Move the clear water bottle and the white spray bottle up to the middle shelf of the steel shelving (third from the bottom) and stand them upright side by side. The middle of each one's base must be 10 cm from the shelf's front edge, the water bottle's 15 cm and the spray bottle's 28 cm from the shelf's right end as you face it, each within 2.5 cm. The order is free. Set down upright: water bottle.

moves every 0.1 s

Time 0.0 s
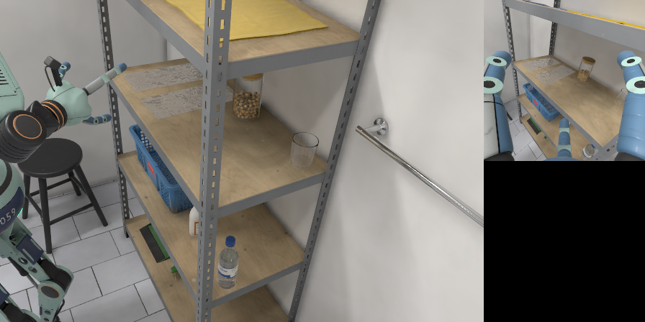C537 R430625473530507595590532470142t500418647i571541647m429541647e360576467

Rt500501500i499500500m501500500
R501505502t500512500i490494500m510494500
R502512504499502499500
R504521508498504499500t500510499i491495499m509495499
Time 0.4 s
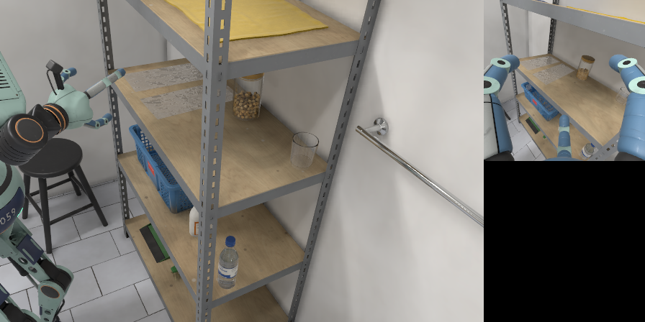C537 R431628474532508595589531468125t500429647i561535647m439535647e360576467

R505530512497505499500t500507499i491495499m509495499
R507540514496505498500t500506500i490495500m510495500
R508546516495506498500t500505500i490494500m510494500
R509549517494507498500t500506500i489494500m511494500
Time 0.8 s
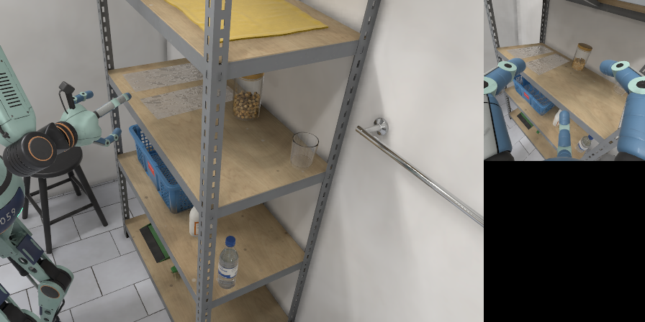C537 R435646481539512591587527459104t500437647i550529647m450529647e364578466

R508550518494507498500t500507500i490494500m510494500
R508550518494507498500t500508500i496497500m504497500
R508550518494507499500t500508500i496497500m504497500
R507550517495507499500t500509500i497498500m503498500
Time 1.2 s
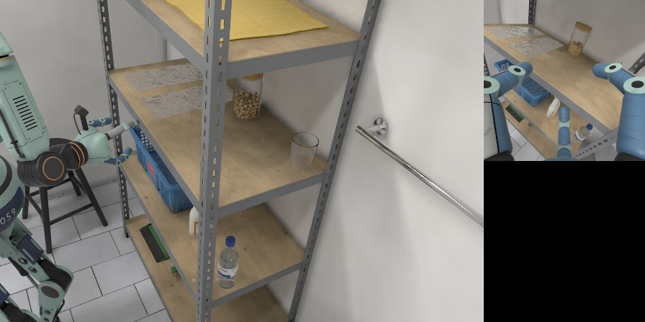C537 R439668488549517586583520448086t500446646i543525647m457525647e372582463

R507550517495507499500t500499500i499500500m501500500
R507550517494506499500t500508500i486492498m514492498
R506550518494506499500t500504500i499499500m501499500
R506551518494506499500t500512499i488493498m512493498
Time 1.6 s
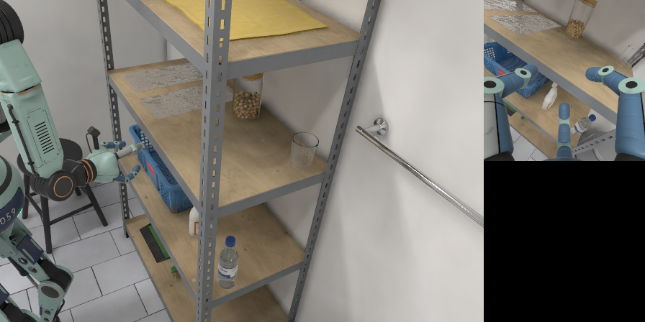C537 R442690496557522579578515440071t500453647i536521646m464521646e385591460

R506550517494506500500t500501500i505503501m495503501
R506551517495506500500
R506551517495506500500
R507550517494505499500
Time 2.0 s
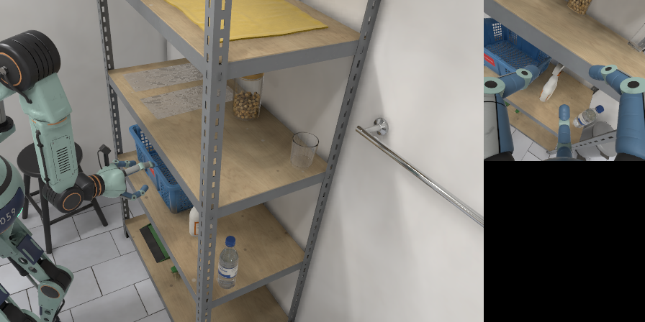C537 R446713503563528572573510433076t500454647i540523647m460523647e400606460

R508550518494505499500
R510548519495505500500
R513547521496505501500
R516546522496505500500
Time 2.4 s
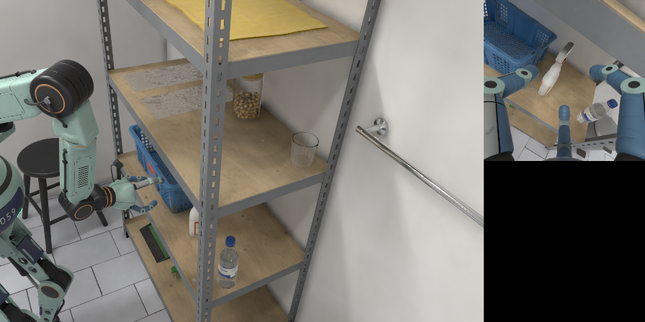C537 R451734511567533566569505428077t500453647i540523647m460523647e414625467

R519544523496504500500
R522541524497504500500
R524539524497504500500
R523533522497503501500
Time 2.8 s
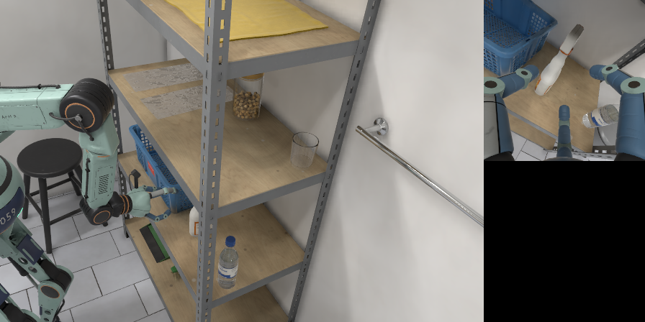C537 R461752521571536561565501424077t500453647i540523647m460523647e422642479

R521526519498503501500
R516519514
R512513510499502500500
R507507506
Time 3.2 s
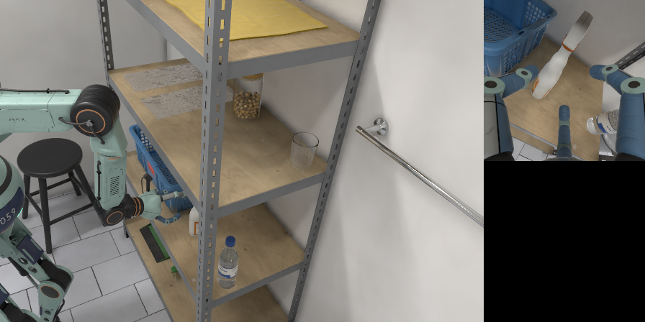C537 R468760526572537559563500422077t500453647i540523647m460523647e423650487

hold
hold
hold
hold
R506502504
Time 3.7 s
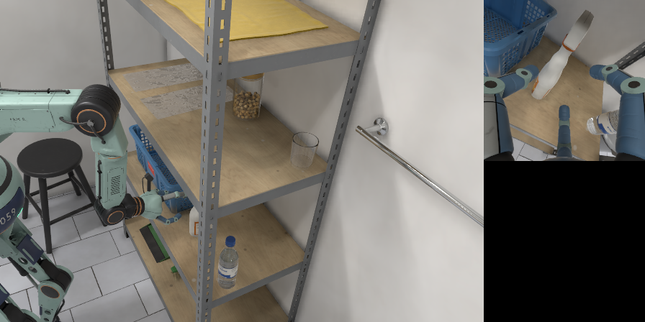C537 R468760527572537558563500422077t500453647i540523647m460523647e424650488

R513504508
R520506513
R525507518
R528508520
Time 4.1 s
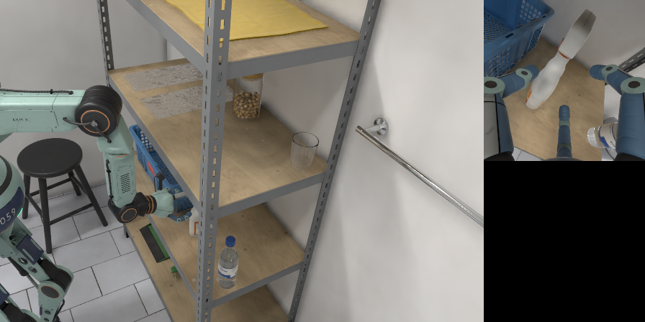C537 R478763533572537559563500422077t500453647i540523647m460523647e424653492

R528509520
R525508520
R521508518
R516505513
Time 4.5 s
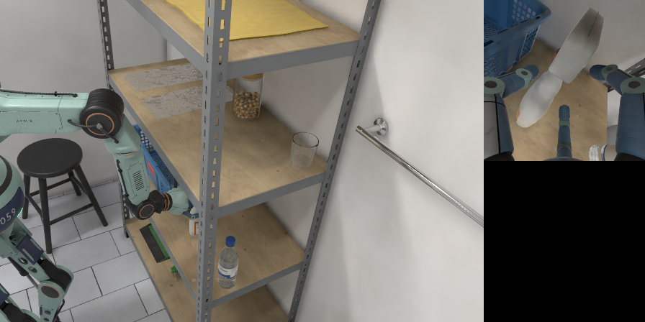C537 R488767540572537559563500422077t500453647i540523647m460523647e424658498

R511504509
R505502505
hold
R500500500
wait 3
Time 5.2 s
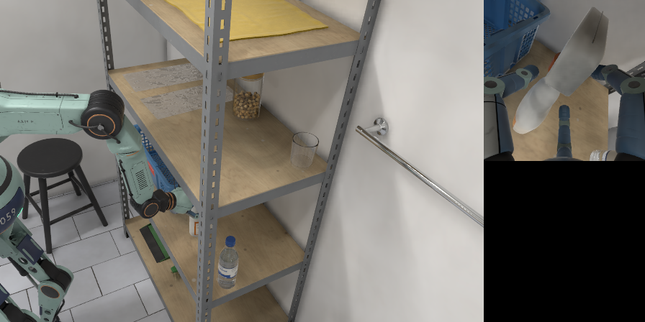C537 R490768542572537558563500422077t500453647i540523647m460523647e424660500

R501501499t500505500i496498500m504498500
hold
Rt500505500i495497500m505497500
Rt500505500i495497500m505497500
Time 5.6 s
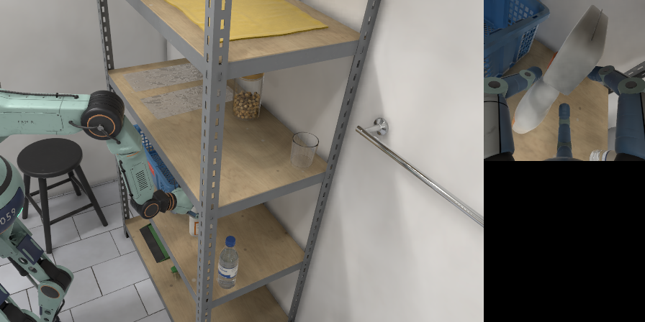C537 R491768542572537558563500422067t500458647i536521647m464521647e424661499

Rt500505500i495497500m505497500
Rt500505500i495497500m505497500
Rt500500499i495497500m505497500
Rt500499500i495497500m505497500
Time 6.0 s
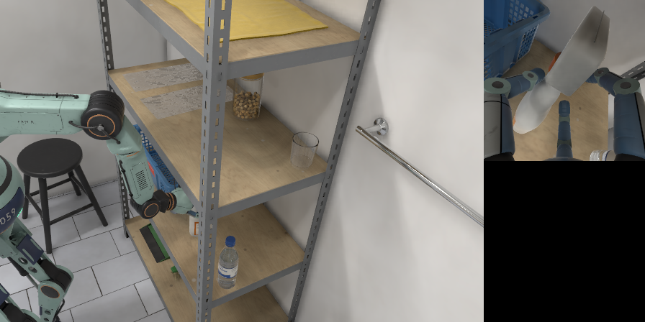C537 R491768542572537558563500422056t500461646i530517647m470517647e424661499

Ri495497500m505497500
Ri495497500m505497500
Ri495497500m505497500
Ri495497500m505497500
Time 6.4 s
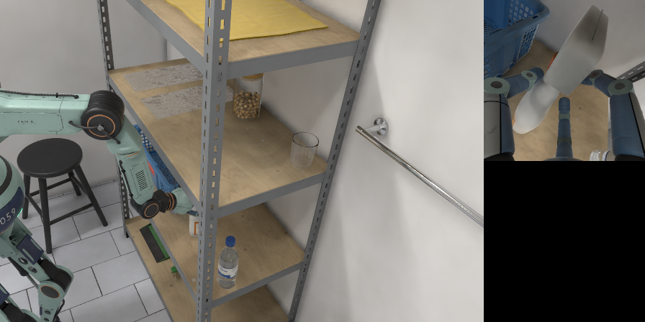C537 R491768542572537558563500422048t500460647i524514647m476514647e424661499

Ri495497500m505497500
Ri495497500m505497500
Ri495497500m505497500
Ri495497500m505497500
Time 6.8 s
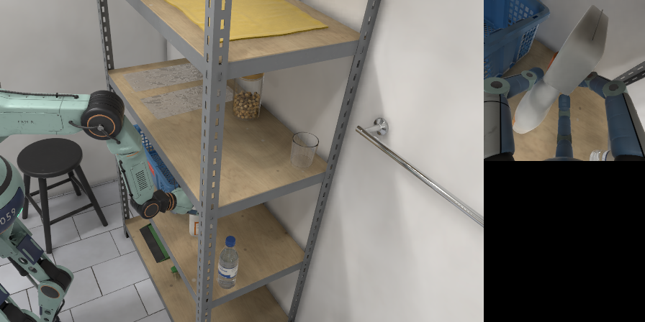C537 R491768542572537558563500422039t500460647i519511647m481511647e424661499

Ri495497500m505497500
Ri495497500m505497500
Ri495497500m505497500
Ri495497500m505497500
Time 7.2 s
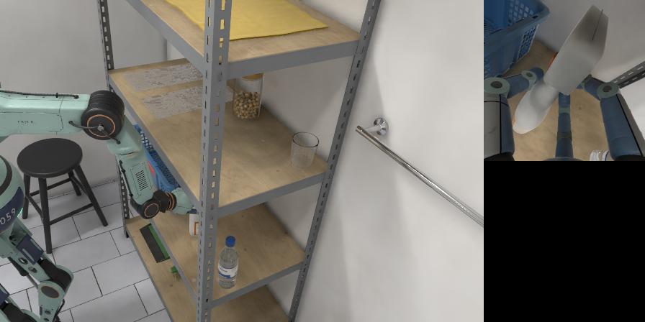C537 R491768542572537558563500422030t500460647i513508647m487508647e424661499

Ri495497500m505497500
Ri494497499m506497499
Ri494497499m506497499
Ri495497500m505497500
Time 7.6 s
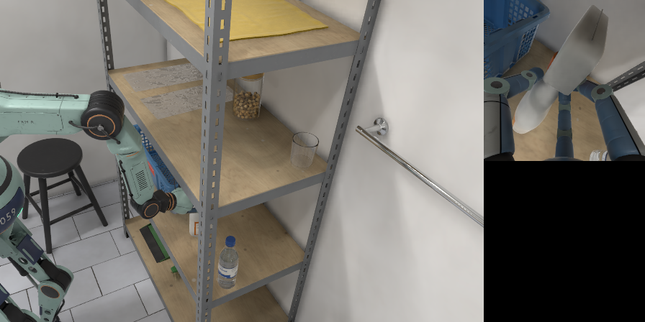C537 R491768542572537558563500422022t500460647i507504647m492505647e424661499

Rt500504499i496497497m504497497
Rt500513497i487492490m514492490
Rt500521494i478487482m522487482
Rt500523492i476486480m524486480
Rt500523492m524486480
Ri476486481
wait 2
R500499499
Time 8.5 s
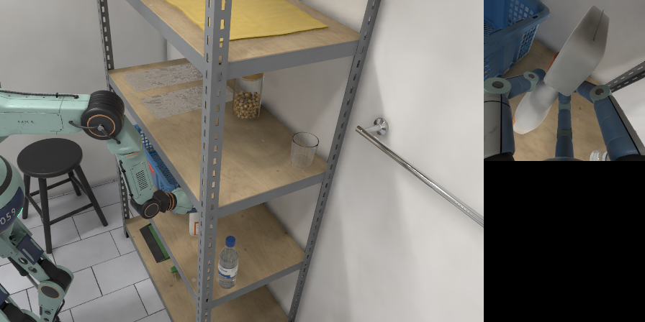C537 R491768542572537558563500422016t500463646i505503645m495504645e424661499

R500497499
R500494500
R500491500
R500488500
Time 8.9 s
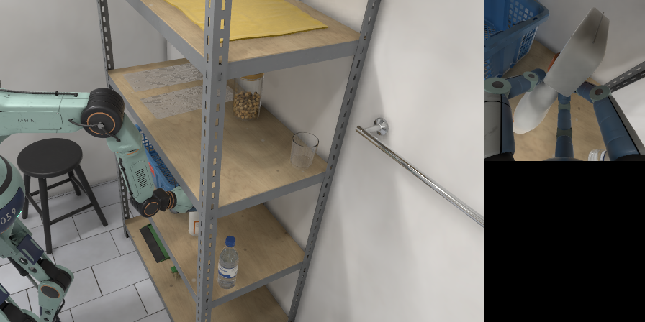C537 R491766542572538558563500422016t500463646i504503645m494503646e424659499

R500489500
R500491500
hold
R500497500501500500500
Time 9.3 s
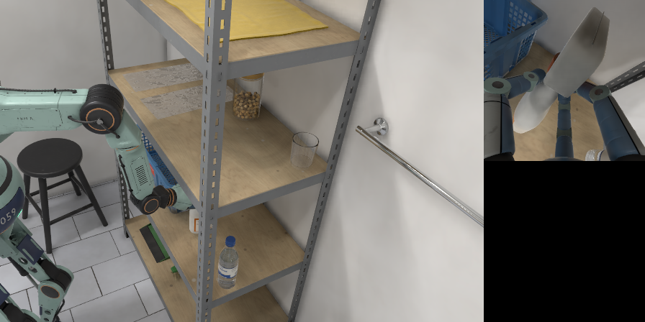C537 R491763542572537558563500422016t500463646i504503645m494503646e423656499

R499498499
hold
R499498499
R494498495501499500500
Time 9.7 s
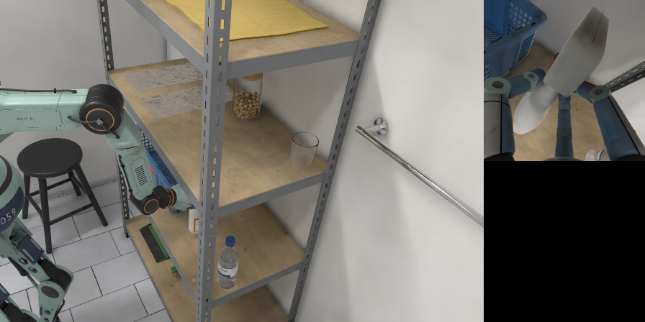C537 R490763542572537558563500422016t500463646i504503645m494503646e423656499

R487498489501498500500
R478497480501497500500
R471497473500495500500
R465497468500494500500
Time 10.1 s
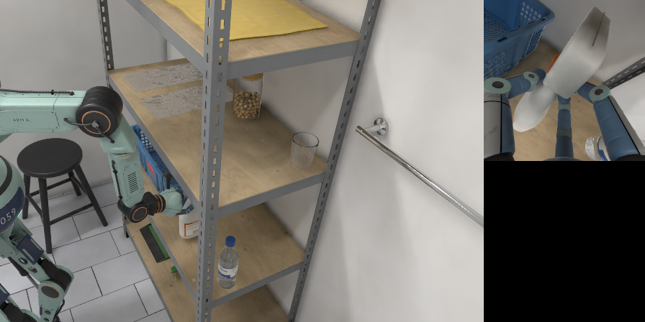C537 R480763533569537562567500426016t500463646i504503645m494503646e424654492

R460496464501494500500
R458496463501494500500
R459497463501493500500
R459496463500493500500
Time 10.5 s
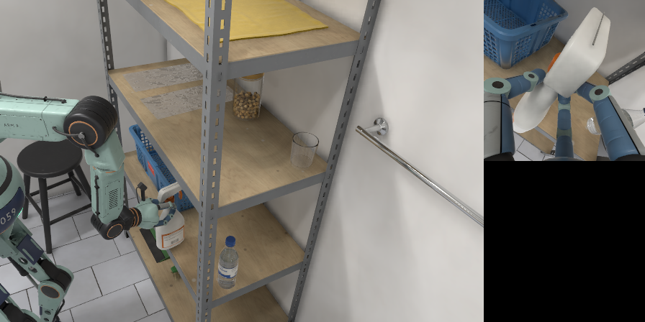C537 R461762518563537568573500432016t500463646i504503645m494503646e423652476

R461493464500493501500
R464485467501494501500
R470477472501495500500
R480464480500496500500
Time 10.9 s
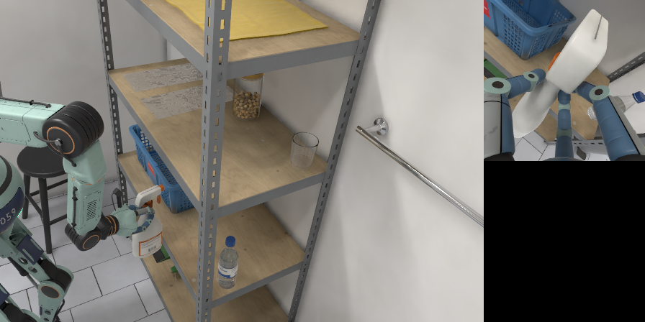C537 R447754505558537573578500438016t500463646i504503645m494503646e419646460

R489453487
R495447493
R499445497
R501444498501499500500
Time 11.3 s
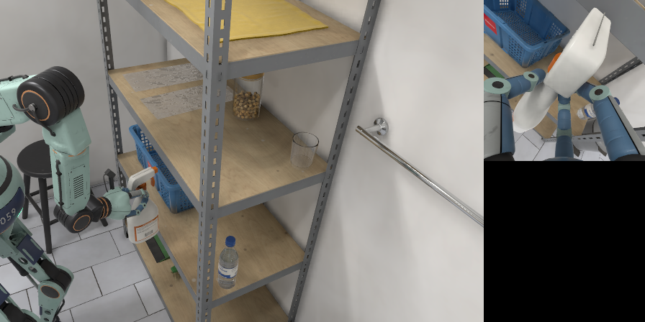C537 R445731503557537573579500439016t500463646i504503645m494503646e411624458

R502443497
R501444497
R501443498
R501444498
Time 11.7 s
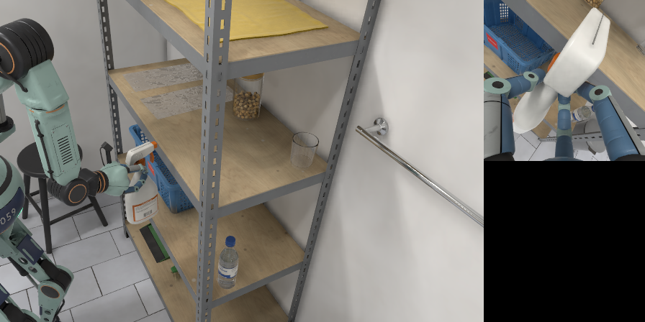C537 R446708502557537573579500439016t500463646i504503645m494503646e397601463

R502444498
R501444497
R501444497
R501443498
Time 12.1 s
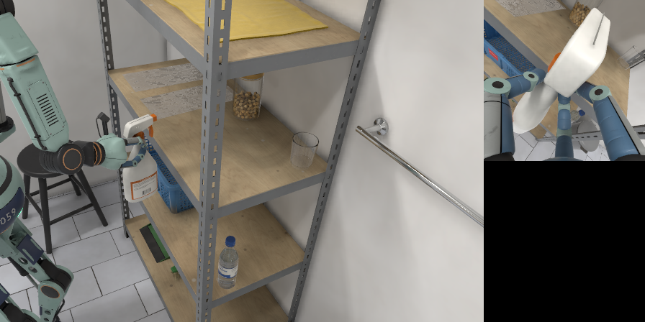C537 R446684501557538573579500439016t500463646i504503645m494503646e378584470

R501444498
R502444498
R504446499
R508452504501501500500
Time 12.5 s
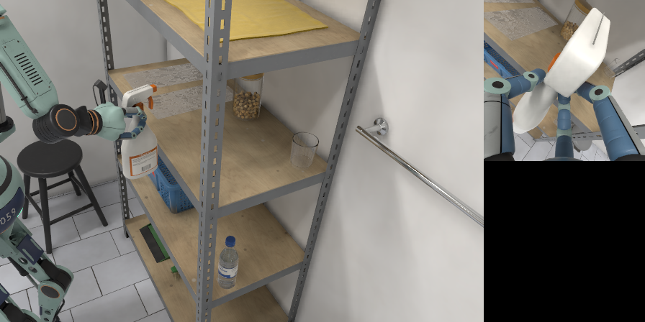C537 R448660500557538573579500439016t500463646i504503645m494503646e360574477

R514461511501502500500
R522475521501504500500
R528486528501505500500
R532497532501506500500
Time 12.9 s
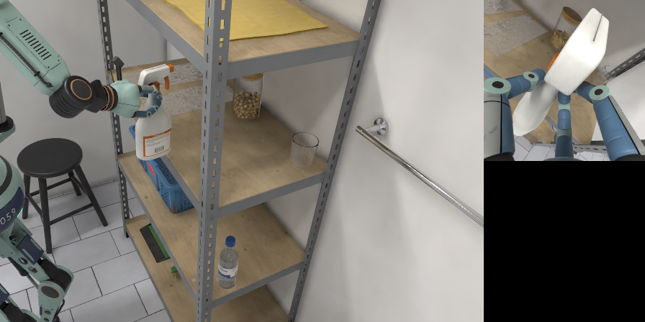C537 R459651510561538570575500434016t500463646i504503645m494503646e355572481

R534503533501507500500
R534506534501507499500
R532507534501506499500
R530507532501506500500
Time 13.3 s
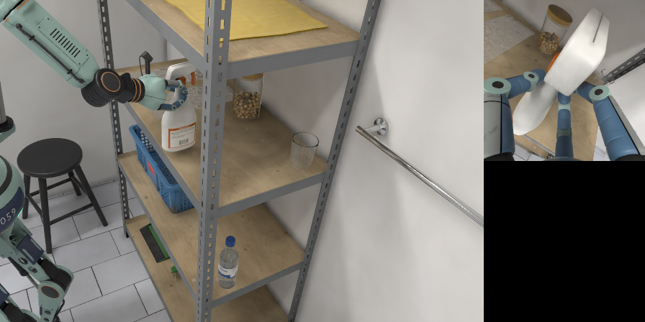C537 R474654524567537564569500428016t500463646i504503645m494503646e364575484

R526506527500506500500
R518510519500504500500
R511514512
R505516504501501500500
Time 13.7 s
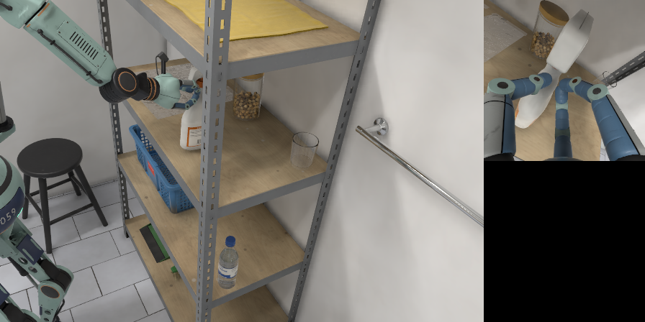C537 R482659531570537561566500424007t500480641i504495643m494495643e372578487

R502515501500501500500t500514495i476490482m526490481
R500512500t500505499i474494483m527493483
Rt500492507i499508504m502508504
Rt500493506m502508503
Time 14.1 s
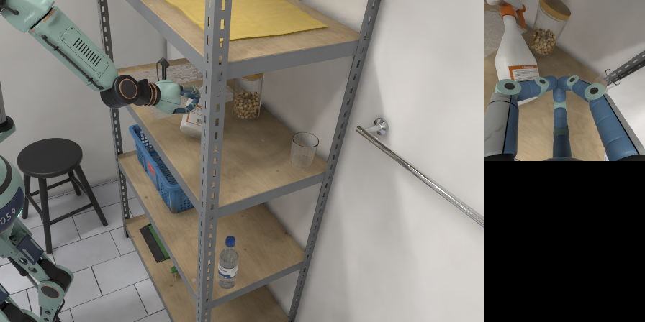C537 R482663531571537561565500424007t500479644i506497646m494497646e374580487

Rt500496505
R500500500t500503501
Rt500505500
Rt500506500
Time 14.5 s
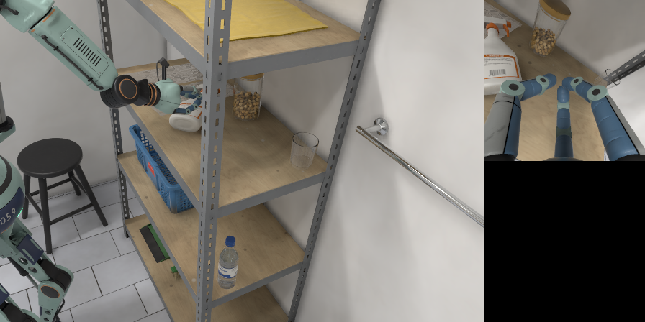C537 R482663531571537560565500424006t500480647i506502648m493502648e374580487

Rt500505500
Rt500505500
Rt500506500
Rt500505500
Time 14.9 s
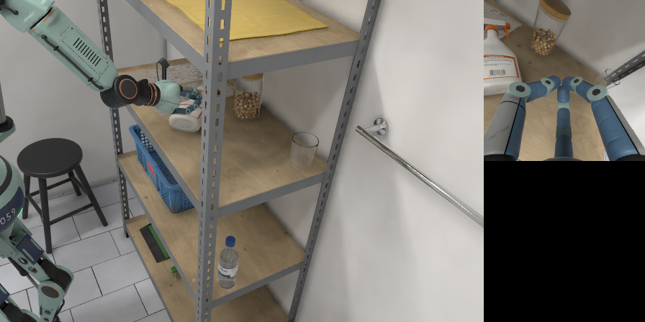C537 R482663531571537560565500424002t500487647i506502648m493502648e374580487

Rt500505500
Rt500506500
R500500501t500499500i505504499m496504499
R497500506498499500500t500486500i515510499m486509499
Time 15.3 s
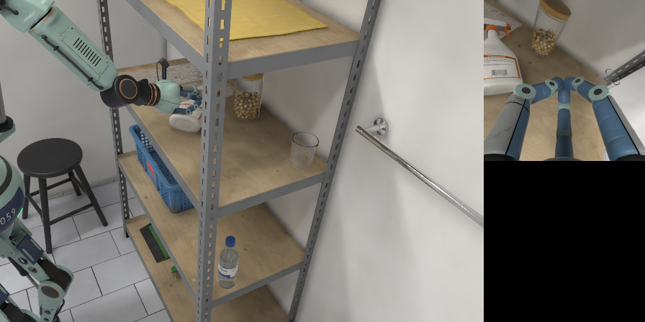C537 R482663532570537560565500424003t500489647i508504647m492504647e374580487

R492501512495499500500t500480499i524515499m476514499
R487501521491498500500t500473500i527516500m473516500
R483501529488497501500t500479500
R481503534486496501500t500487500
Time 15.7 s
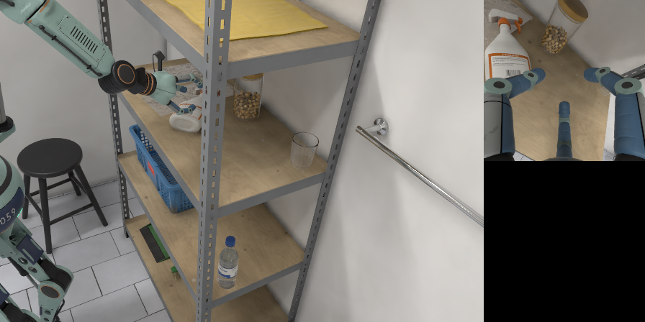C537 R476664542568546557568490427064t500460647i535520647m465520647e370578490

R481506535485495501500
R482508535485495501500
R484509534485496501500
R485511533485496500500
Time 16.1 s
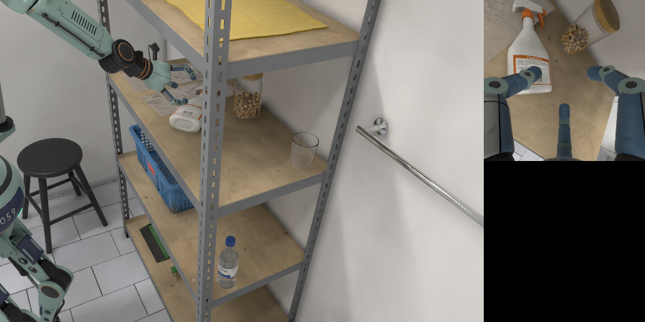C537 R469667557564560549573475436069t500457647i537521647m463521647e367577495

R486513532485495500500
R488514531485495500500
R490516530485496500500
R492517530485496500500
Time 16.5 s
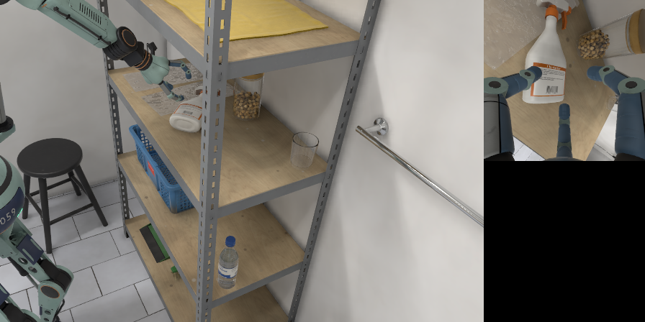C537 R465674570560570538577462448069t500457647i537521647m463522647e370579503

R494517529485496499500
R495517529485497499500
R497518529484497499500
R500518529484497498500
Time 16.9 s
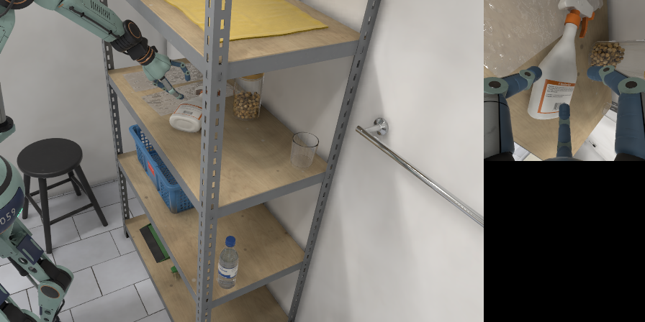C537 R463682582559577524579451462069t500457647i537521647m463522647e374584514

R503519530485498498500
R507519531485499497500
R510518531485499497500
R514515530487499496500
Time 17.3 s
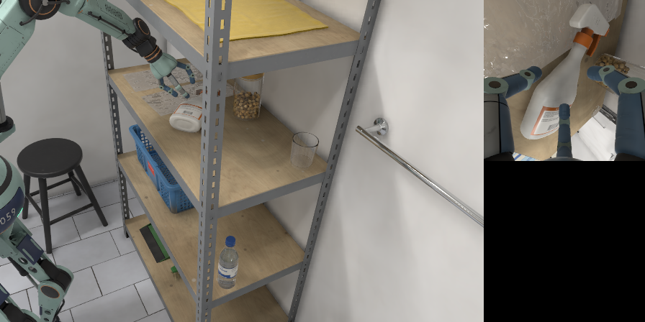C537 R467690595561579507578442476069t500457647i537521647m463522647e380595530

R517512528490499496500
R516507521494500496500
R512503514497500497500
R506501507
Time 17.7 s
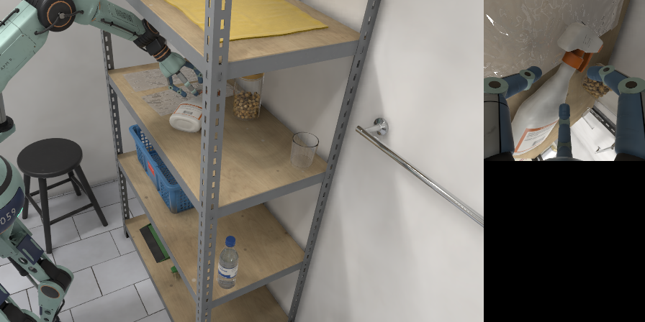C537 R474693602564577500576437482069t500457647i537521647m463522647e385607540

hold
R500500500
hold
R501500500
R507503500
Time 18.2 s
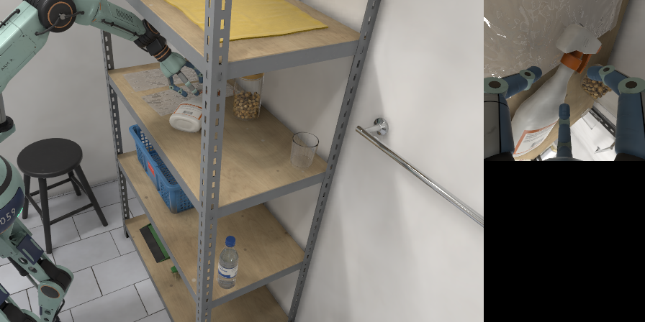C537 R474693603564577500575437482069t500457647i537521647m463522647e385607541

R514506500
R518508500
R519510500
R516510500
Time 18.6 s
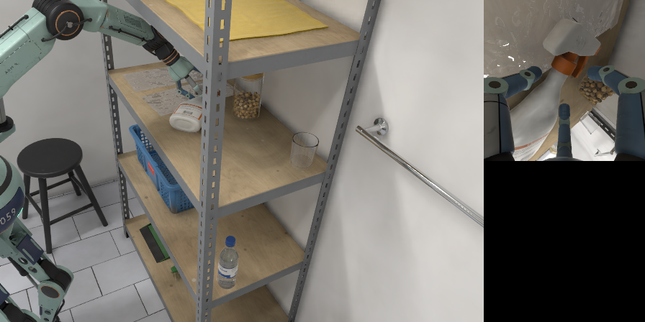C537 R482697602564577500576437482069t500457647i537521647m463522647e389613542

R512509500
R507505500
hold
Rt500499500
hold
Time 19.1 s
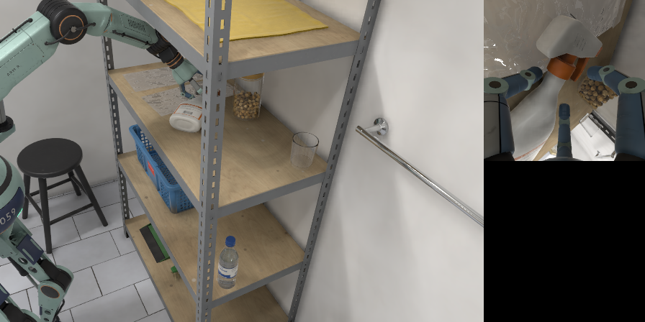C537 R484698602564577500576437482069t500458647i537521647m463522647e391616543

hold
R500501501t500498500
Rt500504500i495498500m504497500
Rt500505500i495497500
R501501500t500505500m505497500
Rt500505500i495497500m505497500
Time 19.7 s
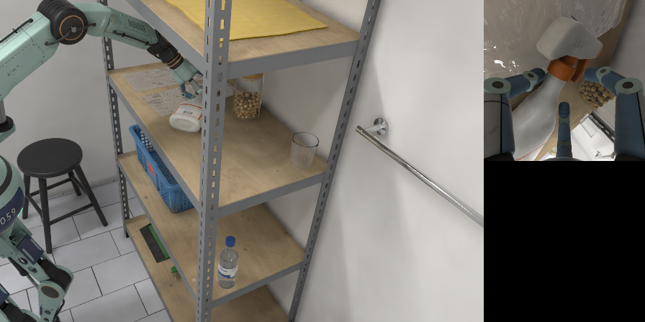C537 R484699602564577500575437482060t500463647i533519647m466519647e391616543

Rt500499500i495497500m505497500
Rt500499500i495497500m505497500
Ri495497500m505497500
Ri495497500m505497500
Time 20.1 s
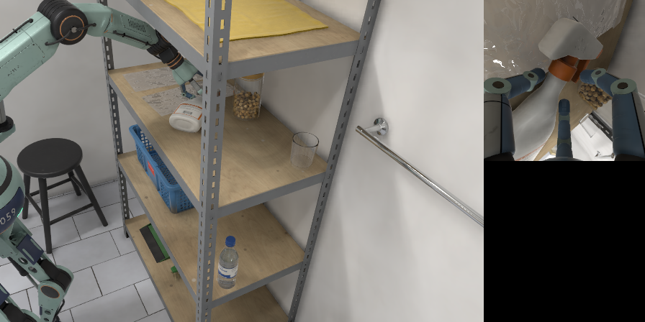C537 R484699602564577500575437482051t500462647i527516647m472516647e391616543

Ri495497500m505497500
Ri495497500m505497500
Ri495497500m505497500
Ri495497500m505497500
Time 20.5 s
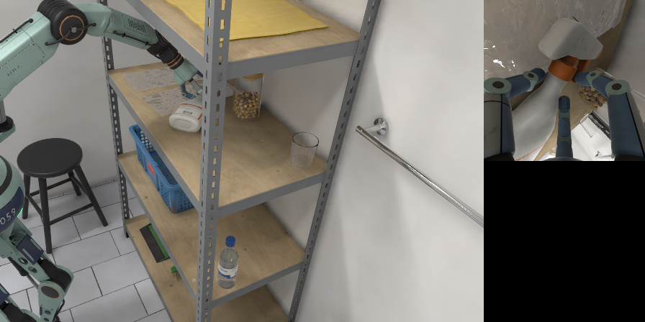C537 R484699602564577500575437482042t500462647i522512647m478512647e391616543

Ri495497500m505497500
Ri495497500m505497500
Ri495497500m505497500
Ri494497500m505497500
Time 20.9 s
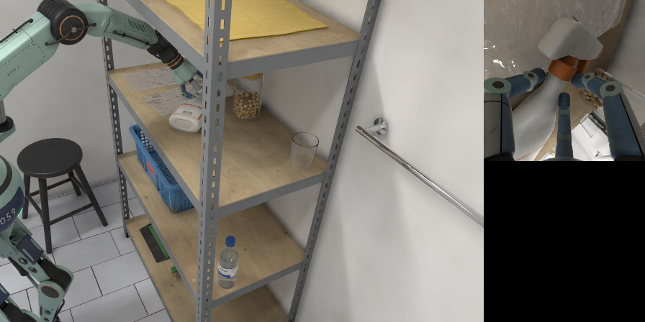C537 R484699602564577500575437482034t500462647i516509647m484509647e391616543

Ri494497499m506497499
Ri494497499m506497499
Ri499499499m505497500
Rm504497500
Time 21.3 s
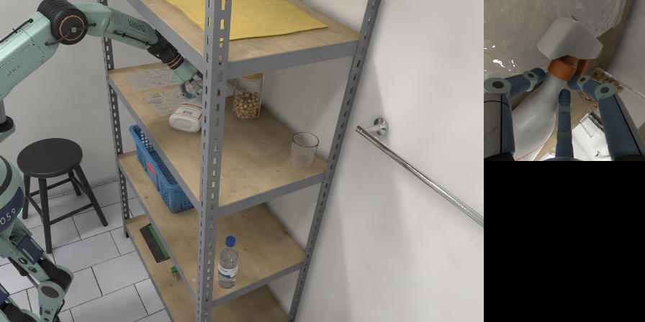C537 R484699602564577500575437482026t500462647i510507647m489506647e391616543

Rm505497500
Rm506497499
Rt500503500i497498499m504497498
Rt500512497i487492493m513492491
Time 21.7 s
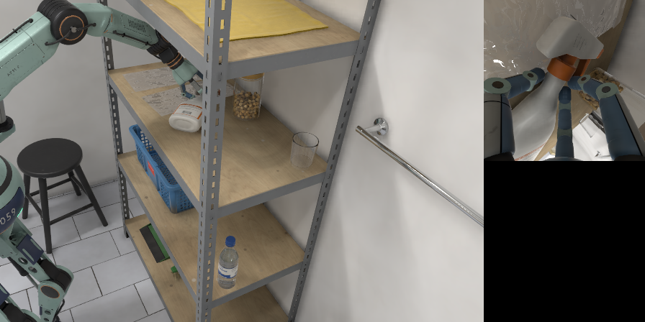C537 R484699602564577500575437482023t500462647i511507646m494505647e391616543

Rt500520493i478487485m521487483
Rt500523492i478487483m523485480
hold
Rt500522492i479488484m523485480
Rm523486481
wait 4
R499498500
hold
R499498500
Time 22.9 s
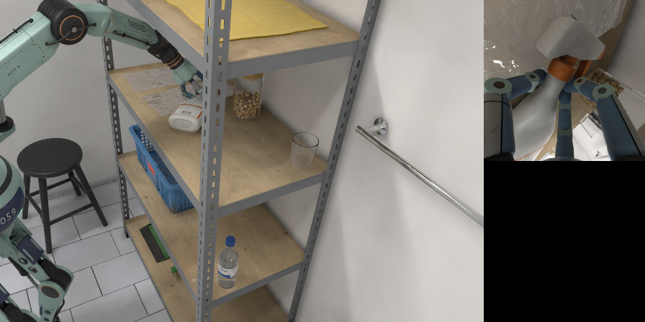C537 R484699602564577500575437482016t500465646i506503644m496504645e391616543

hold
hold
R499496499501500499500
R499493498503500499500
R499489497506500499500
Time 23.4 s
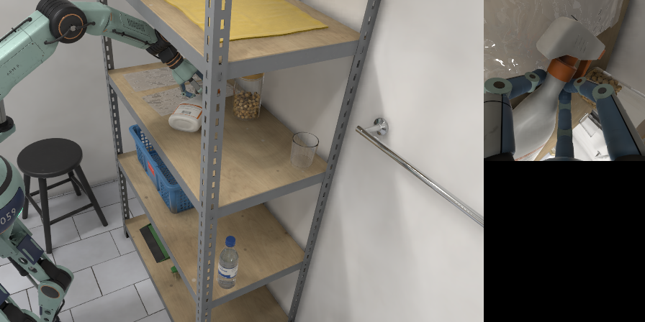C537 R484697602565576502575437481016t500465646i506503644m495504645e390614542

R499486496507500498500
R499483494509500498500
R498481493511500498500
R498479490512500497500
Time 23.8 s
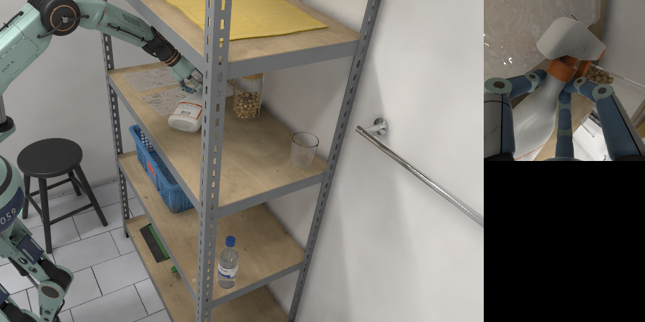C537 R484691600567573512573437472016t500465646i506503644m495504645e388606536

R497477488514500497500
R497476486515500497500
R497475484516500497500
R496479485514500497500
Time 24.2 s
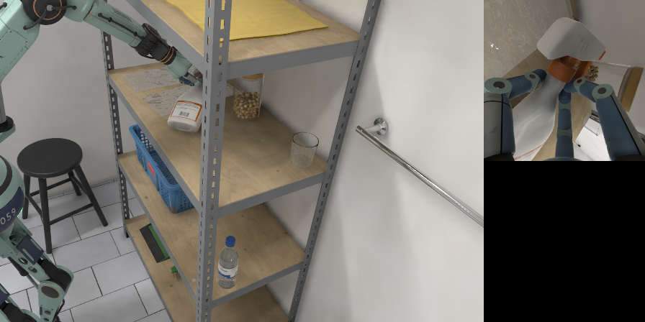C537 R483681595571564527569441459016t500465646i506503644m495503645e384596526

R496482486513500498500
R497486488511500498500
R498487487510500498500
R497489488509500498500
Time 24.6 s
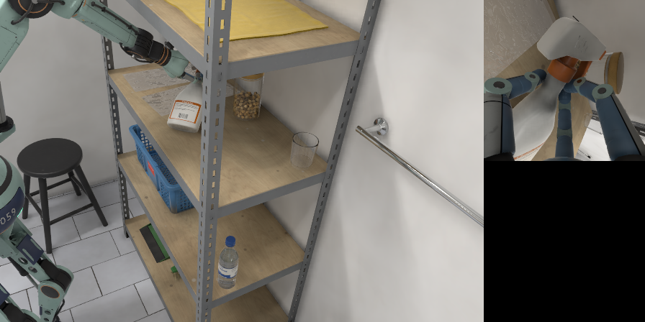C537 R481674590574556538567446449016t500465646i506503644m495503645e381590518

R498489487509500498500
R497488485510500498500
R497487483512500497500
R496486479514500497500
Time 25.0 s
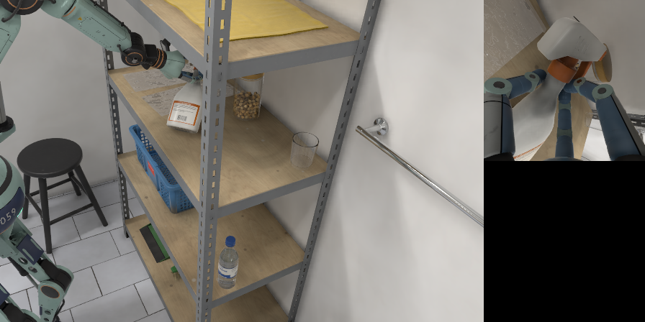C537 R480669583576546546565452441016t500465646i505503644m495503645e379586512

R495486476516500497500
R494486474518500496500
R494488473518500496500
R494490472518500496500
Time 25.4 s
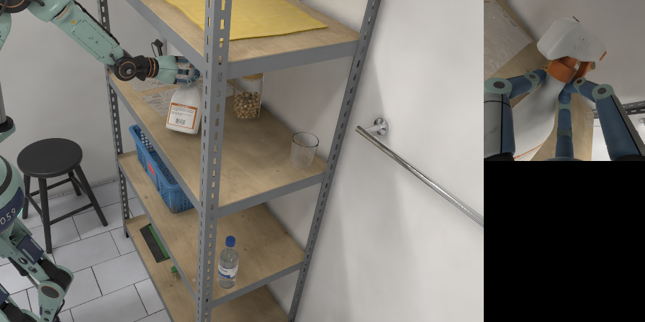C537 R477663573578528555562465430016t500465646i505503643m495503645e377583505

R494492471518500496500
R494493470517500496500
R495495470517500496500
R495496472516500497500
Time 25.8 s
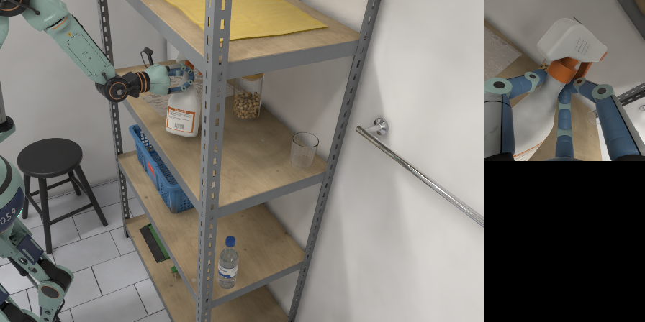C537 R474659560579508560561480423016t500465646i505503643m495503646e379583500

R496498475515500497500m524486480
R496498478514500497500
R497498480512501497500
R497499483510501497500
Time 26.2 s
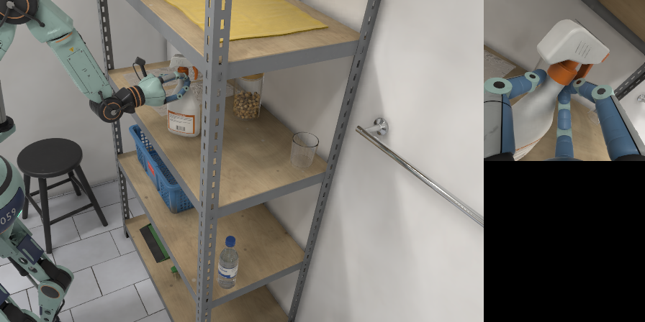C537 R471659550579492561560493420015t500465646i504504643m494503646e384586498

R498499487508500498500
R498500490506500499500t500522492
R498499493505500499500
R499499496
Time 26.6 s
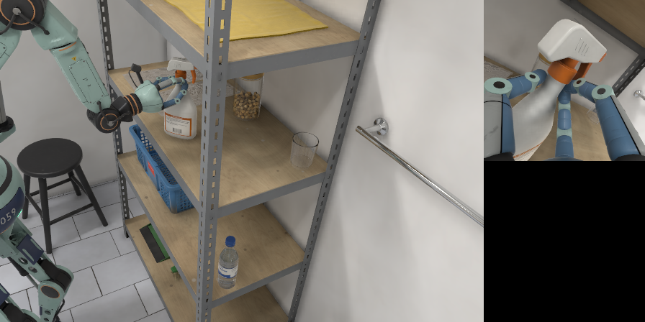C537 R470659546579485560560499420015t500465646i504504643m494503646e388589497

hold
hold
hold
hold
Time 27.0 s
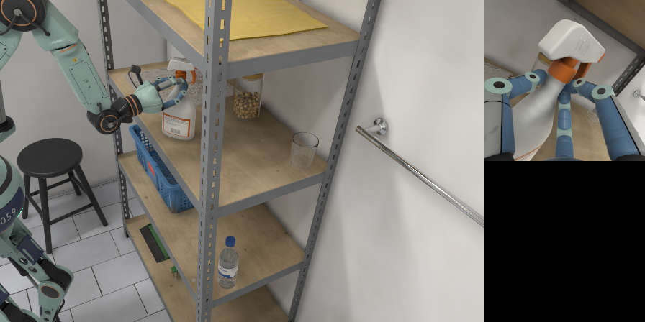C537 R470659545579484559560500420015t500465646i504504643m494503646e388589496

hold
R500499500
R500499500501500500500
hold
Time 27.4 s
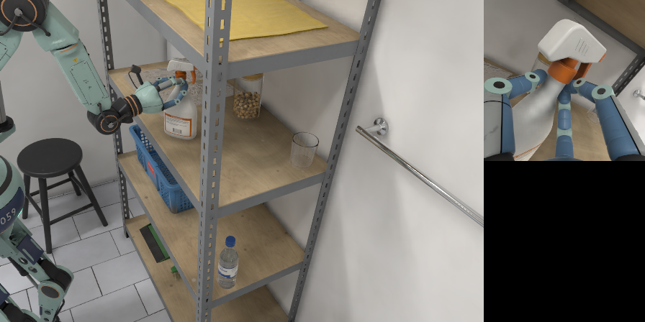C537 R470659545579484559560500420015t500465646i504504643m494503646e388589497

hold
R503497496501498500500
R507495492500495500500
R511494489500492500500
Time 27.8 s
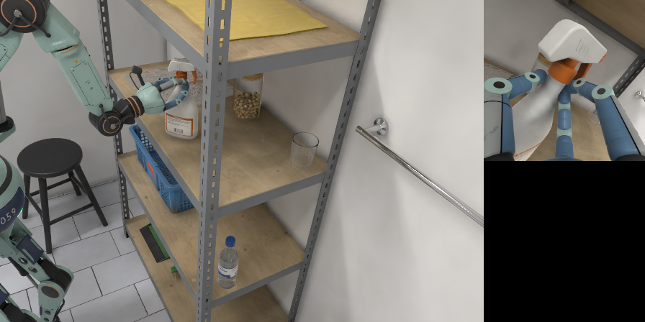C537 R472658544577484562563500422015t500465646i504504643m494503646e389589495

R514494486500491500500
R515496484499490501500
R515497484499489500500
R515498485500489500500
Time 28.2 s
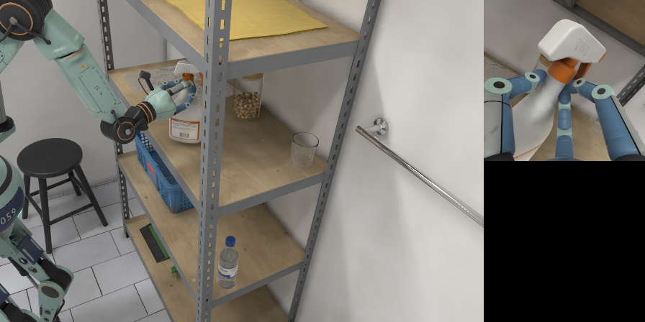C537 R477657538566485573574498433015t500465646i504504643m494503646e392592488

R515499485500489500500
R513501487500491500500
R510504489500493501500
R506507494500496501500
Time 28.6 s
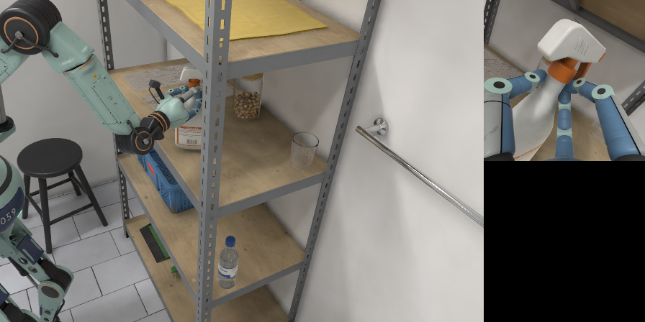C537 R483658532556485582583498444015t500465646i504504643m494503646e397597483

R503508497500498500500
R500505499
R500503500
hold
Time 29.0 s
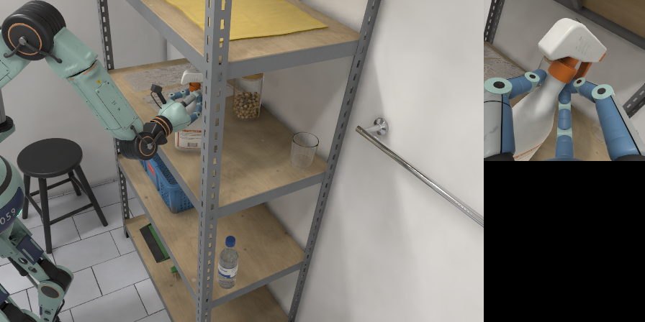C537 R483660531554485583584498445015t500465646i505504643m495503646e399599482

hold
R501501500
R501501500499500500500t500517495i485491489m519489486
R501501500t500506499i495497497m507496496
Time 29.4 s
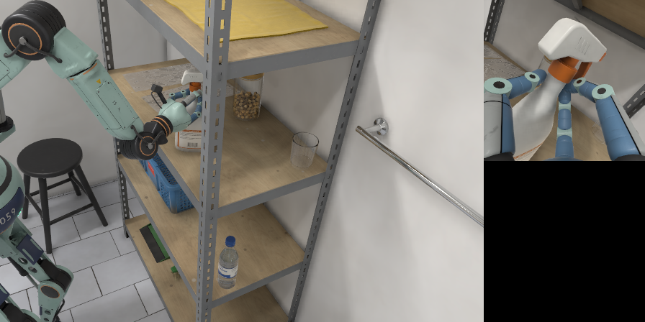C537 R483660532554485583584498445016t500465646i505504644m495504646e399599482

Rt500499500i501500500m499500500
Rt500497500i502501500m497502500
Rt500496500i504502500m496502500
Rt500484500i525514502m476514500
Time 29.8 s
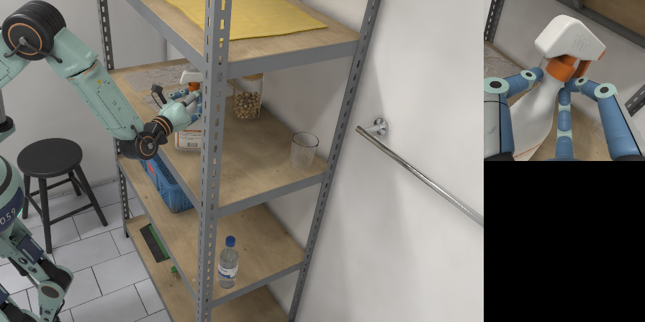C537 R483660531554486583584498445025t500459647i509505644m491505646e399599482

Rt500475499i531518503m468518501
Rt500475498i528516502m472516500
Rt500493500
Rt500507501
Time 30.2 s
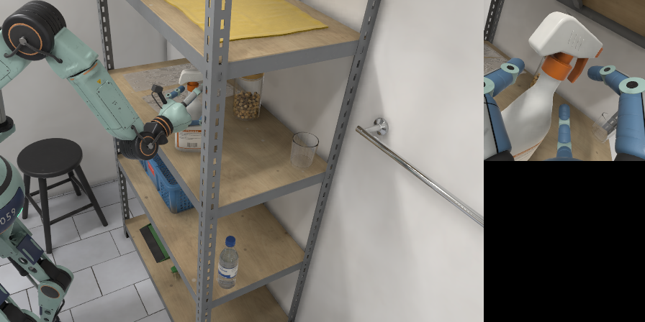C537 R483660531554486583584498445086t500436646i539522647m461522646e399599482

Rt500513501
Rt500512500
Rt500509500
Rt500506500
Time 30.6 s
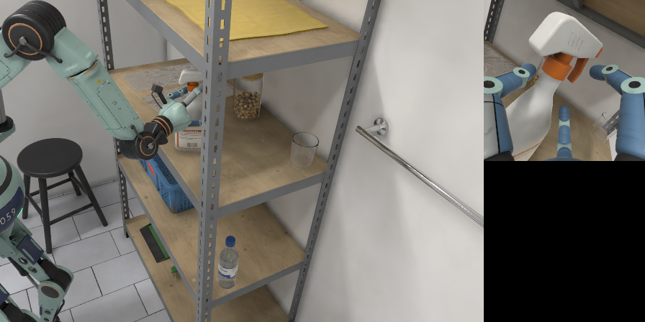C537 R483660532554486583584498445078t500451647i540523647m460523646e399599482

hold
Ri501500500
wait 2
R496498494
R491497486
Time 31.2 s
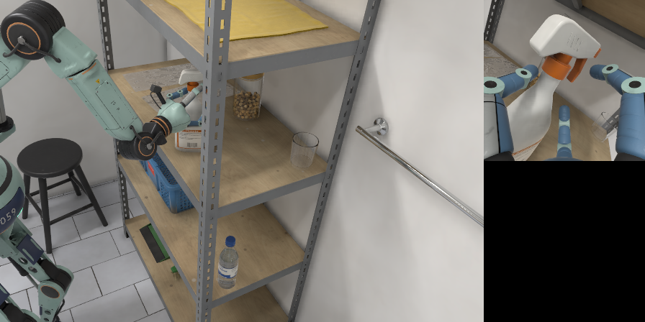C537 R482660530554486583584498445077t500453647i540523647m460523646e398598481

R484495478
R479494472499501500500
R476495474498504501500
R473499478496507503500
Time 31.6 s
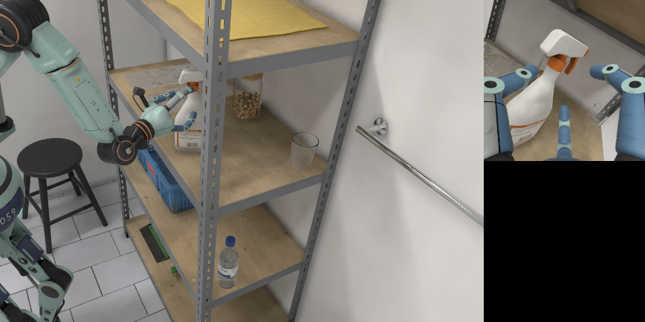C537 R473658519558488581581498441077t500453647i541523647m460523646e392593477

R473509483495509504500
R475521487494511505500
R478534491494512506500
R480544493494511506500
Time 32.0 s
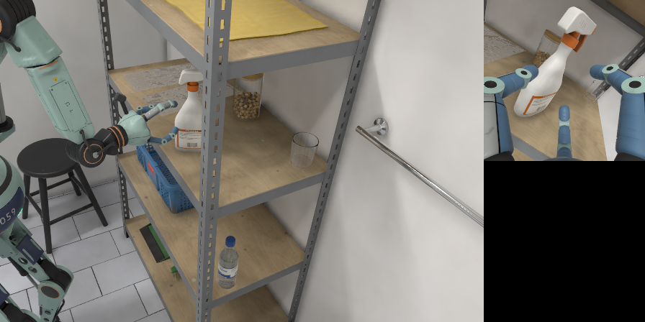C537 R462669514571500570570499429077t500453647i541523647m460523646e386588476

R483550496494510506500
R485552497494510507500
R486551498495510507500
R486550498495510506500
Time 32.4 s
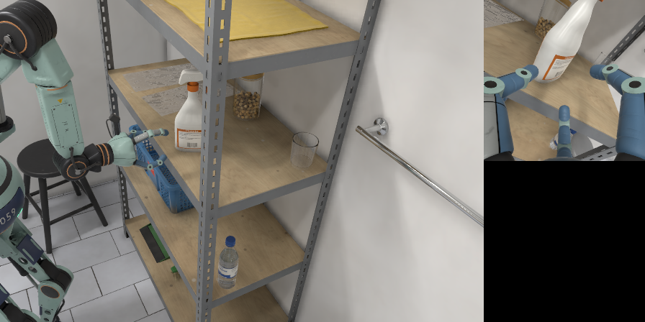C537 R456691512580512559559499419077t500453647i541523647m460523646e396596476

R486551498495510506500
R486551497496511507500
R488551497496511507500
R491551497496511507500
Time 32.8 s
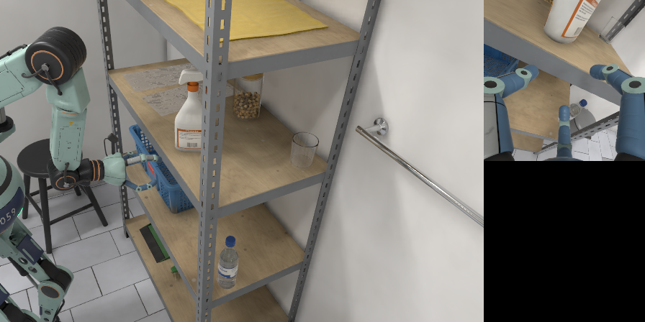C537 R450714511587523544546499411077t500453647i541523647m460523646e409612479

R496552496497513507500
R503550494497515507500
R511548493498517506500
R518545492498518506500
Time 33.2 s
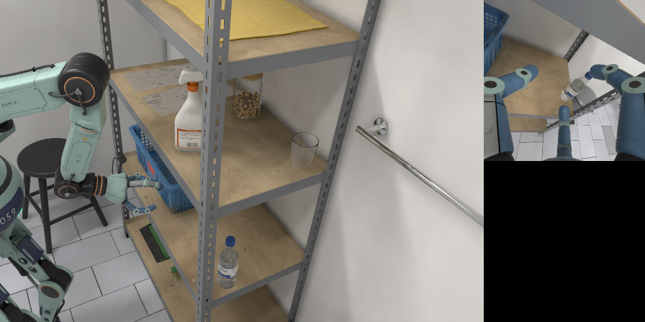C537 R453736507592533523525500403077t500453647i541523647m460523646e419630489

R526539491499519505500
R532534490500519504500
R537529489500519503500
R540524489500519503500
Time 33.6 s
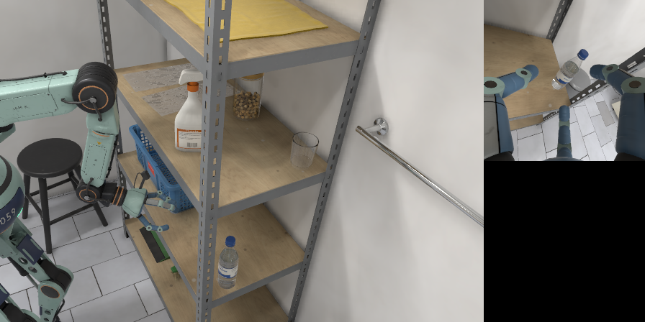C537 R467751501593537498498500400077t500453647i541523647m460523646e421641500

R542520489500519502500
R542518490500518502500
R536514491501515502500
R530510493501512501500
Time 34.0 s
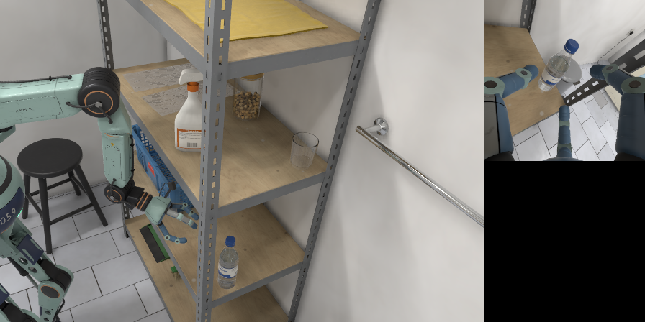C537 R483759496589539476474500403077t500453647i541523647m460523646e421647505

R523506494500509501500
R516503497500507501500
R508501499
hold
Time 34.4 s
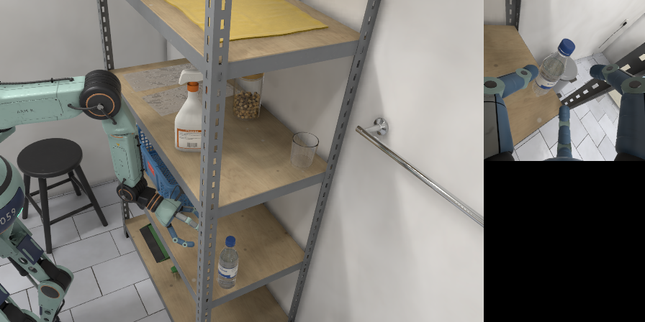C537 R488760494586540469466500406077t500453647i541523647m460523646e422649506

hold
R506501497
R513504495
R520507492
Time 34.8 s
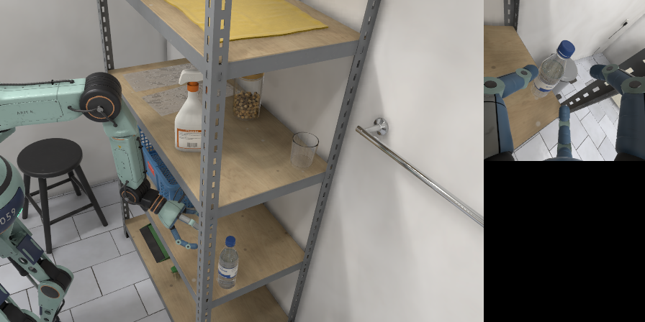C537 R492762492586540469467500406077t500453647i541523647m460523646e422651505

R525509490
R528510489
R529510490
R526509491
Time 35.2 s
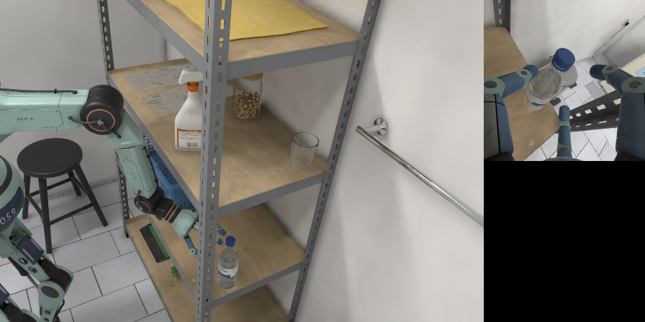C537 R504766487586540469466500406077t500453647i541523647m460523646e423657501

R523507492
R517505494
R512503496
R506502498
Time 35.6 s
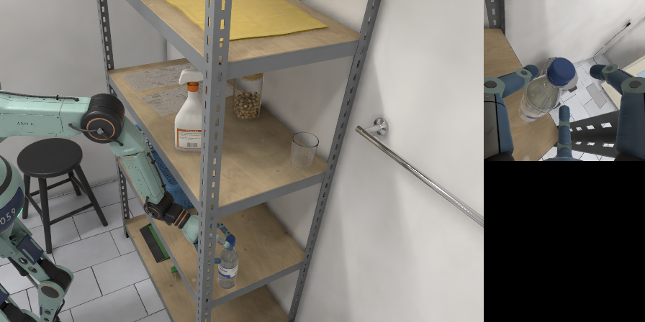C537 R511768485586540469466500406077t500453647i541523647m460523646e424662498

hold
R500500500
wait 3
R500501500t500505500i496498500m504498500
hold
Rt500505500i496498500m504498500
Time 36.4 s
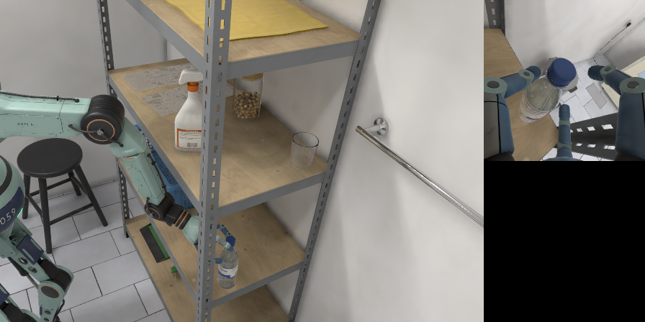C537 R511768485586540469467500406069t500458647i537521647m463522646e424663498

Rt500505500i496498500m504498500
Rt500505500i496498500m504498500
Rt500505500i496498500m504498500
Rt500505500i496498500m504497500
Rt500505500i496497500m504497500
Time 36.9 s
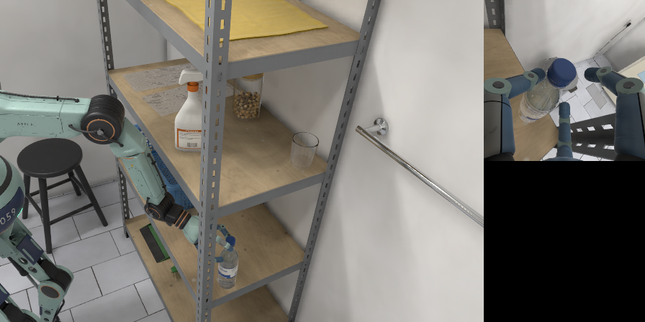C537 R511768485586540469467500406059t500463647i533519647m467519646e424663498

Rt500499500i496497500m504497500
Rt500498500i496497500m504498500
Ri495498500m504498500
Ri495498500m504498500
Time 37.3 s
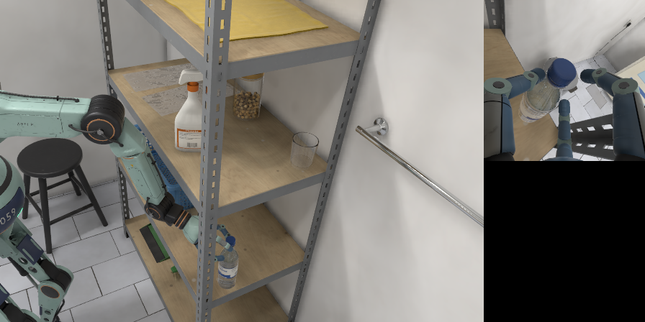C537 R511768485586540469467500406052t500462647i528516647m472516646e424663498

Ri495498500m504498500
Ri496497500m504498500
Ri496497500m504498500
Ri496497500m504498500
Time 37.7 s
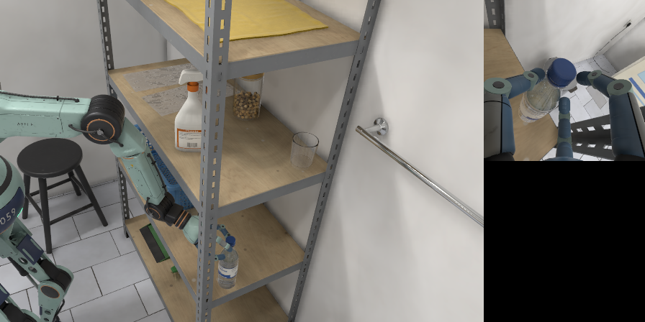C537 R511768485586540469467500406045t500462647i523513647m476514646e424663498

Ri495498500m504498500
Ri495498500m504498500
Ri495498500m504498500
Ri496497500m504498500
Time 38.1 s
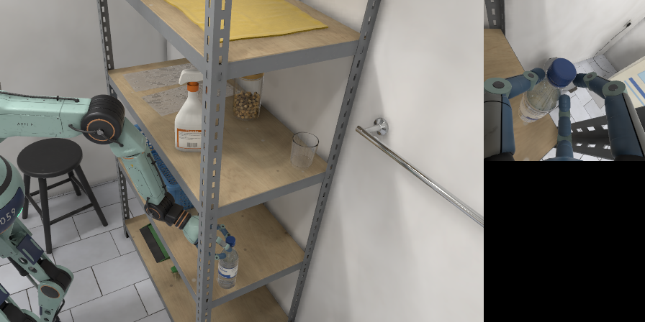C537 R511768485586540469467500406038t500462647i518511647m481511646e424663498

Ri496497500m504498500
Ri496497500m504497500
Ri495497500m504497500
Ri495497500m504497500
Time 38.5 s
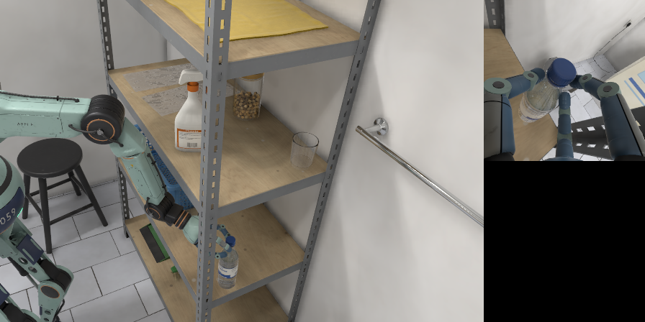C537 R511768485586540469467500406031t500462647i513507647m485509647e424663498

Ri495497500m504497500
Ri495497500m505497500
Ri495497500m505497500
Ri495497499m505496499
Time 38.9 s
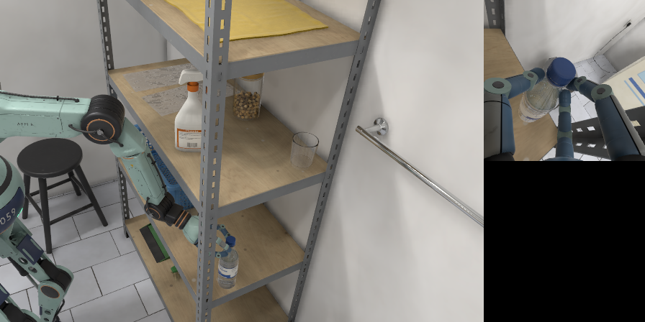C537 R511768485586540469467500406024t500462647i507504647m489508648e424663498

Rm506496499
Rm506496499
Ri499500499m505496499
Rt500510498i490495494m510493494
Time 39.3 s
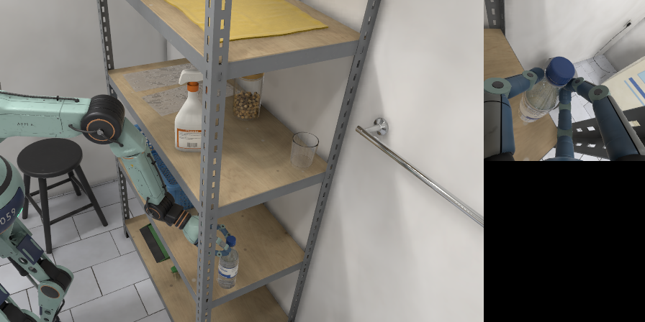C537 R511768485586540469467500406021t500461647i506503647m492506648e424663498

Rt500518495i480489486m519488485
Rt500525491i473485478m526484477
Rm525485479
Rm525485479
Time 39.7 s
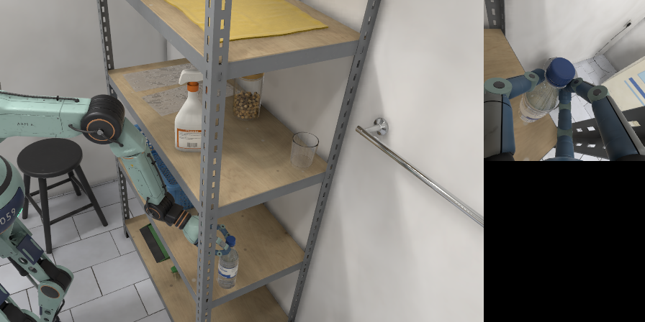C537 R511768485586540469467500406016t500464646i504502646m494504646e424663498

hold
hold
R500499500
R500497500
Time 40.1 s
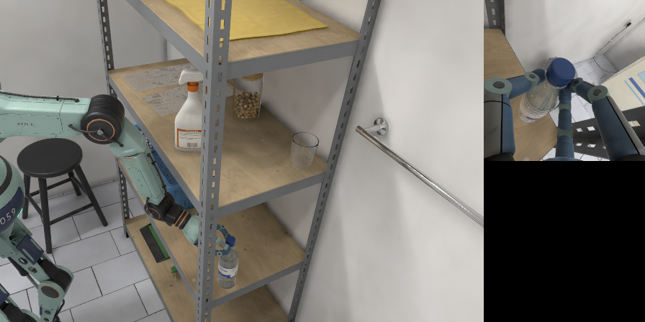C537 R511768485586540469467500406015t500464646i504502646m494504646e424663498

R500495500
R500491500
R500489500
R500491500
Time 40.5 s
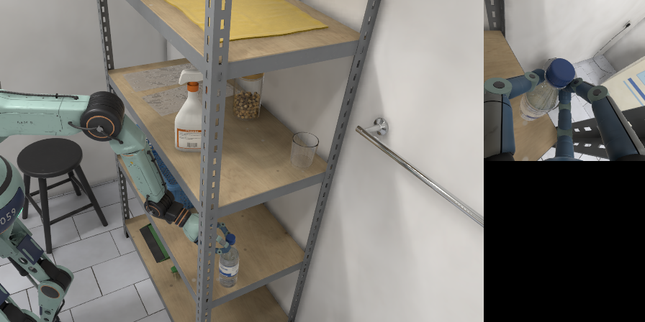C537 R511765485586540469467500406015t500464646i504502646m494504646e424660498

R500493500
hold
hold
hold
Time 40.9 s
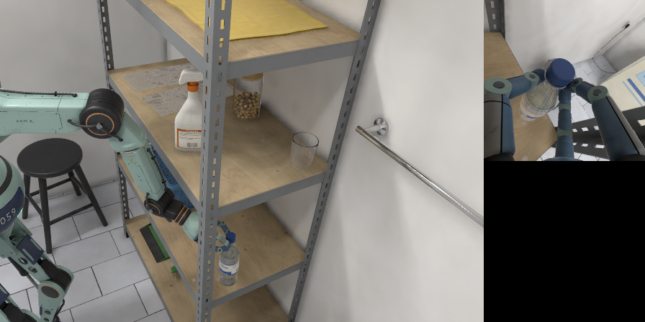C537 R511764485586540469467499406015t500464646i504502646m494504646e424658498

R493498503
R484498505501501499500
R473498509
R465498512500501500500
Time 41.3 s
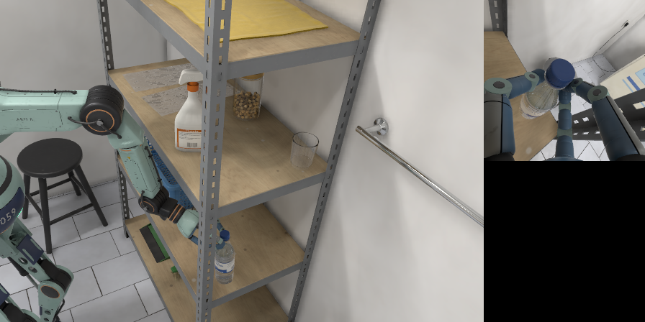C537 R504764487586540469466501406015t500464646i504502646m494504646e423656500

R458498514500502500500
R452498515500503500500
R450497516
R450498516500502500500
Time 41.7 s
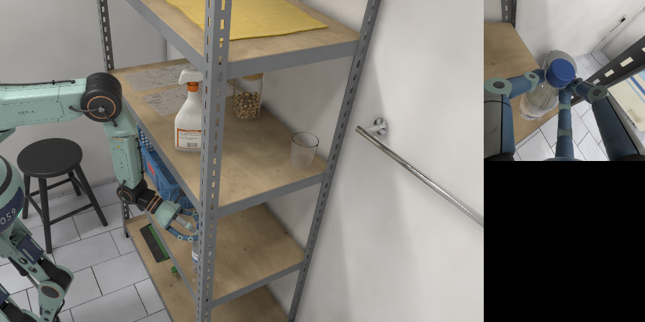C537 R485763494585540467464500407015t500464646i504502646m494504646e421651508

R450499516500503500500
R450498516499503500500
R450497517499503500500
R450497516
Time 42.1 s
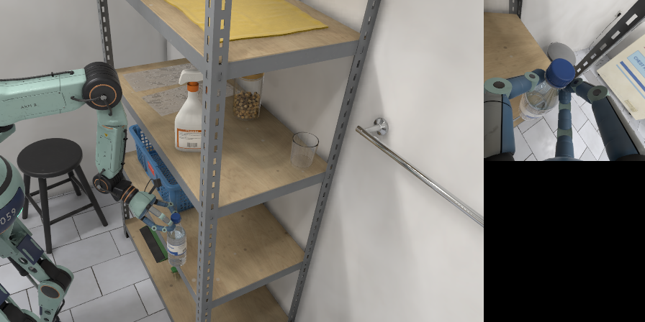C537 R463762502584541464460500408015t500464646i504502646m494504646e417650521

R451496515500502499500
R455492512500503499500
R465484507
R476475501500502500500
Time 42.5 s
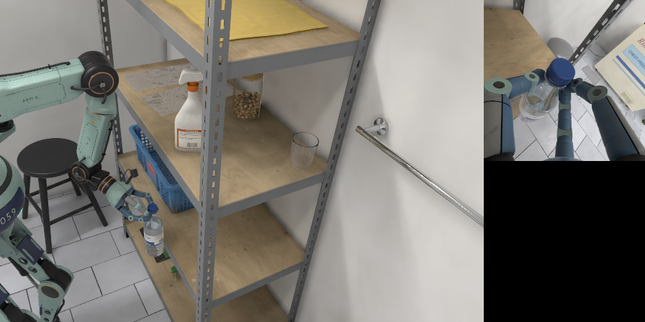C537 R445758508583540462458500409015t500464646i504502646m494504646e411648534

R489465494
R499457489
R506452485
R509450483
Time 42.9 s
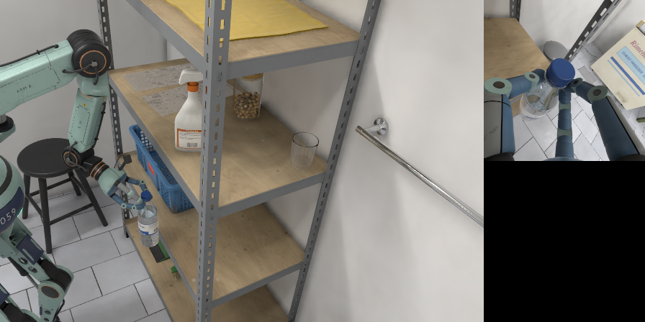C537 R443741504583540461457500410015t500464646i504502646m494504646e408630530

R510450483
R510450484
R511450484
R511450483
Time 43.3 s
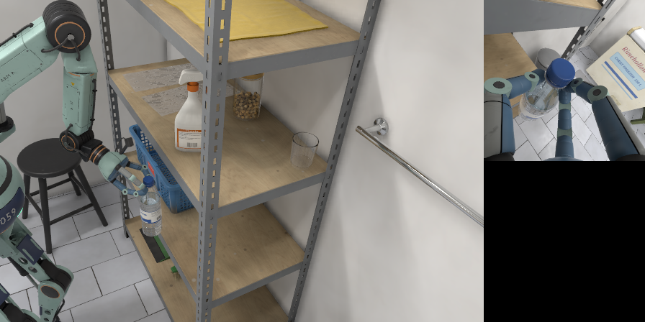C537 R447719496583541461457500410015t500464646i504502646m494504646e401607516

R511450483
R510450484
R510450484
R510450484
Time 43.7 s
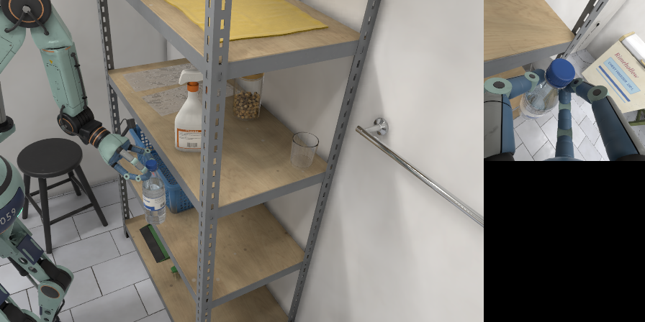C537 R452698489583540461457500410015t500464646i504502646m494504646e385588502

R511449483
R510450483
R510450484
R510450484
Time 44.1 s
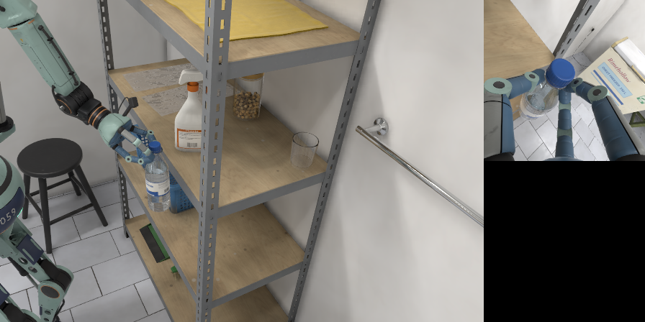C537 R456677481583540461457500410015t500464646i504502646m494504646e365575491

R511450485
R512452487
R516459494
R520468503500499499500
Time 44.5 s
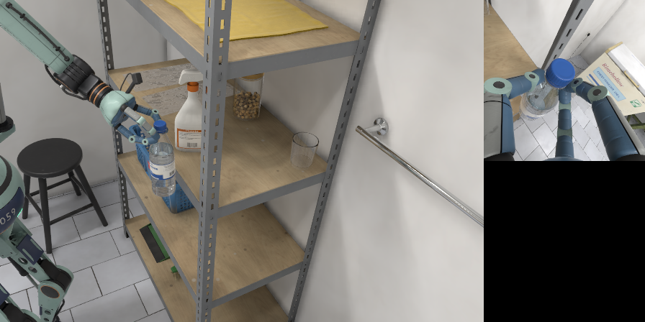C537 R461657476583540461457500410015t500464646i504502646m494504646e349571486

R526481515500497499500
R529491525500496500500
R532499531500496500500
R532505534500496499500
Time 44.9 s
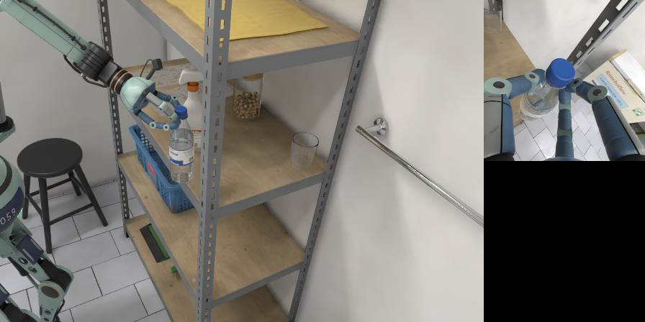C537 R474652485584541465461500408015t500464646i504502646m494504646e356572488

R531507535500496499500
R530507534500496499500
R527506531501496499500
R523507526501496499500
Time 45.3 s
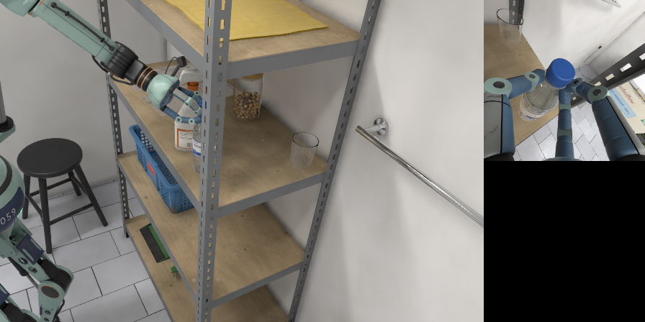C537 R488656499586540469466500406015t500464646i504502646m494504646e369577494

R516510518
R509514511500498500500
R503514505
R500512502
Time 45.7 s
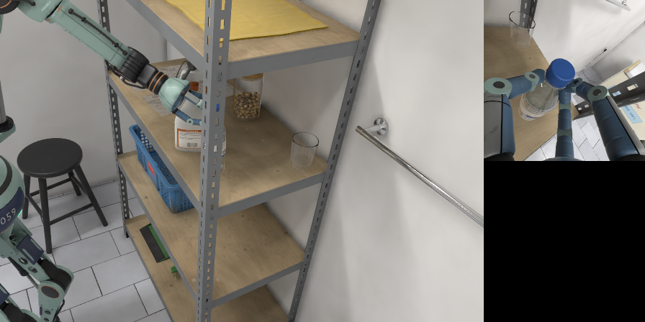C537 R493661505587540471469500405015t500464646i504502646m494504646e376581497

R499507500
hold
hold
hold
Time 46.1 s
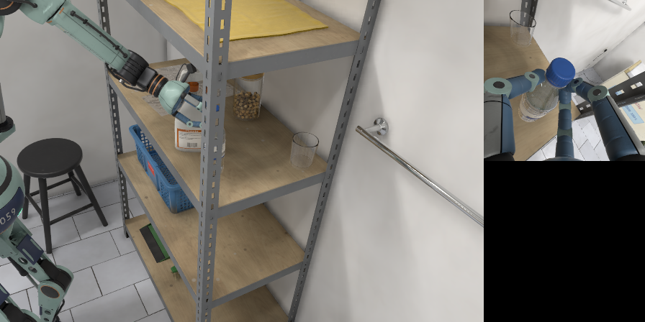C537 R493662505587540472469500405015t500464646i504502646m495504646e377582498

R500503500t500512497i486492491m513492491
Rt500501500i499500500m501500500
Rt500498500i502501500m498501500
Rt500496500i503502500m496502500
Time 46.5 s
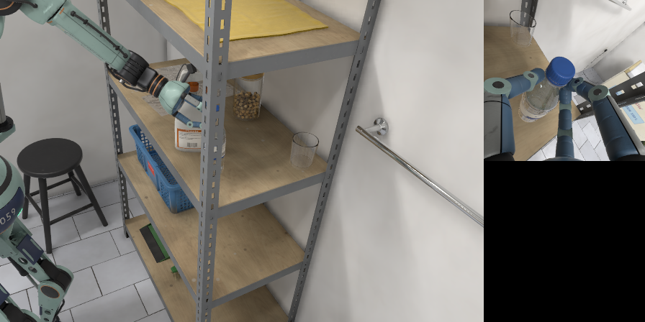C537 R493663505587540472469501405020t500462647i506503647m493506647e377582498

Rt500491499i513508499m487507499
Rt500476499i530518500m469517500
Rt500479500i532519500m468517500
Rt500491500m477512500
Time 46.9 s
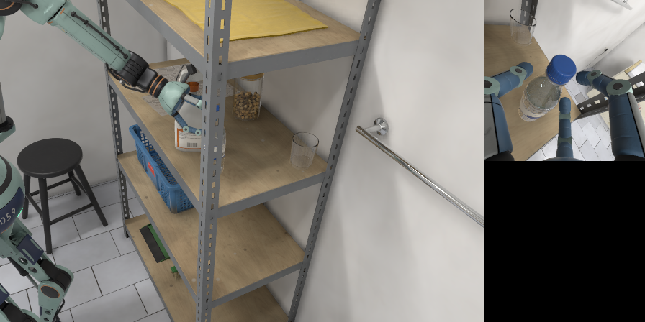C537 R493663505587540472469500405069t500442646i529516647m469519647e377582498

Rt500504500
Rt500509500m497501500
Rt500509500
Rt500508500
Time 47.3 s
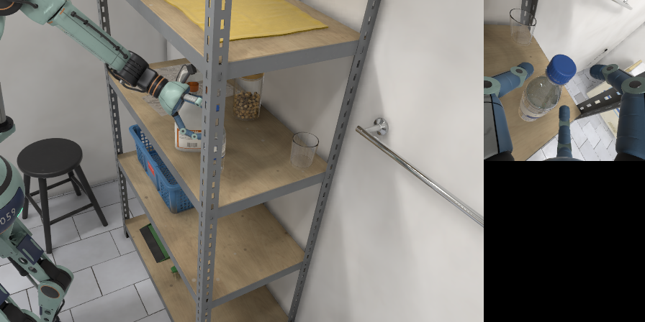C537 R493663505587540472469500405081t500448646i541523646m459523647e377582498

hold
hold
R496499501
R489497504
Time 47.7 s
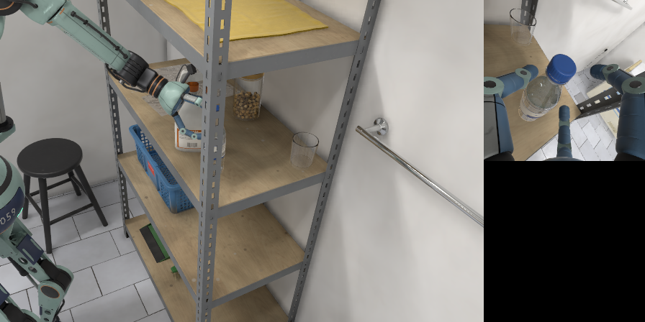C537 R493663505587540472469500405078t500453646i541523646m459523647e377582498

R479495506500501500500t500489500i509506500m490506500
R468493506500502500500
R459493502500504500500
R452494496500507500500
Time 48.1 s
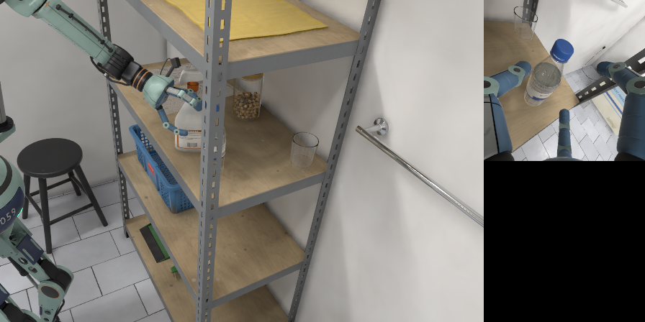C537 R480660507586540469466500406098t500443646i549528647m451529647e368577497

R449495492500510501500
R449496490500510501500
R454497490499510500500
R460497492499509500500
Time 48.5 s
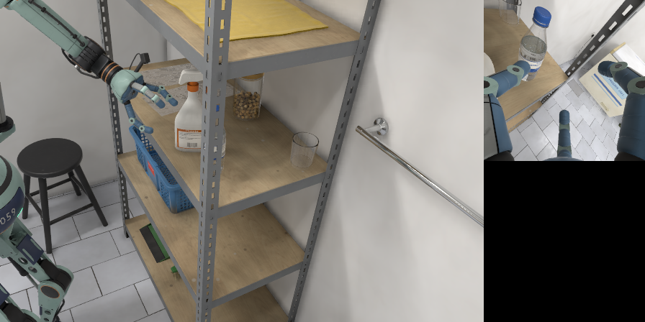C537 R458658504582540458454500411100t500442646i550529646m450529647e356573494

R470498494500507501500
R479499495500505501500
R487499497
hold
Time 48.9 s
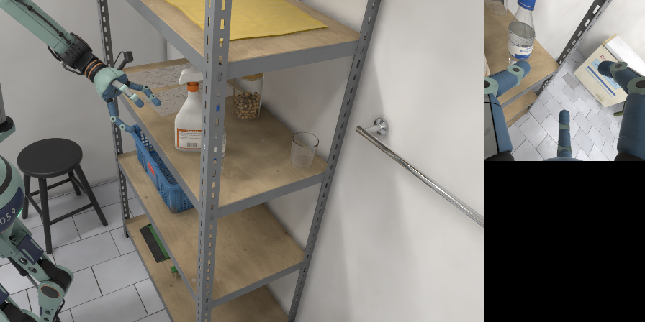C537 R448658502578540453448500414100t500442646i550529646m450529647e352571492

hold
hold
hold
hold
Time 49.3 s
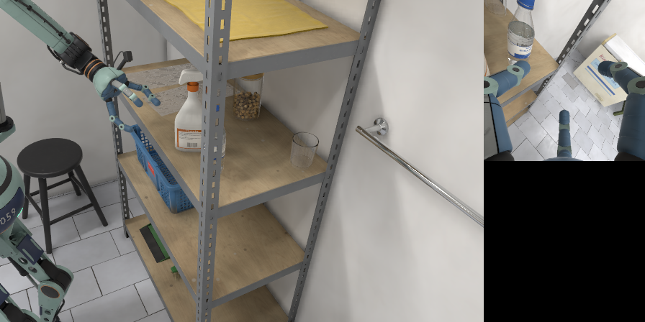C537 R447658502578540452448500415100t500442646i550529646m450529647e351571492

hold
hold
hold
hold
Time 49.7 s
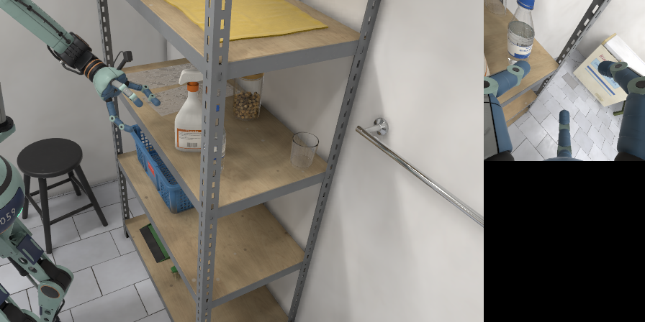C537 R447658502578540452448500415100t500442646i550529646m450529647e352571492

hold
hold
hold
hold
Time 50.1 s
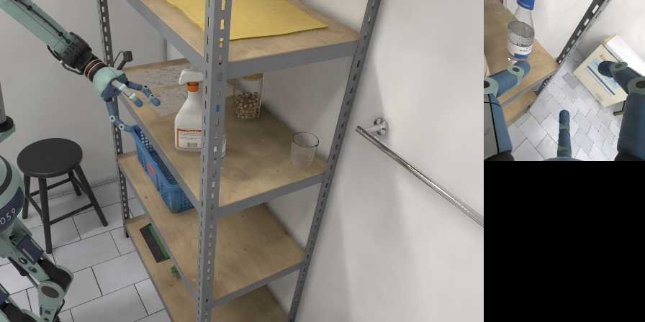C537 R447658502578540452448500415100t500442646i550529646m450529647e352571492

done
